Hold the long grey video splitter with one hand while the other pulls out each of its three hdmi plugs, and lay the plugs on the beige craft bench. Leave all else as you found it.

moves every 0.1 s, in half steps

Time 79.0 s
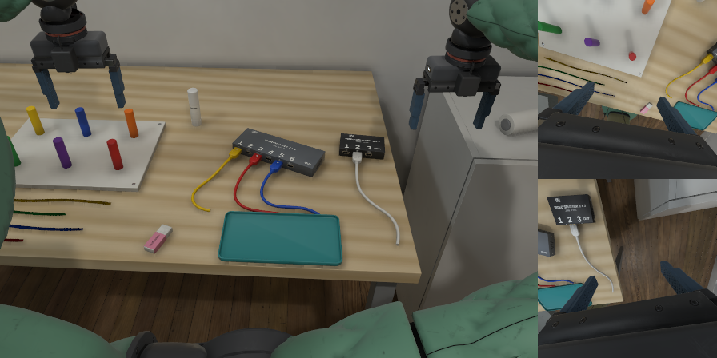C540 R586619426500600500600500501110e626555306 L422608429500600500600500502110e302573393

R499496497500500500493 L499498497500500500486
R494498499502498501500 L503500499
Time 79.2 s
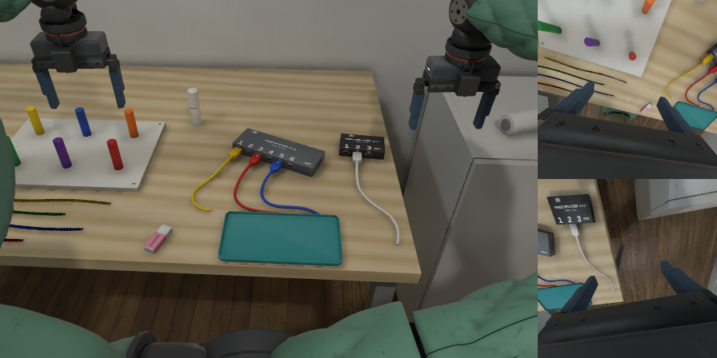C540 R586619426500600500600500502110e626555306 L422608428500600500600500502110e302573393

R486500502502494501486 L511502501501502498471
R471506508503486504500 L526506502503506499500
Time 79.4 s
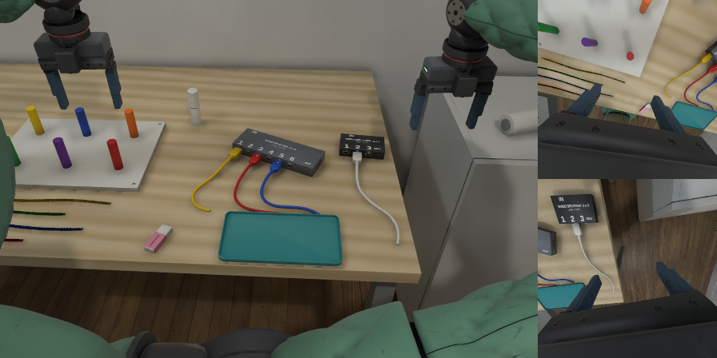C540 R584620427499600501600501505096e626555306 L424609429500600500600500500081e303573393

R453512512505478507500 L543514504505508498480
R434520518508470511500 L563522508506510497500
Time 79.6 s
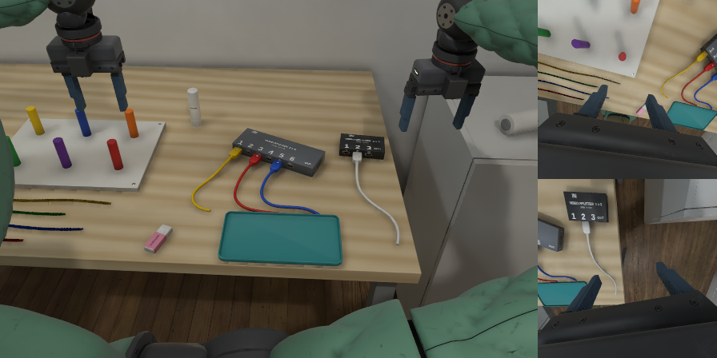C540 R578622429496600503599504515096e625555308 L429611430501600502600499497067e307574396

R416524524511460514500 L583528509506514497485
R404530529514452516500 L596532511506516497500e583510549
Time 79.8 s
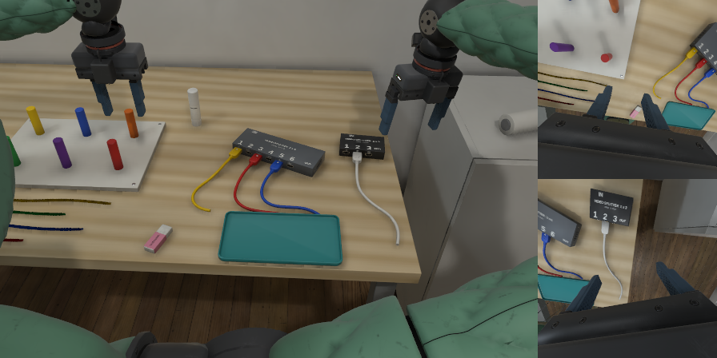C540 R571624431491599505596507527096e625555312 L437614431502600504600498493052e314575401

R393536533519448516500 L605536514509518496486
R386538533521446516500 L610538514511518497500
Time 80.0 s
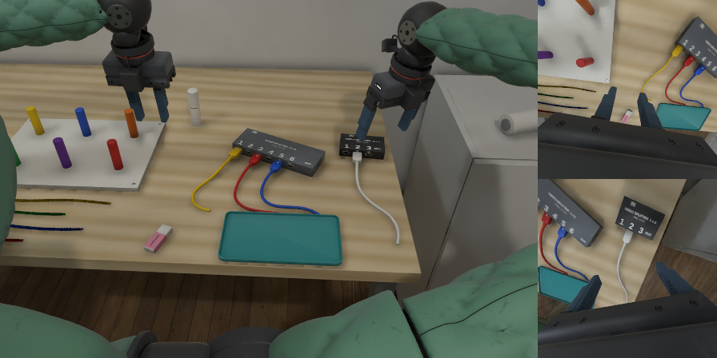C540 R557630436482598509586511550096e624556318 L452619433504600507599497484038e323576406

R386542533524446515500 L611538512511518497500
R392544530525448513500 L613538513512520495500e601520541
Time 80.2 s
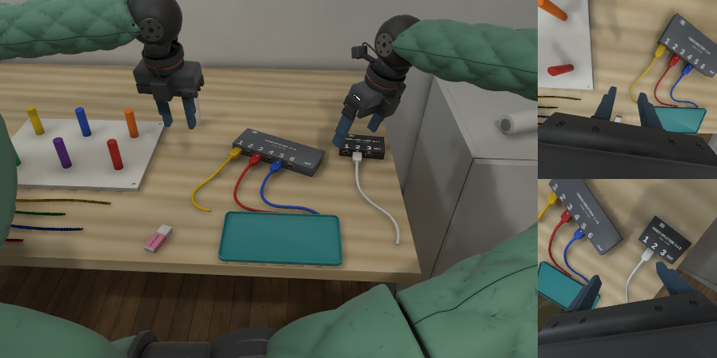C540 R545635440475596513574510567096e622556324 L464624434505599510597497477038e334578411

R405542527525452513500 L613540513511520497500e601520536
R418538523523460512500 L613544513511518497500e604526534
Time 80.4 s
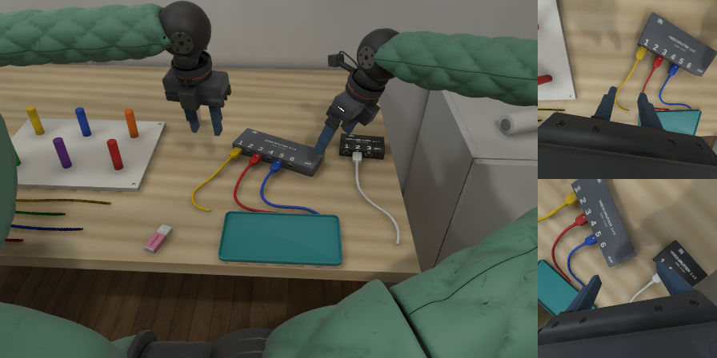C540 R535640443469594517560506579096e620557330 L476629436507599514595497470038e345579414

R434534518519468507500 L612548515511518497500e604530529
R452522514515476506500 L604548513513518497500e598532524
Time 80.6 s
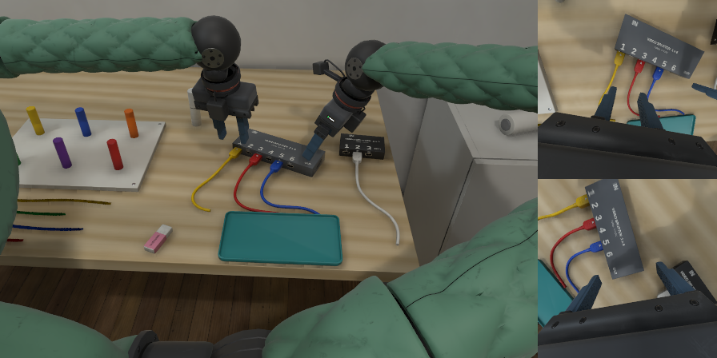C540 R529644445465592519551502586096e619558335 L489635438509598517593498463038e356581417

R469512507509486505500 L591546511511518497500e586530517
R484504501505494503500 L576540510510514498500e572530513
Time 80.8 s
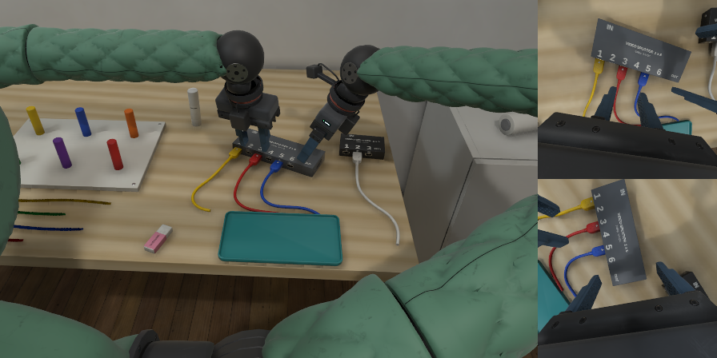C540 R526645446463591519548501588096e618559337 L499640439510598519591499458038e365584419

L559534508508510497500e561526509
L542524506505508498500e546522506
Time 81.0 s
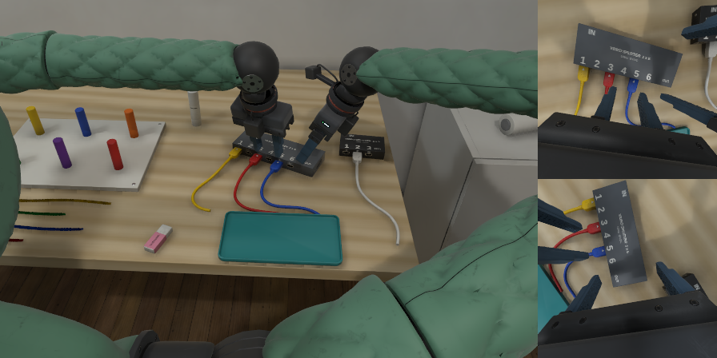C540 R526645446463591520547500588096e619559337 L504643440511597521589499455038e371586420

L523514503504506500500e529518504
L511506501
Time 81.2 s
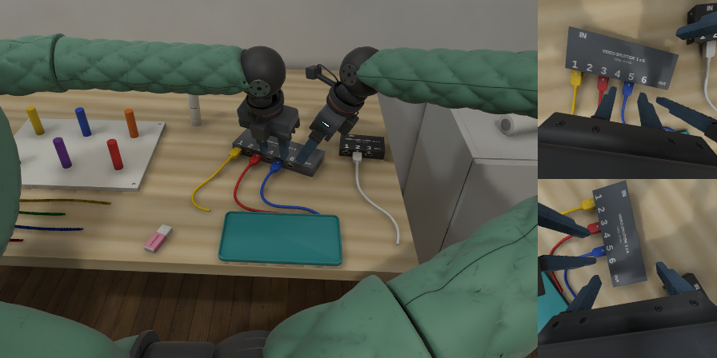C540 R526645446463591520547500588096e619559337 L507645441512597523588501453038e374587420

R498496499 L503500499
L499498497501500498500
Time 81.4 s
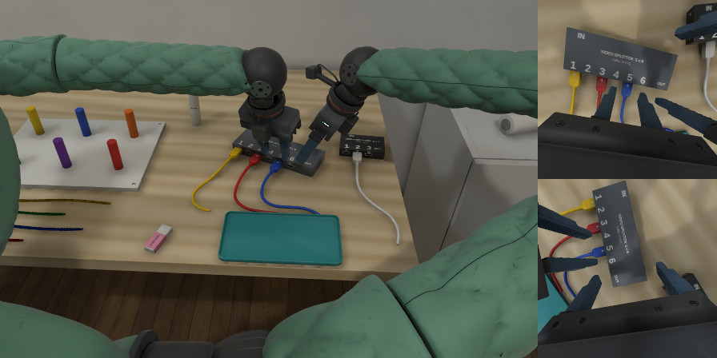C540 R526645446463591520547500588096e619559337 L507645441512597523588500453038e375587420

hold
hold
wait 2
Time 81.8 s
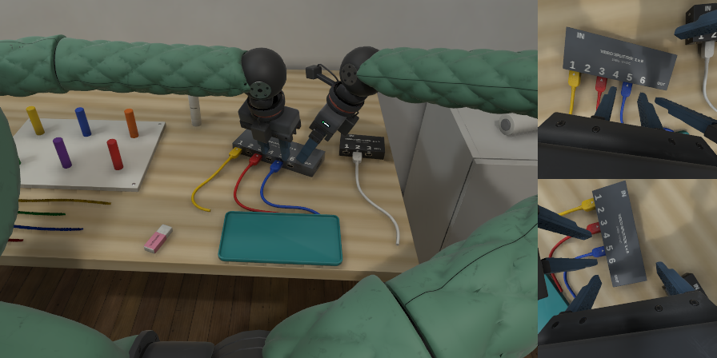C540 R526645446463591520547500588096e619559337 L507646441512597523588500453038e375587420

R496494495 L496494498
hold
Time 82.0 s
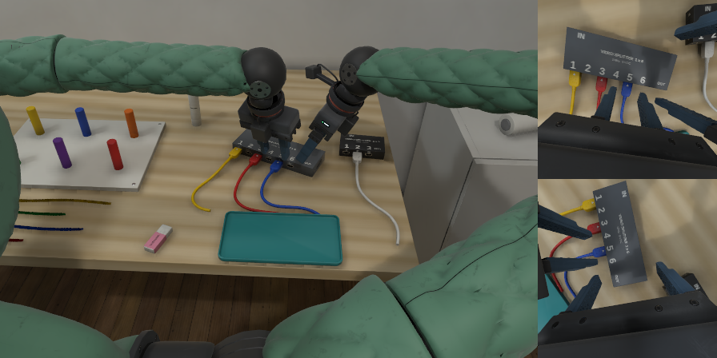C540 R526645446463591520547500588096e619559337 L507645441512597523588500453038e374587420

L497494496
hold
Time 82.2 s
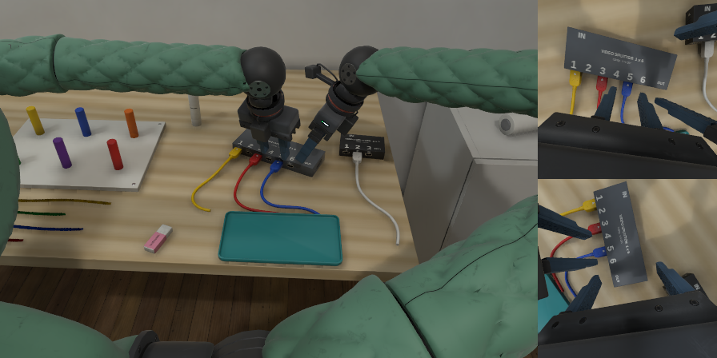C540 R526645446463591520547500588096e619559337 L507645440512597523588500453038e374587420

hold
R498502499 L496502498
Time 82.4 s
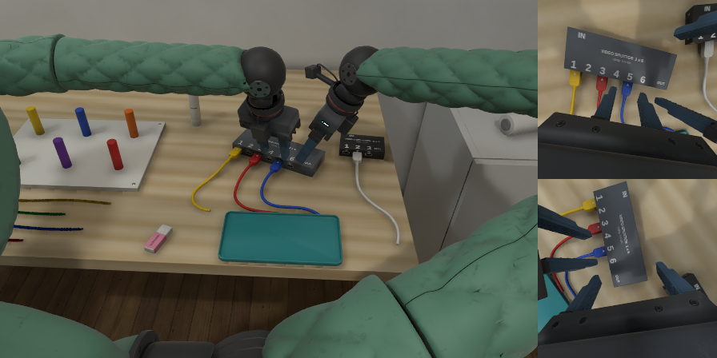C540 R526645446463591520547500588096e619559337 L507645440512597523588500453038e374587420

R496508498 L496510498
R495520497 L496522498
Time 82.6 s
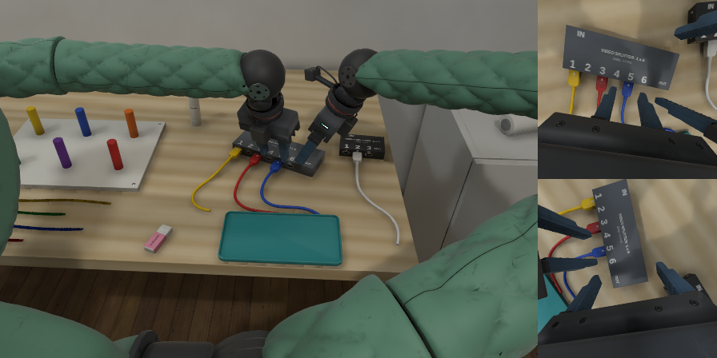C540 R526647446463591520547500588096e618559338 L507647440512597523588500453038e374588420

R496530498500500500488 L496530498
R496532498 L496532498
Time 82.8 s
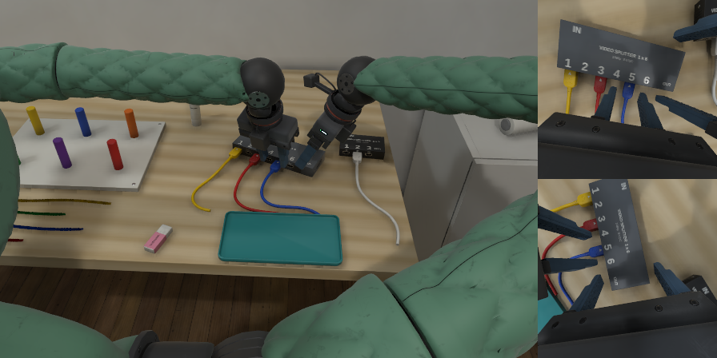C540 R525651446462591520547500588084e618560339 L507651440512597523588500453038e374590421

R497528496 L498526499
R499518497 L499520497
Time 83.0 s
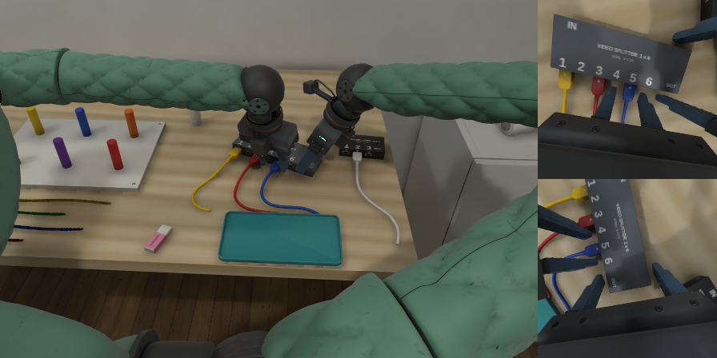C540 R525654446462591520547500588084e618560340 L507654441512597523588500453038e374592421

R499510497 L497512496
L497504496
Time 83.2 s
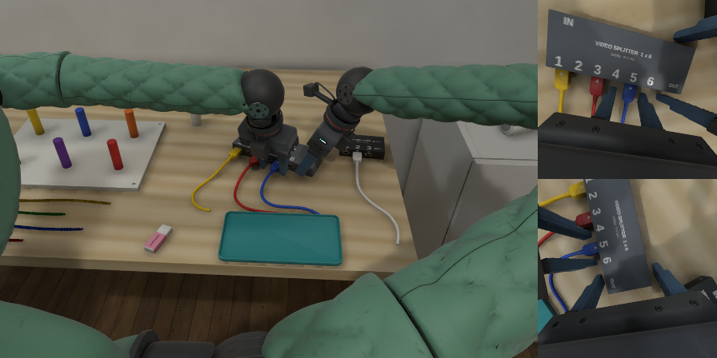C540 R525655446462591520547500588084e618561340 L507655440512597523588500453038e374593421

L498498499
R499498497501500498470 L498496499500500500462
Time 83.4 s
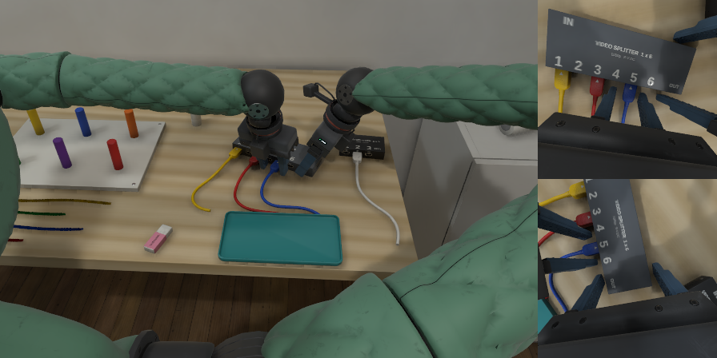C540 R525655446463591520547500588084e618561340 L507656440512597523588500453038e374593421

hold
hold
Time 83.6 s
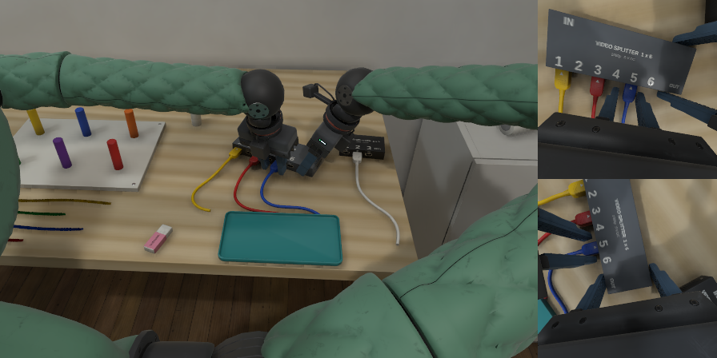C540 R525655446463591520547500588070e618561340 L507655440512597523588500453021e374593421

hold
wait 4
L496498495500498500500
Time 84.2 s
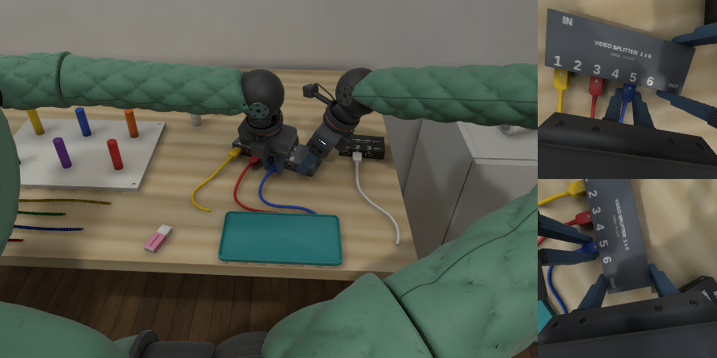C540 R525655446463591520547500588070e618561340 L507655440512597523588500453019e374593421

L496498491
R498496499500500500500 L494496486500496500500
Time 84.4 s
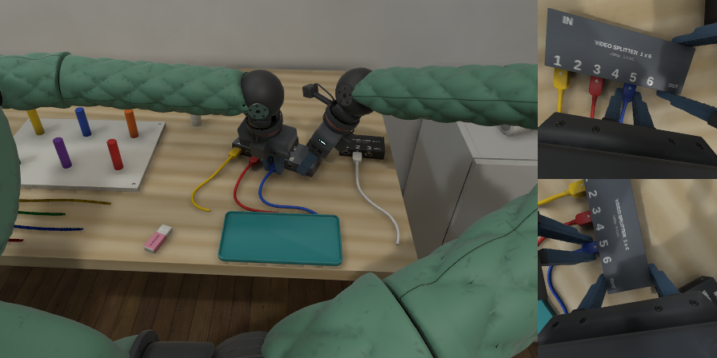C540 R525655446463591520547500588070e618561340 L507656440512596523588500453019e374593421

L493496478499494502500
L492496471499492502500e504498500
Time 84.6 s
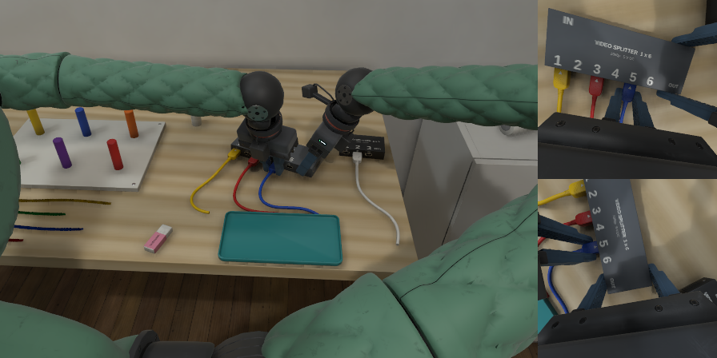C540 R525655445462591519545500589070e618561340 L506655439512596524589500455019e374593421

L491498469497492501500e504498500
L494496477
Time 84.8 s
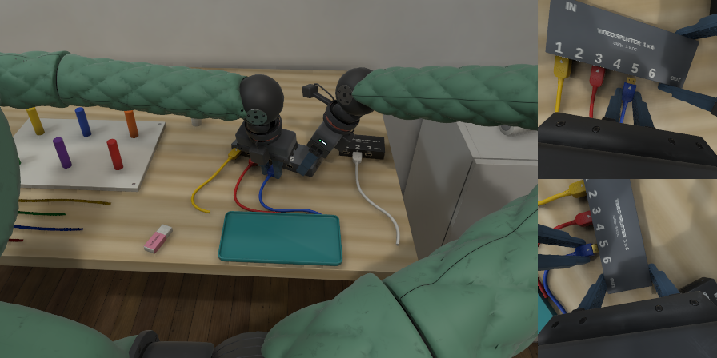C540 R525655446463591520547500589070e618561340 L505655436511597524591500458019e374592421

hold
hold
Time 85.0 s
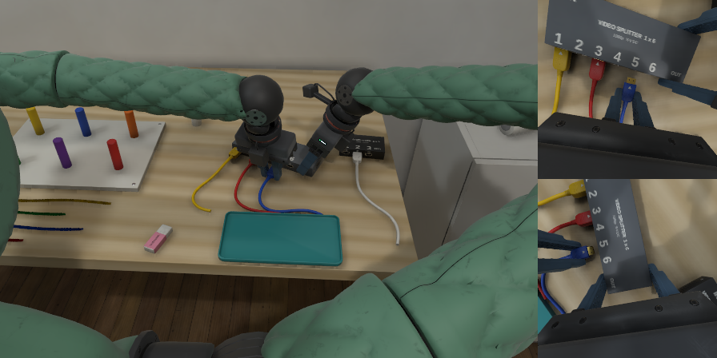C540 R525655446463591520547500588070e618561340 L505655435511597523591500458019e374591421

L499498497
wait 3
L499498497
hold
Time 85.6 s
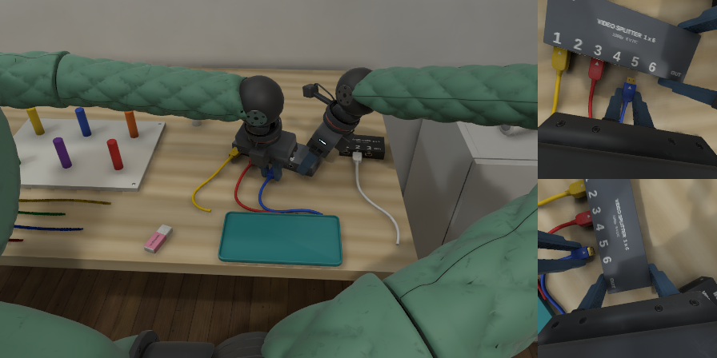C540 R525655446463591520547500588070e618561340 L505656435511597523591500458019e374592421

L499496497
hold
hold
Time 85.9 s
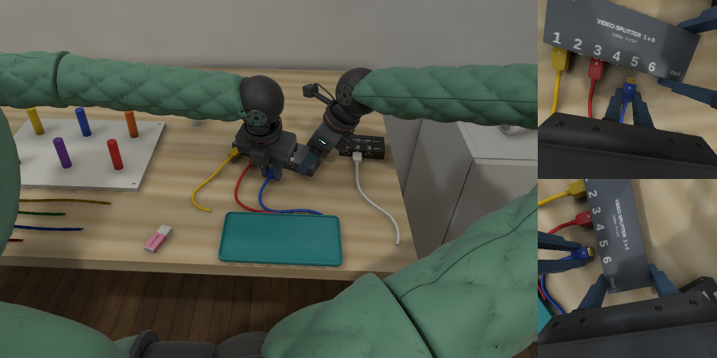C540 R525655446463591520547500588070e618561341 L505655435511597523591500458019e374592421

L496498495500496500500
L491498495500490500500
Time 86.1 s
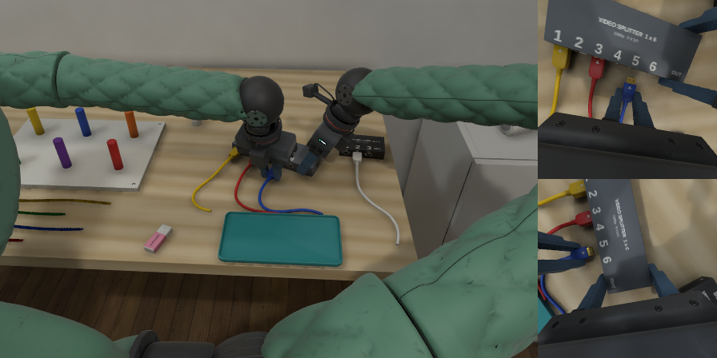C540 R525655446463591520547500588070e618561340 L505656434510597523592500460019e374592421

L487498495500484500500
L483500494500476500500
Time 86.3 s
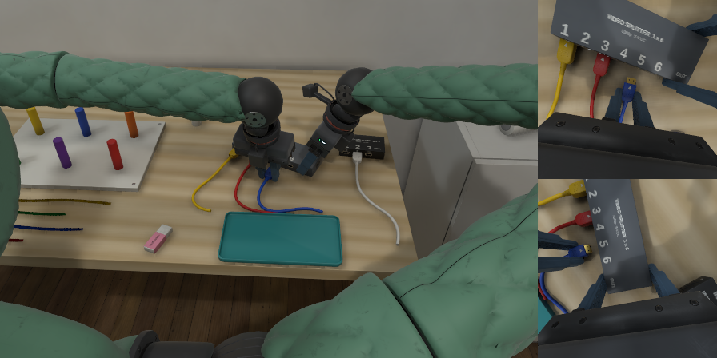C540 R525655446463591520547500588070e618561341 L504656434508597524595500467019e373591421

L481502493500474500500
L481502493500474500500
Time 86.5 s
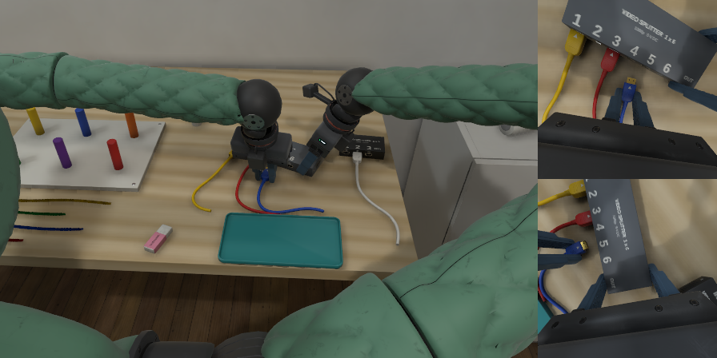C540 R525655446463591520547500588070e618561341 L502656434506597525597500477019e373592421

L488502494501480498500
R499496497500500500514 L492500494500488500519
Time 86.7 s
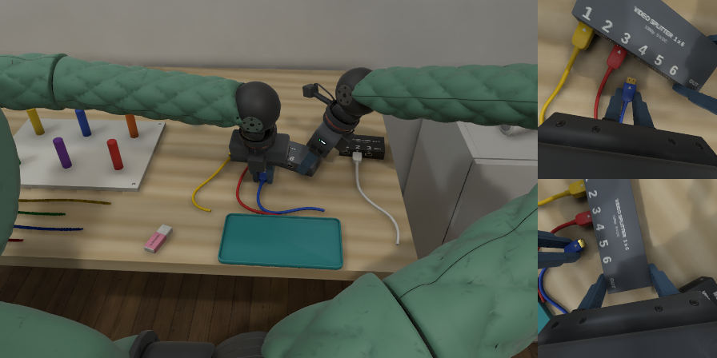C540 R525655446463591520547500588070e618561340 L501657433505597525599500484019e372592421

L496498495500494500500
hold
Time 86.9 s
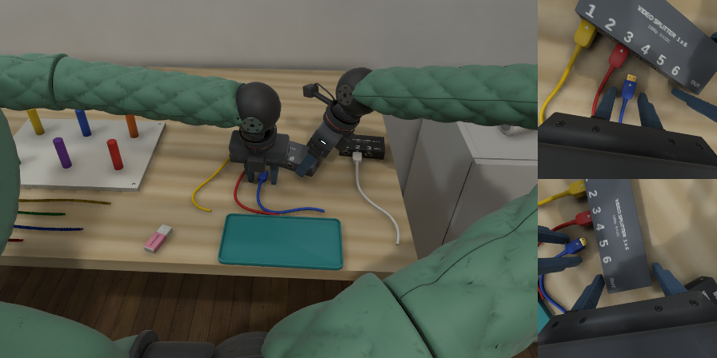C540 R525655446463591520547500588084e618561340 L500657433504597525599500485038e373592421

hold
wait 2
L497490501500504500500
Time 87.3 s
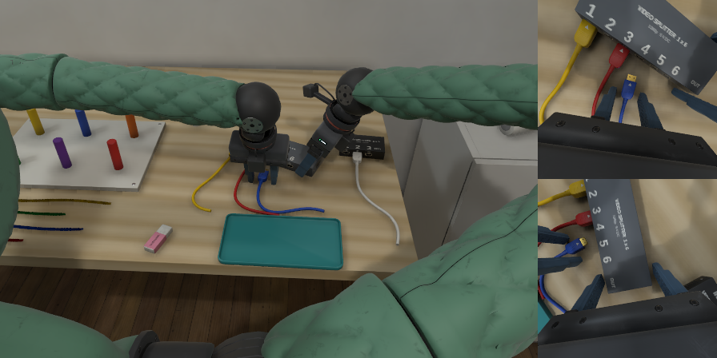C540 R525655446463591520547500588084e618561340 L500657433504597525599500485038e373592421

R496498500 L496480503500508500500
R487496503 L493466510500514500500
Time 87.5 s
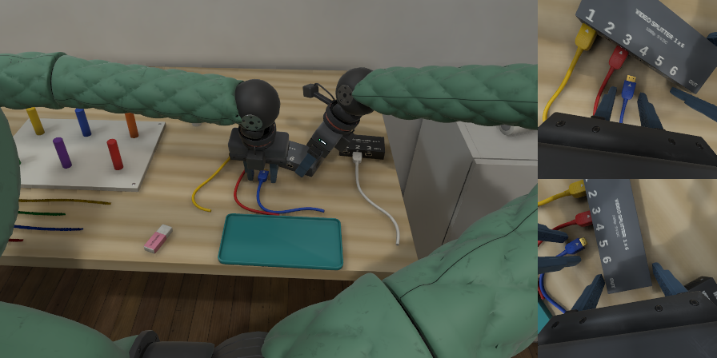C540 R525655446463591520547500588084e618561341 L500655433505597525598500483038e372591421

R478496509 L489458521500520500500e486482497
R460496517 L481470542500526500500
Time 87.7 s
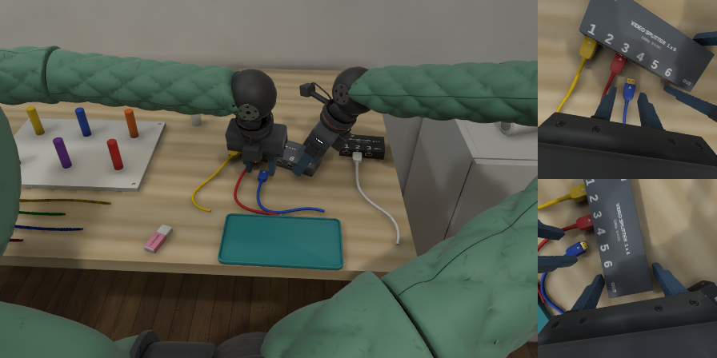C540 R523655447463591520547500588084e616559343 L499651436506597525597500475038e370589420

R450496523 L476488555500528500500
R455496522 L477510549500526500500
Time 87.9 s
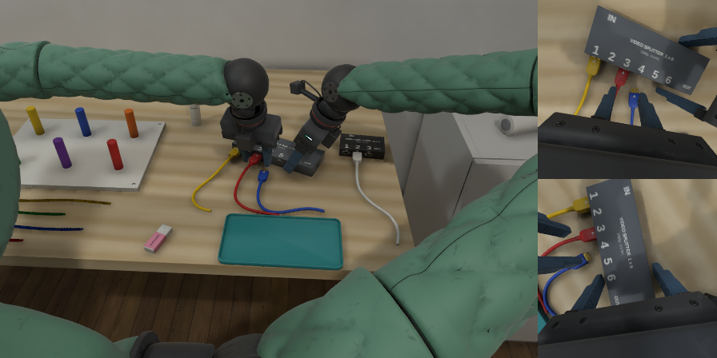C540 R518655450463591520547500588084e612557348 L497650442509597524594500465038e366589420

R470498514500500500470 L486524531501522498500
R487496504 L495524513503516499500
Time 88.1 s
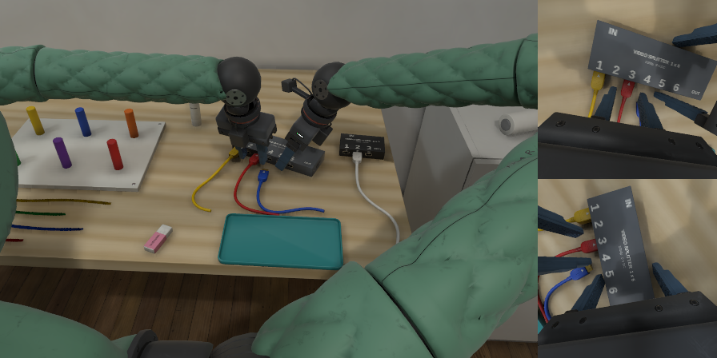C540 R514656452463591519547500588084e610555352 L495653446511597523590499457038e364592420

L497516501502510501500
L499506497
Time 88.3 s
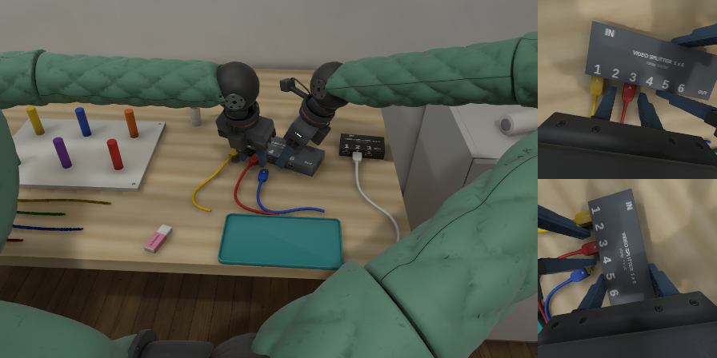C540 R514656452463591520547500588070e609555352 L495655446512597523588500453038e364593420

hold
R496494498
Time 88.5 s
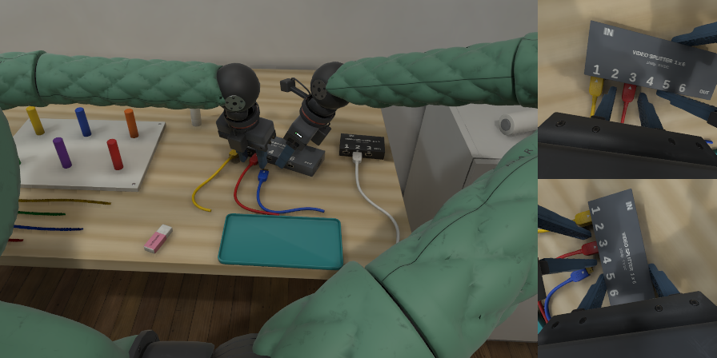C540 R514656452463591520547500588070e609555352 L495655446512597523588500453038e363593420

L496498498500500500462
hold
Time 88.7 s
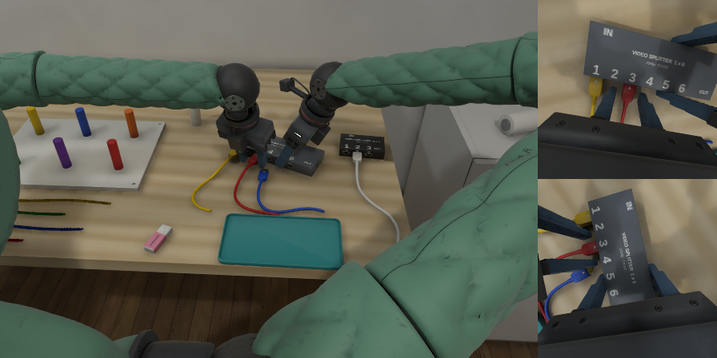C540 R514656452463591520547500588070e609555352 L495656446512597523588500453038e363593420

hold
hold
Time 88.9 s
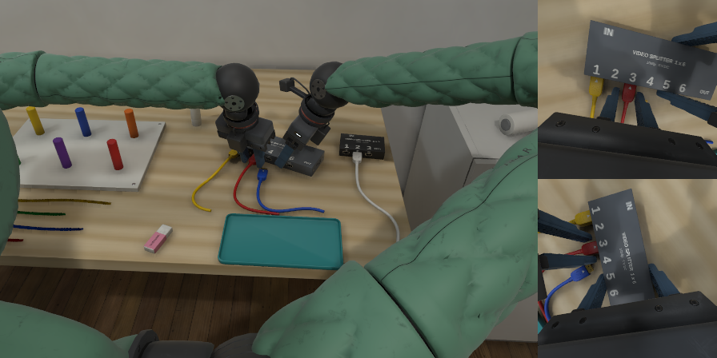C540 R514656452463591520547500588070e609555352 L495656446512597523588500453020e363593420

hold
hold
hold
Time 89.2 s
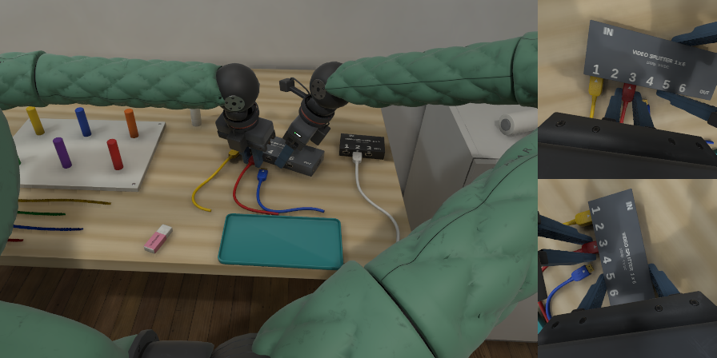C540 R514656452463591520547500588070e609555352 L495656446512597523588500453019e363593420

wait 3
R500494496
hold
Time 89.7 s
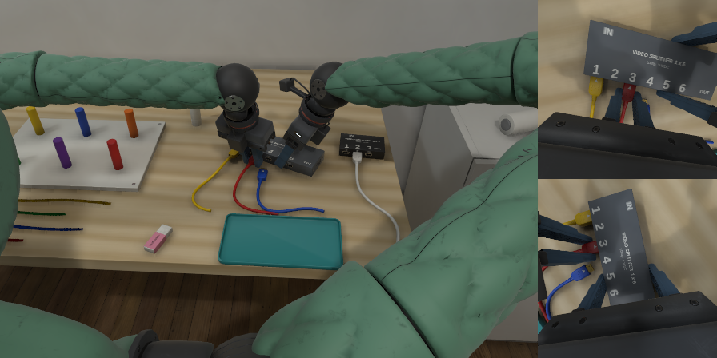C540 R514656452463591520547500588070e609555352 L495656446512597523588500453019e363593420

hold
hold
L497496496500498500500
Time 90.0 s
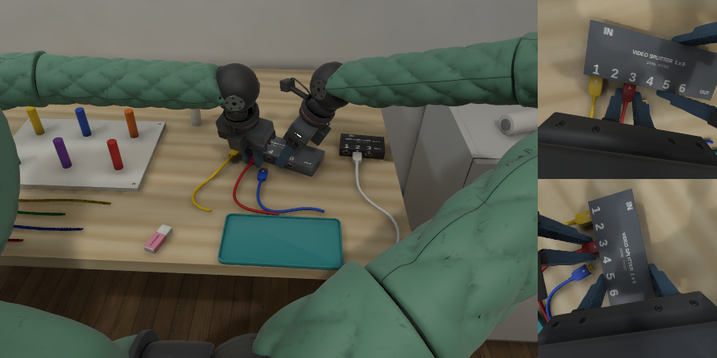C540 R514656452463591520547500588070e609555352 L495656446512597523588500453019e363593420

R499494497 L496496491500496500500
L494496486500496500500
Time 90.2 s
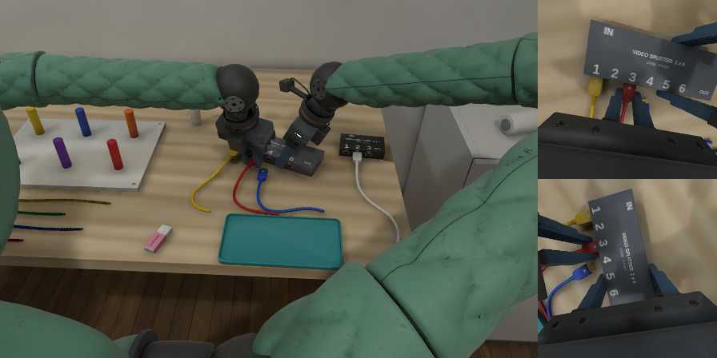C540 R514655452462591519546501589070e609555352 L495656446512597523589500454019e363593420

L492496480500494500500
L491496473500492500500
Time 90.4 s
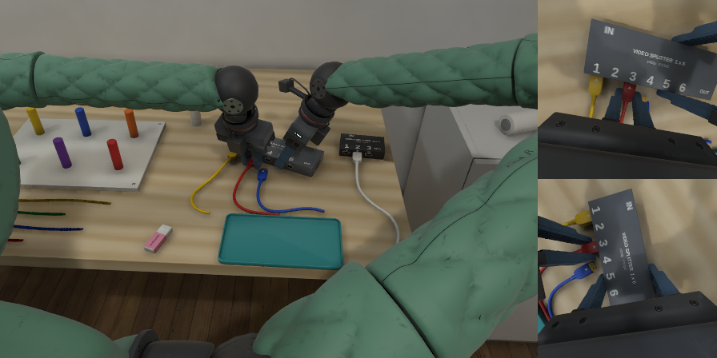C540 R513655451462591518545501589070e610556352 L495656444512596524590500456019e363593420

R504494505503506499500 L491498470499494502500
R503494504 L493496478497496501500
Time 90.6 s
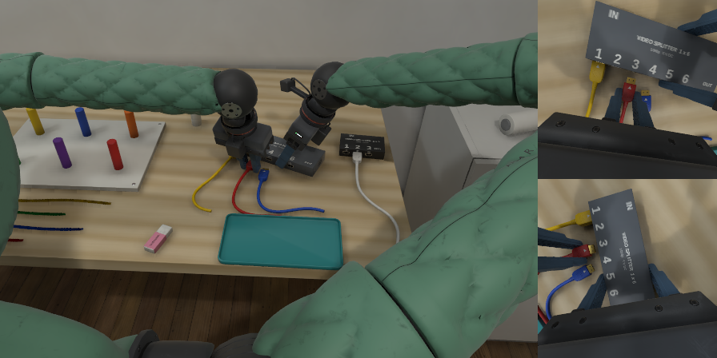C540 R514655452463591520547500588070e610555352 L494656441511597524591500458019e362593420

L497496492
hold
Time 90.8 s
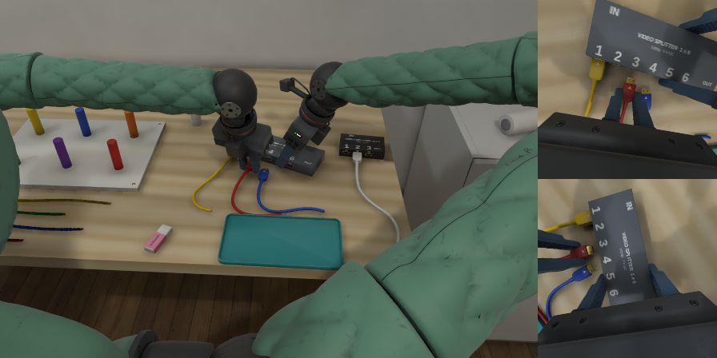C540 R514655452463591520547500588070e609555352 L494656441511597523591500459019e362593420

hold
L497496496500496500500e506500501
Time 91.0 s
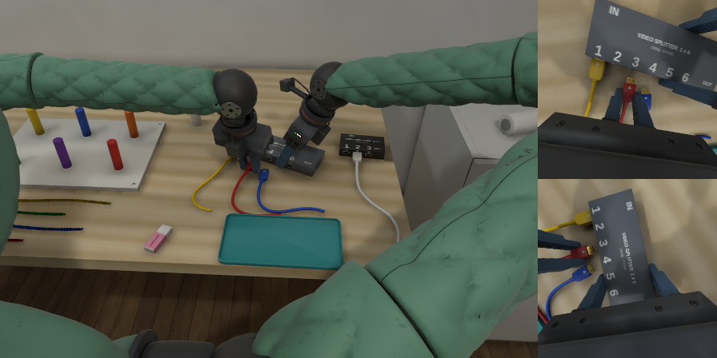C540 R514655452463591520547500588070e609555352 L494656441511597523591500459019e362593420

L496496495500490500500
L492498494500482500500
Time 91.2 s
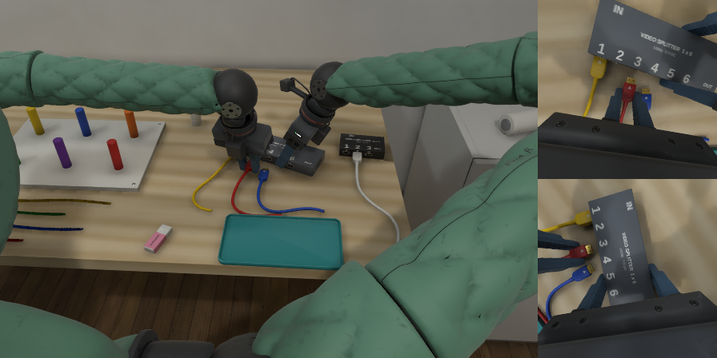C540 R514655452463591520547500588070e609555352 L493656441509597524593500463019e362592420

L488500494500474500500
L485500494500470500500
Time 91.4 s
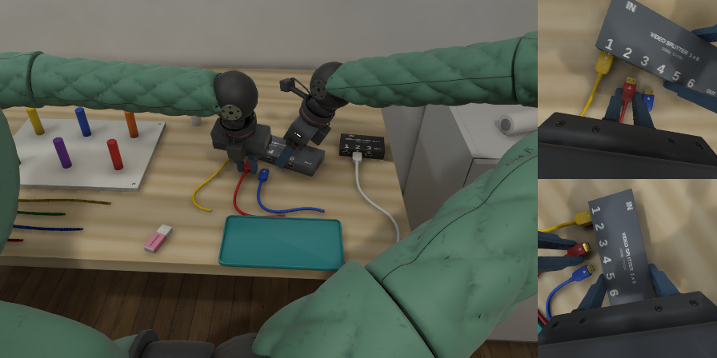C540 R514655452463591520547500588070e609555352 L492656440507597524596500474019e363592420

L486500493500470500500
L486502493500470500500
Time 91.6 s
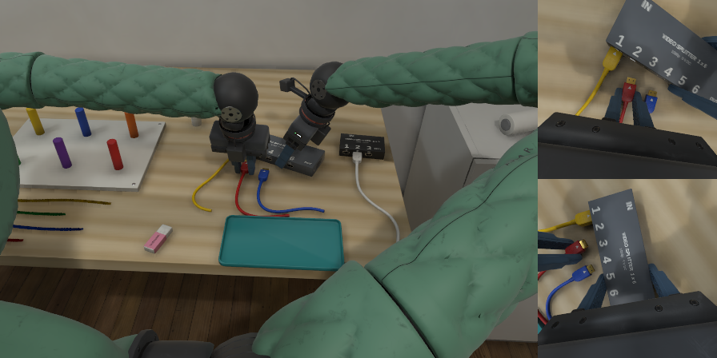C540 R514655452463591520547500588070e609555352 L491656440504597525599500485019e363592420

L488502494502472501500
L491500495502480501500e511498501
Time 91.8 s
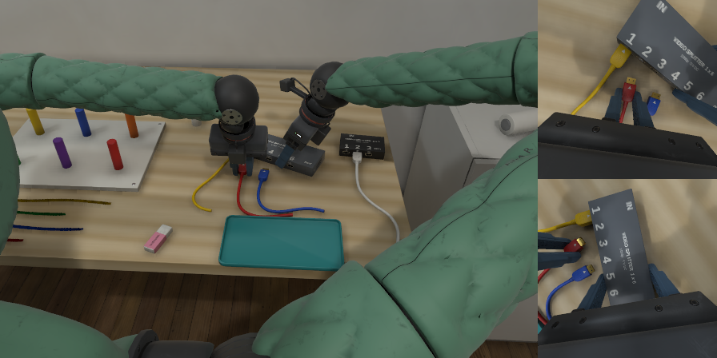C540 R514655452463591520547500588070e609555352 L489657439501597526600500495019e363592420

R499494497502500501514 L495498497500488500519e506500501
L495498497500494500500
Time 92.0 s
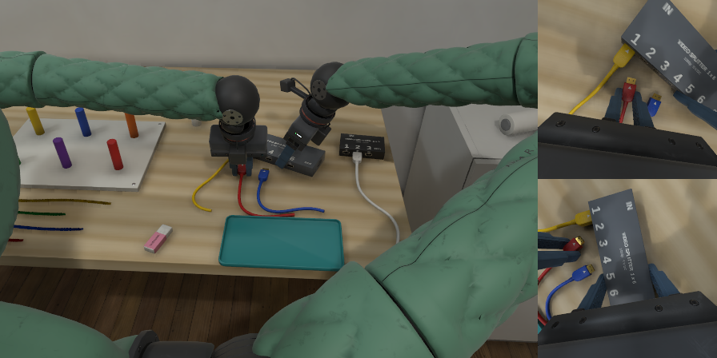C540 R514655452463591520547500588070e610555352 L489657439500597526600500498019e363591420

R498494499500500500500 L497498496
hold
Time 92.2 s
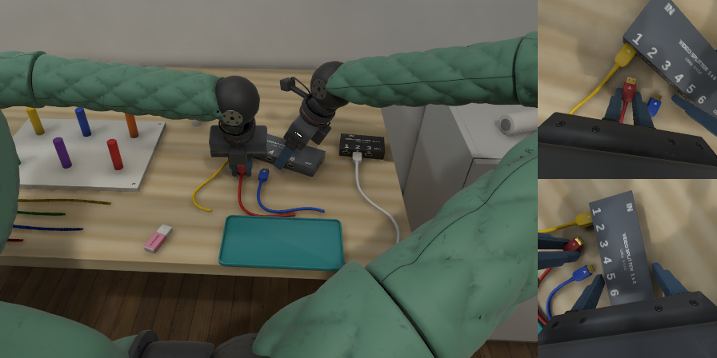C540 R514655452463591520547500588084e609555352 L489657439500597526600500499019e363591420

hold
hold
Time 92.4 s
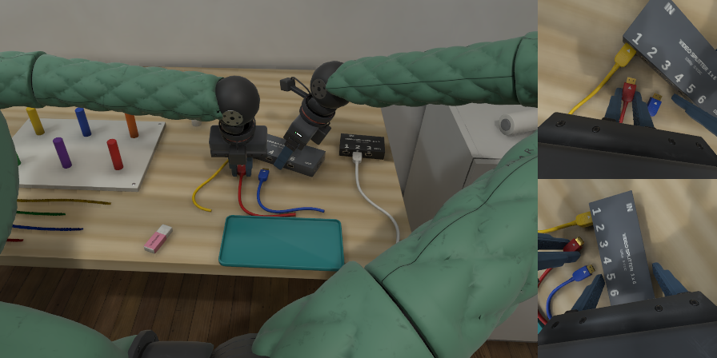C540 R514655452463591520547500588084e609555352 L489657439500597526600500499019e364591420

hold
hold
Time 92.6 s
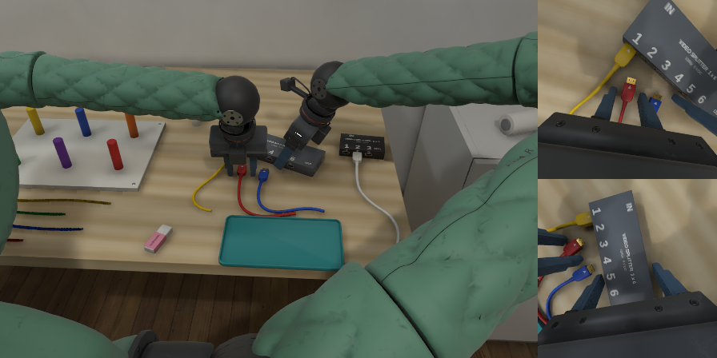C540 R514655452463591520547500588084e609555352 L489657439500597526600500499038e364591420

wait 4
R496498498
hold
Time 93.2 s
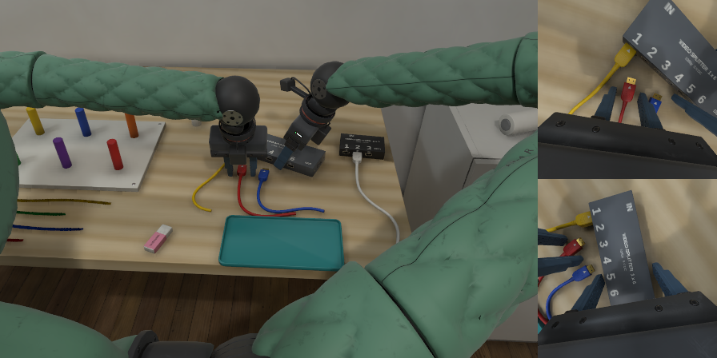C540 R514655452463591520547500588084e609555352 L489657439500597526600500499038e364591420

hold
hold
L498488499500504500500
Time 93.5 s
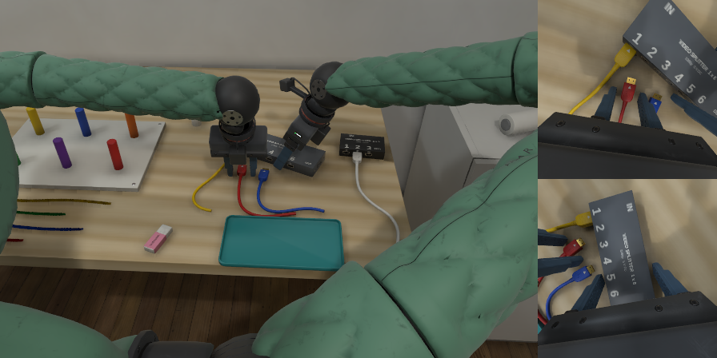C540 R514655452463591520547500588084e609555352 L489657439500597526600500499038e364591420

R496496500 L496478503500510500500
R487496503 L494464512500520500500
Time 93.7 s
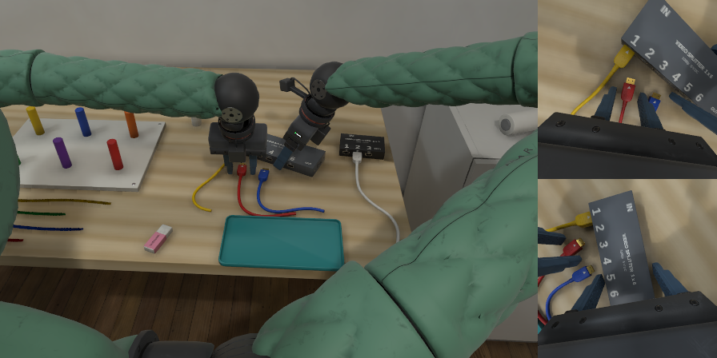C540 R514655452463591520547500588084e609555352 L489655439501597526600501495038e363590420

R476496508 L490458524498530499500
R463496515 L482468538499536497500
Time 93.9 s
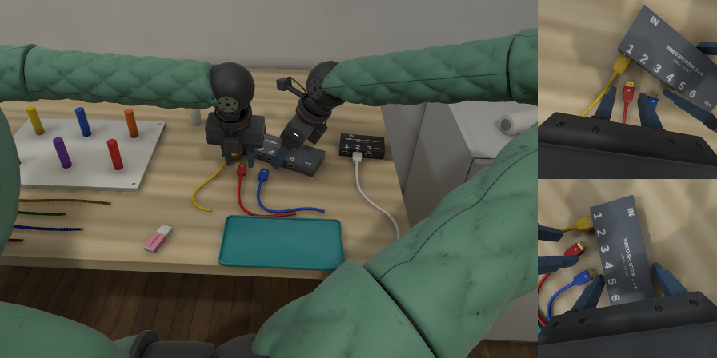C540 R511655453463591520547500588084e607554354 L488651442504597525599500484038e360589419

R455498522 L477488549501536498500
R460498520 L479510545500534500500e480522499
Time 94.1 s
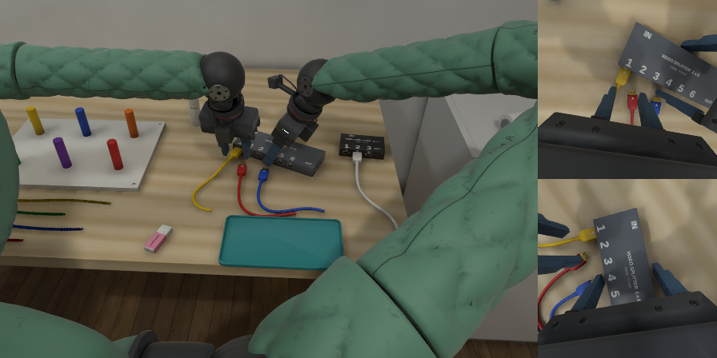C540 R507655456463591520547500588084e604552359 L486650448508597524595500470038e356590419

R471496512500500500470 L488526532500532500500e487524500
R484496505 L494526515503524499500
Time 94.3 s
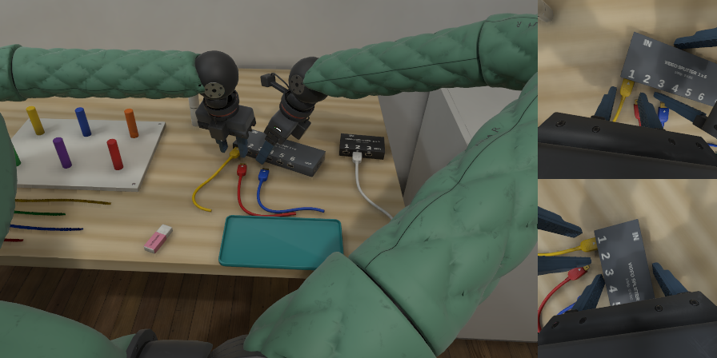C540 R504656458463591520547500588084e601551361 L484653452511597523591500459038e354592418

L496518503503514499500
L498508499
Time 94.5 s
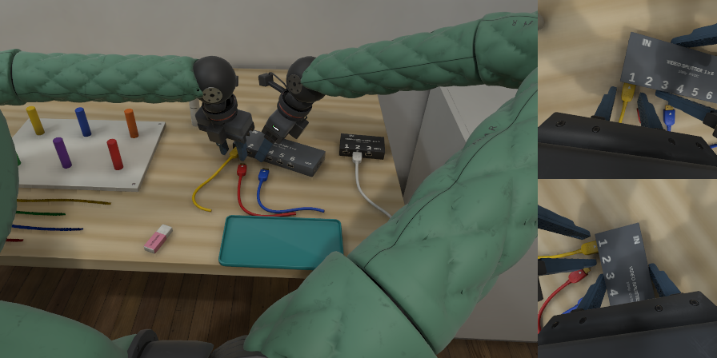C540 R503656458463591520547500588070e601551362 L484655452512597523589500453038e353593418

L498500499500502500500
hold
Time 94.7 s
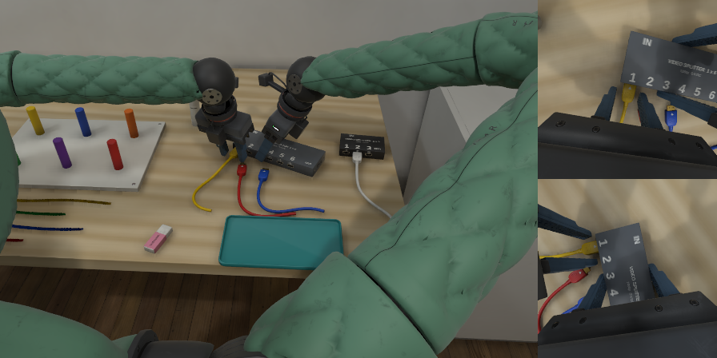C540 R503656458463591520547500588070e601551362 L484656452512597523588500453038e353594418

L499496497500500500462
hold
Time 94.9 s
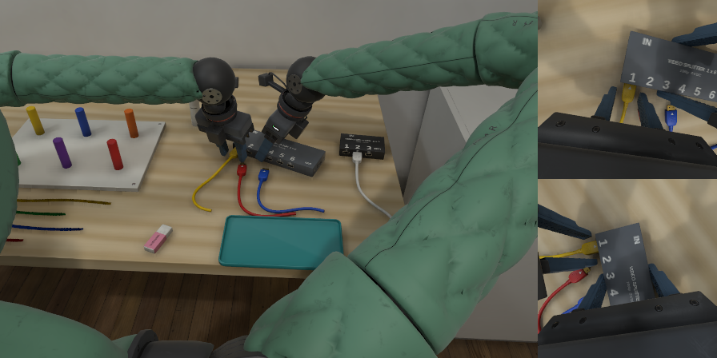C540 R503656458463591520547500588070e601551362 L484656452512597523588500453038e353594418

hold
hold
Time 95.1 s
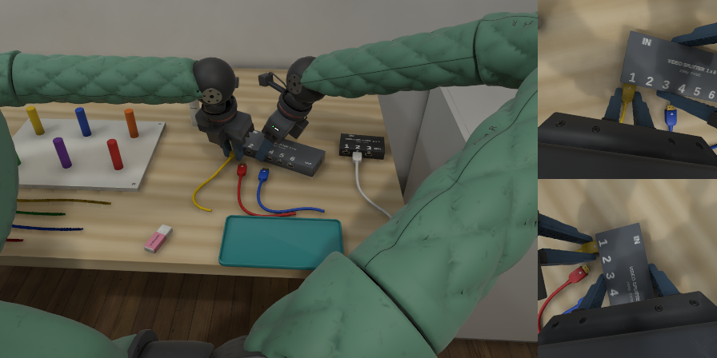C540 R503656458463591520547500588070e601551362 L484656452512597523588500453019e353594418

hold
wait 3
L497496494
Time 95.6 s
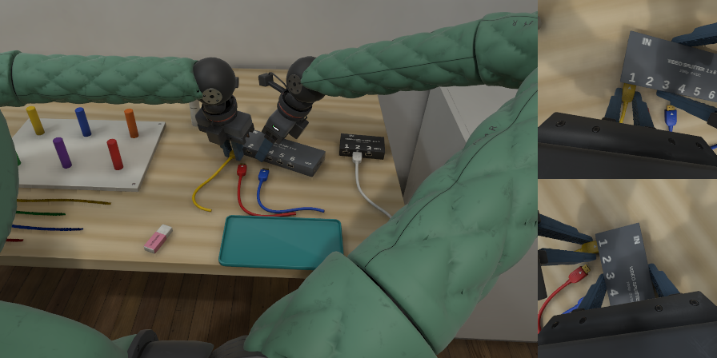C540 R503656458463591520547500588070e601551362 L484656452512597523588500453019e353594418

L496496491500498500500
L494496486500496500500
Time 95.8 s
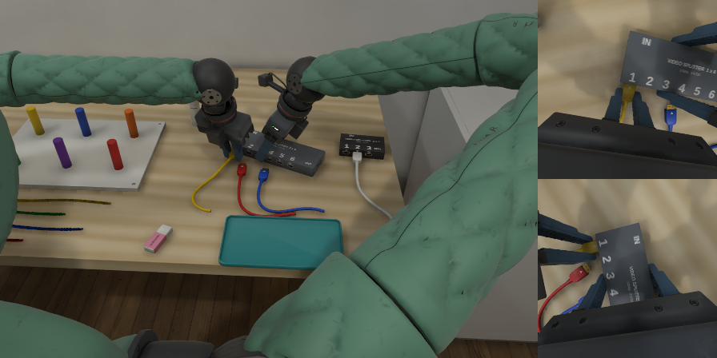C540 R503656458462591519546500589070e601551362 L484656452512597523588500453019e353594418

L493496478500494500500
L491498473500492500500
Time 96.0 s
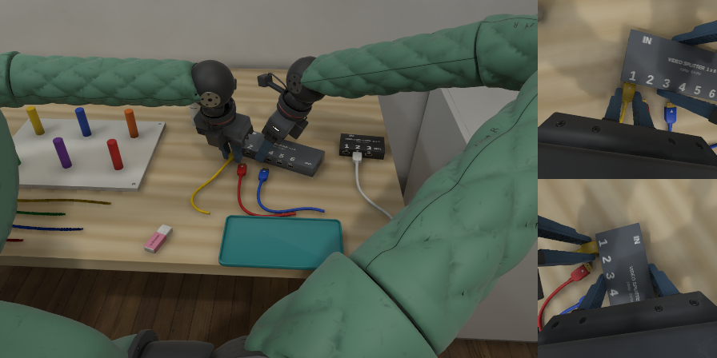C540 R502656457462591518545501589070e601552362 L484656450512596524590500456019e352594418

L492496471499492502500
L495496479
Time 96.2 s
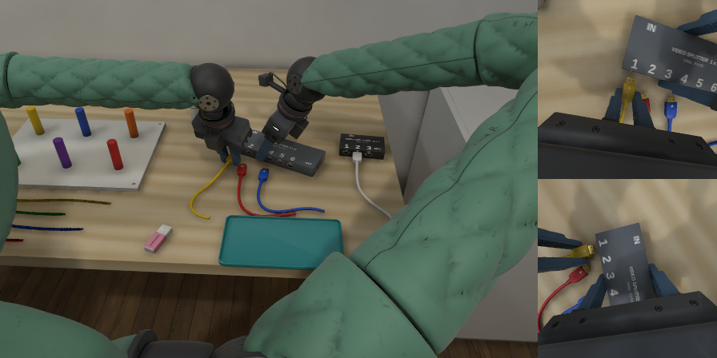C540 R503656458463591520547500588070e601551362 L483655447511597524591500458019e352593418

hold
hold
hold
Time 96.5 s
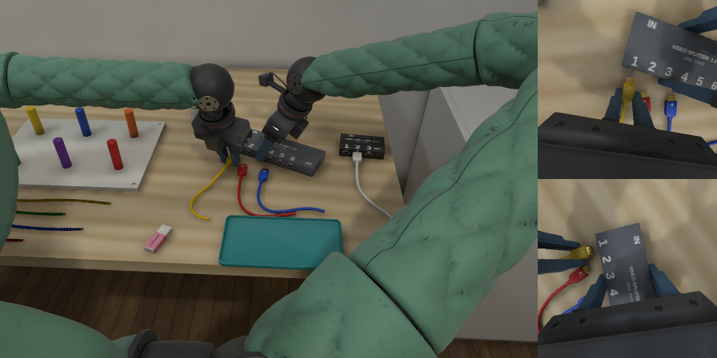C540 R503656458463591520547500588070e601551362 L483656447510597524591500459019e352593418

L494498495
L488498489
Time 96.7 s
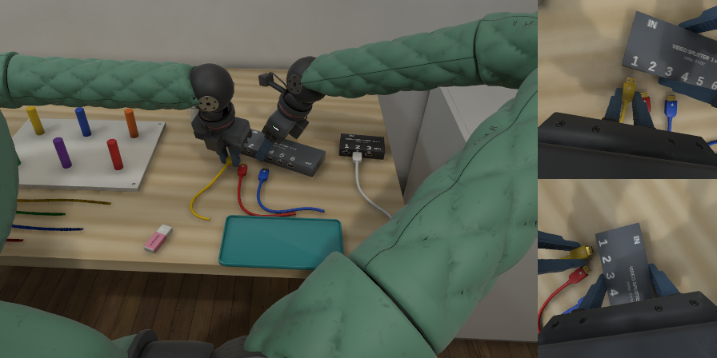C540 R503656458463591520547500588070e601551362 L482656447510597524591500459019e352593418

L479500484
L472502481
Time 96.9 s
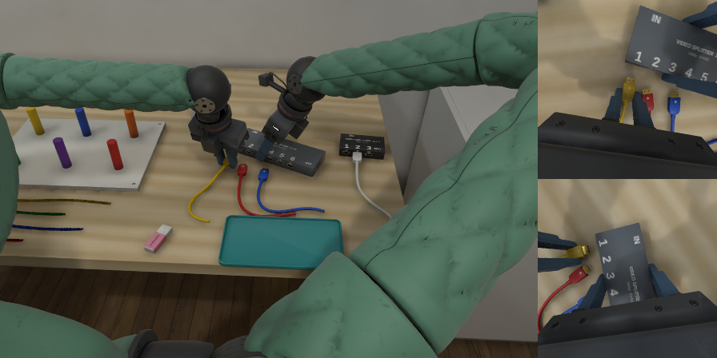C540 R503656458463591520547500588070e601551362 L481656445510597524591500458019e350593418

L474504484
R496494498502500501514 L486502488498500499519
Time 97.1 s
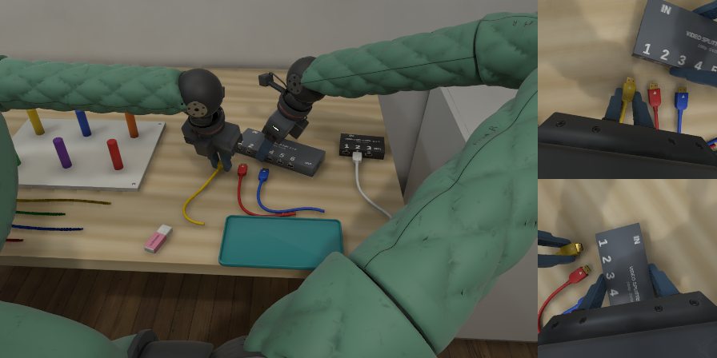C540 R503656458463591520547500588070e601551362 L478657443511597524591500458019e347594417

L494500495
R499496497
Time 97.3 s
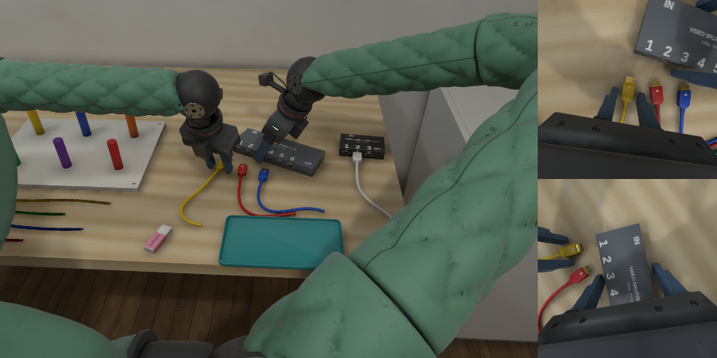C540 R503655458462590520547500588084e601551362 L477657443511597523591500458038e346594417

hold
hold
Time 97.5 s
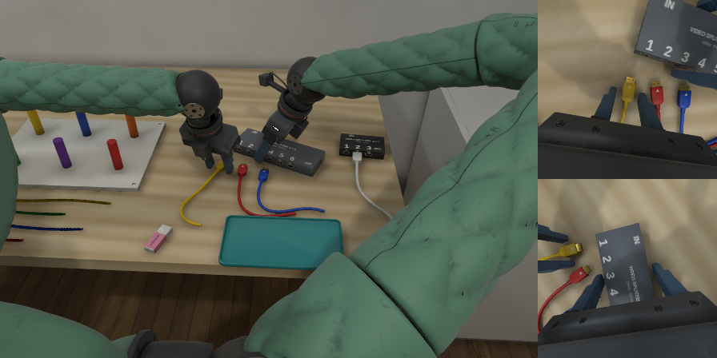C540 R503655458462590520547500588084e601551362 L477657443511597523591500458038e346594417

hold
R499490497 L496490498
R499480497 L497482496
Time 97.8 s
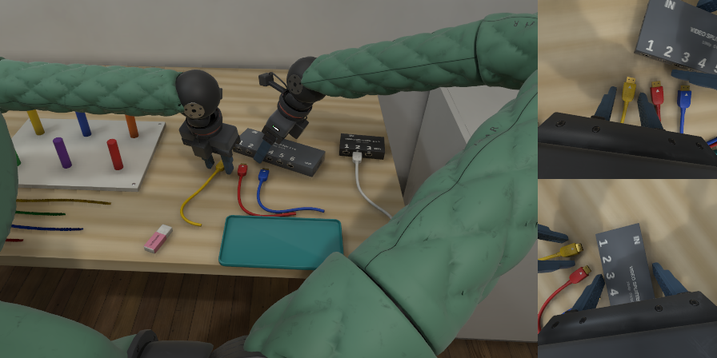C540 R503655458462590520547500588084e601551362 L477657443511597523591500459038e346594417

R499466497 L499466497e504484500
R499452497 L497452496
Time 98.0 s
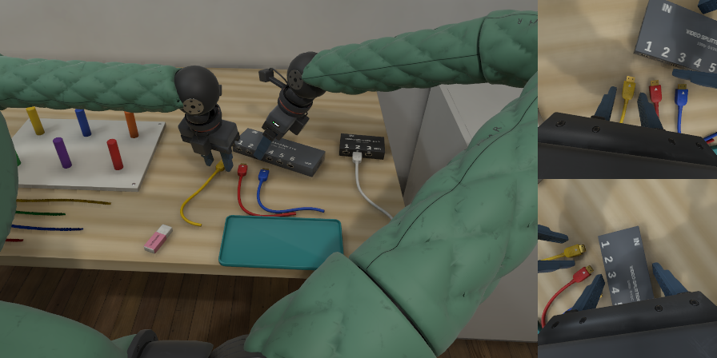C540 R503652458462590520547500588084e602550360 L477654443511597523591500458038e346592417

R508438493 L495438488
R517428489 L489430478
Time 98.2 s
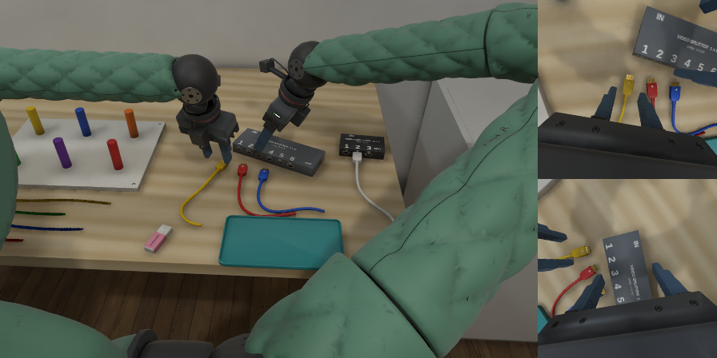C540 R504646458462590521547500588084e603549358 L476648442511597523591500459038e345589416

R528426481 L483426468
R534434477 L480436460e487468491
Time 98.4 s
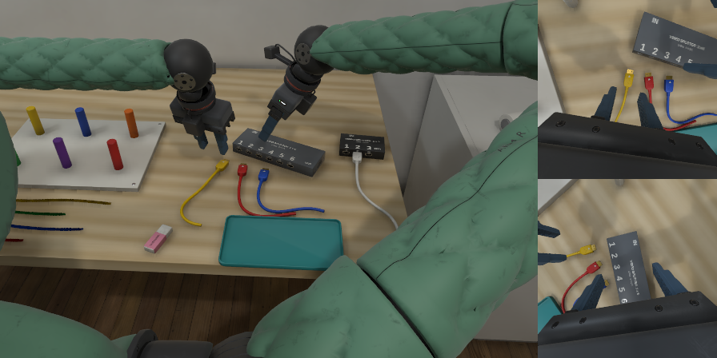C540 R507638456462590521547500588084e606548352 L475640439511597523591500459038e343585415

R533446479 L481444463
R529458483498500499500 L483456468
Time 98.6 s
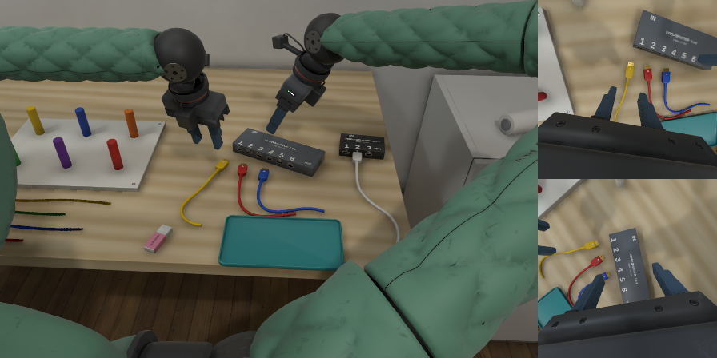C540 R511632453462590521547499588084e609548347 L473633435511597523591500458038e341580414

R519472490 L486472479
R510480494 L493482487500500500500
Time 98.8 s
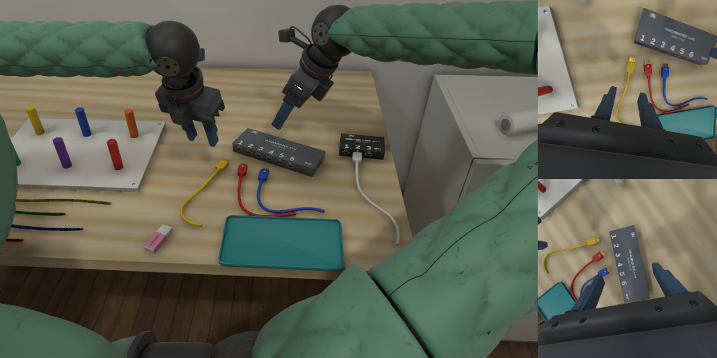C540 R513629452462590520547500588084e610549345 L471630432511597523591500458038e340579413

hold
L497496496
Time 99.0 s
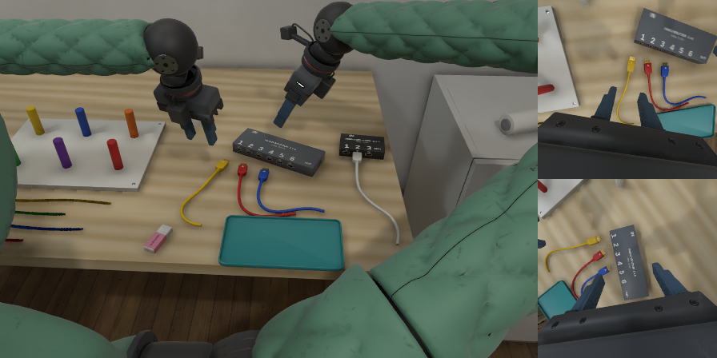C540 R514628452463591520547500588084e611549344 L471630432511597523591500459038e339578413

hold
hold
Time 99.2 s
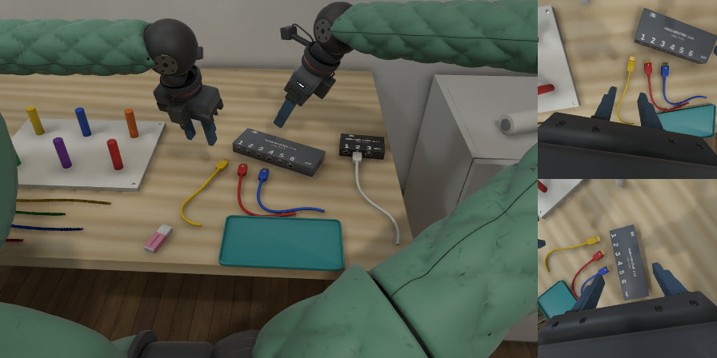C540 R514628452463591520547500588084e611549344 L471630432511597523591500459038e339578413

hold
hold
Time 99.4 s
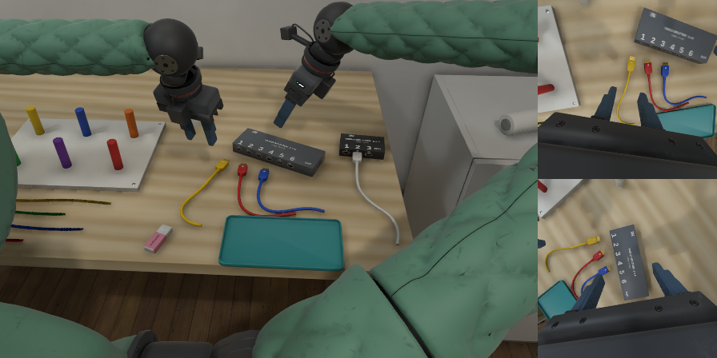C540 R514628452463591520547500588084e611549344 L471630432511597523591500459038e339578413

hold
hold
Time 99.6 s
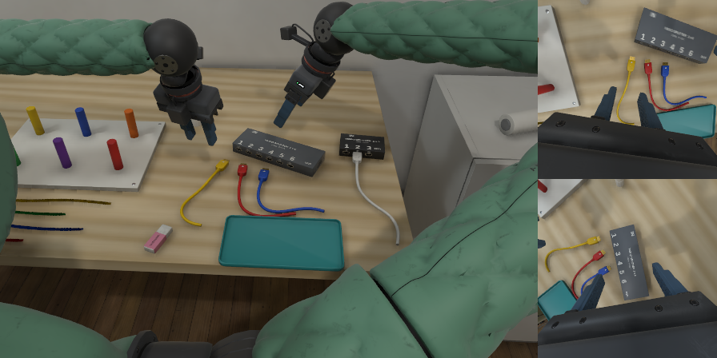C540 R514628452463591520547500588084e611549344 L471630432511597523591500459038e339578413

hold
hold
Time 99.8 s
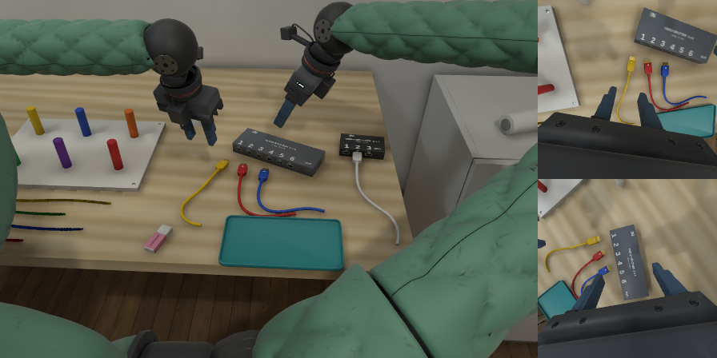C540 R514628452463591520547500588084e611549344 L471630432511597523591500458038e339578413

done
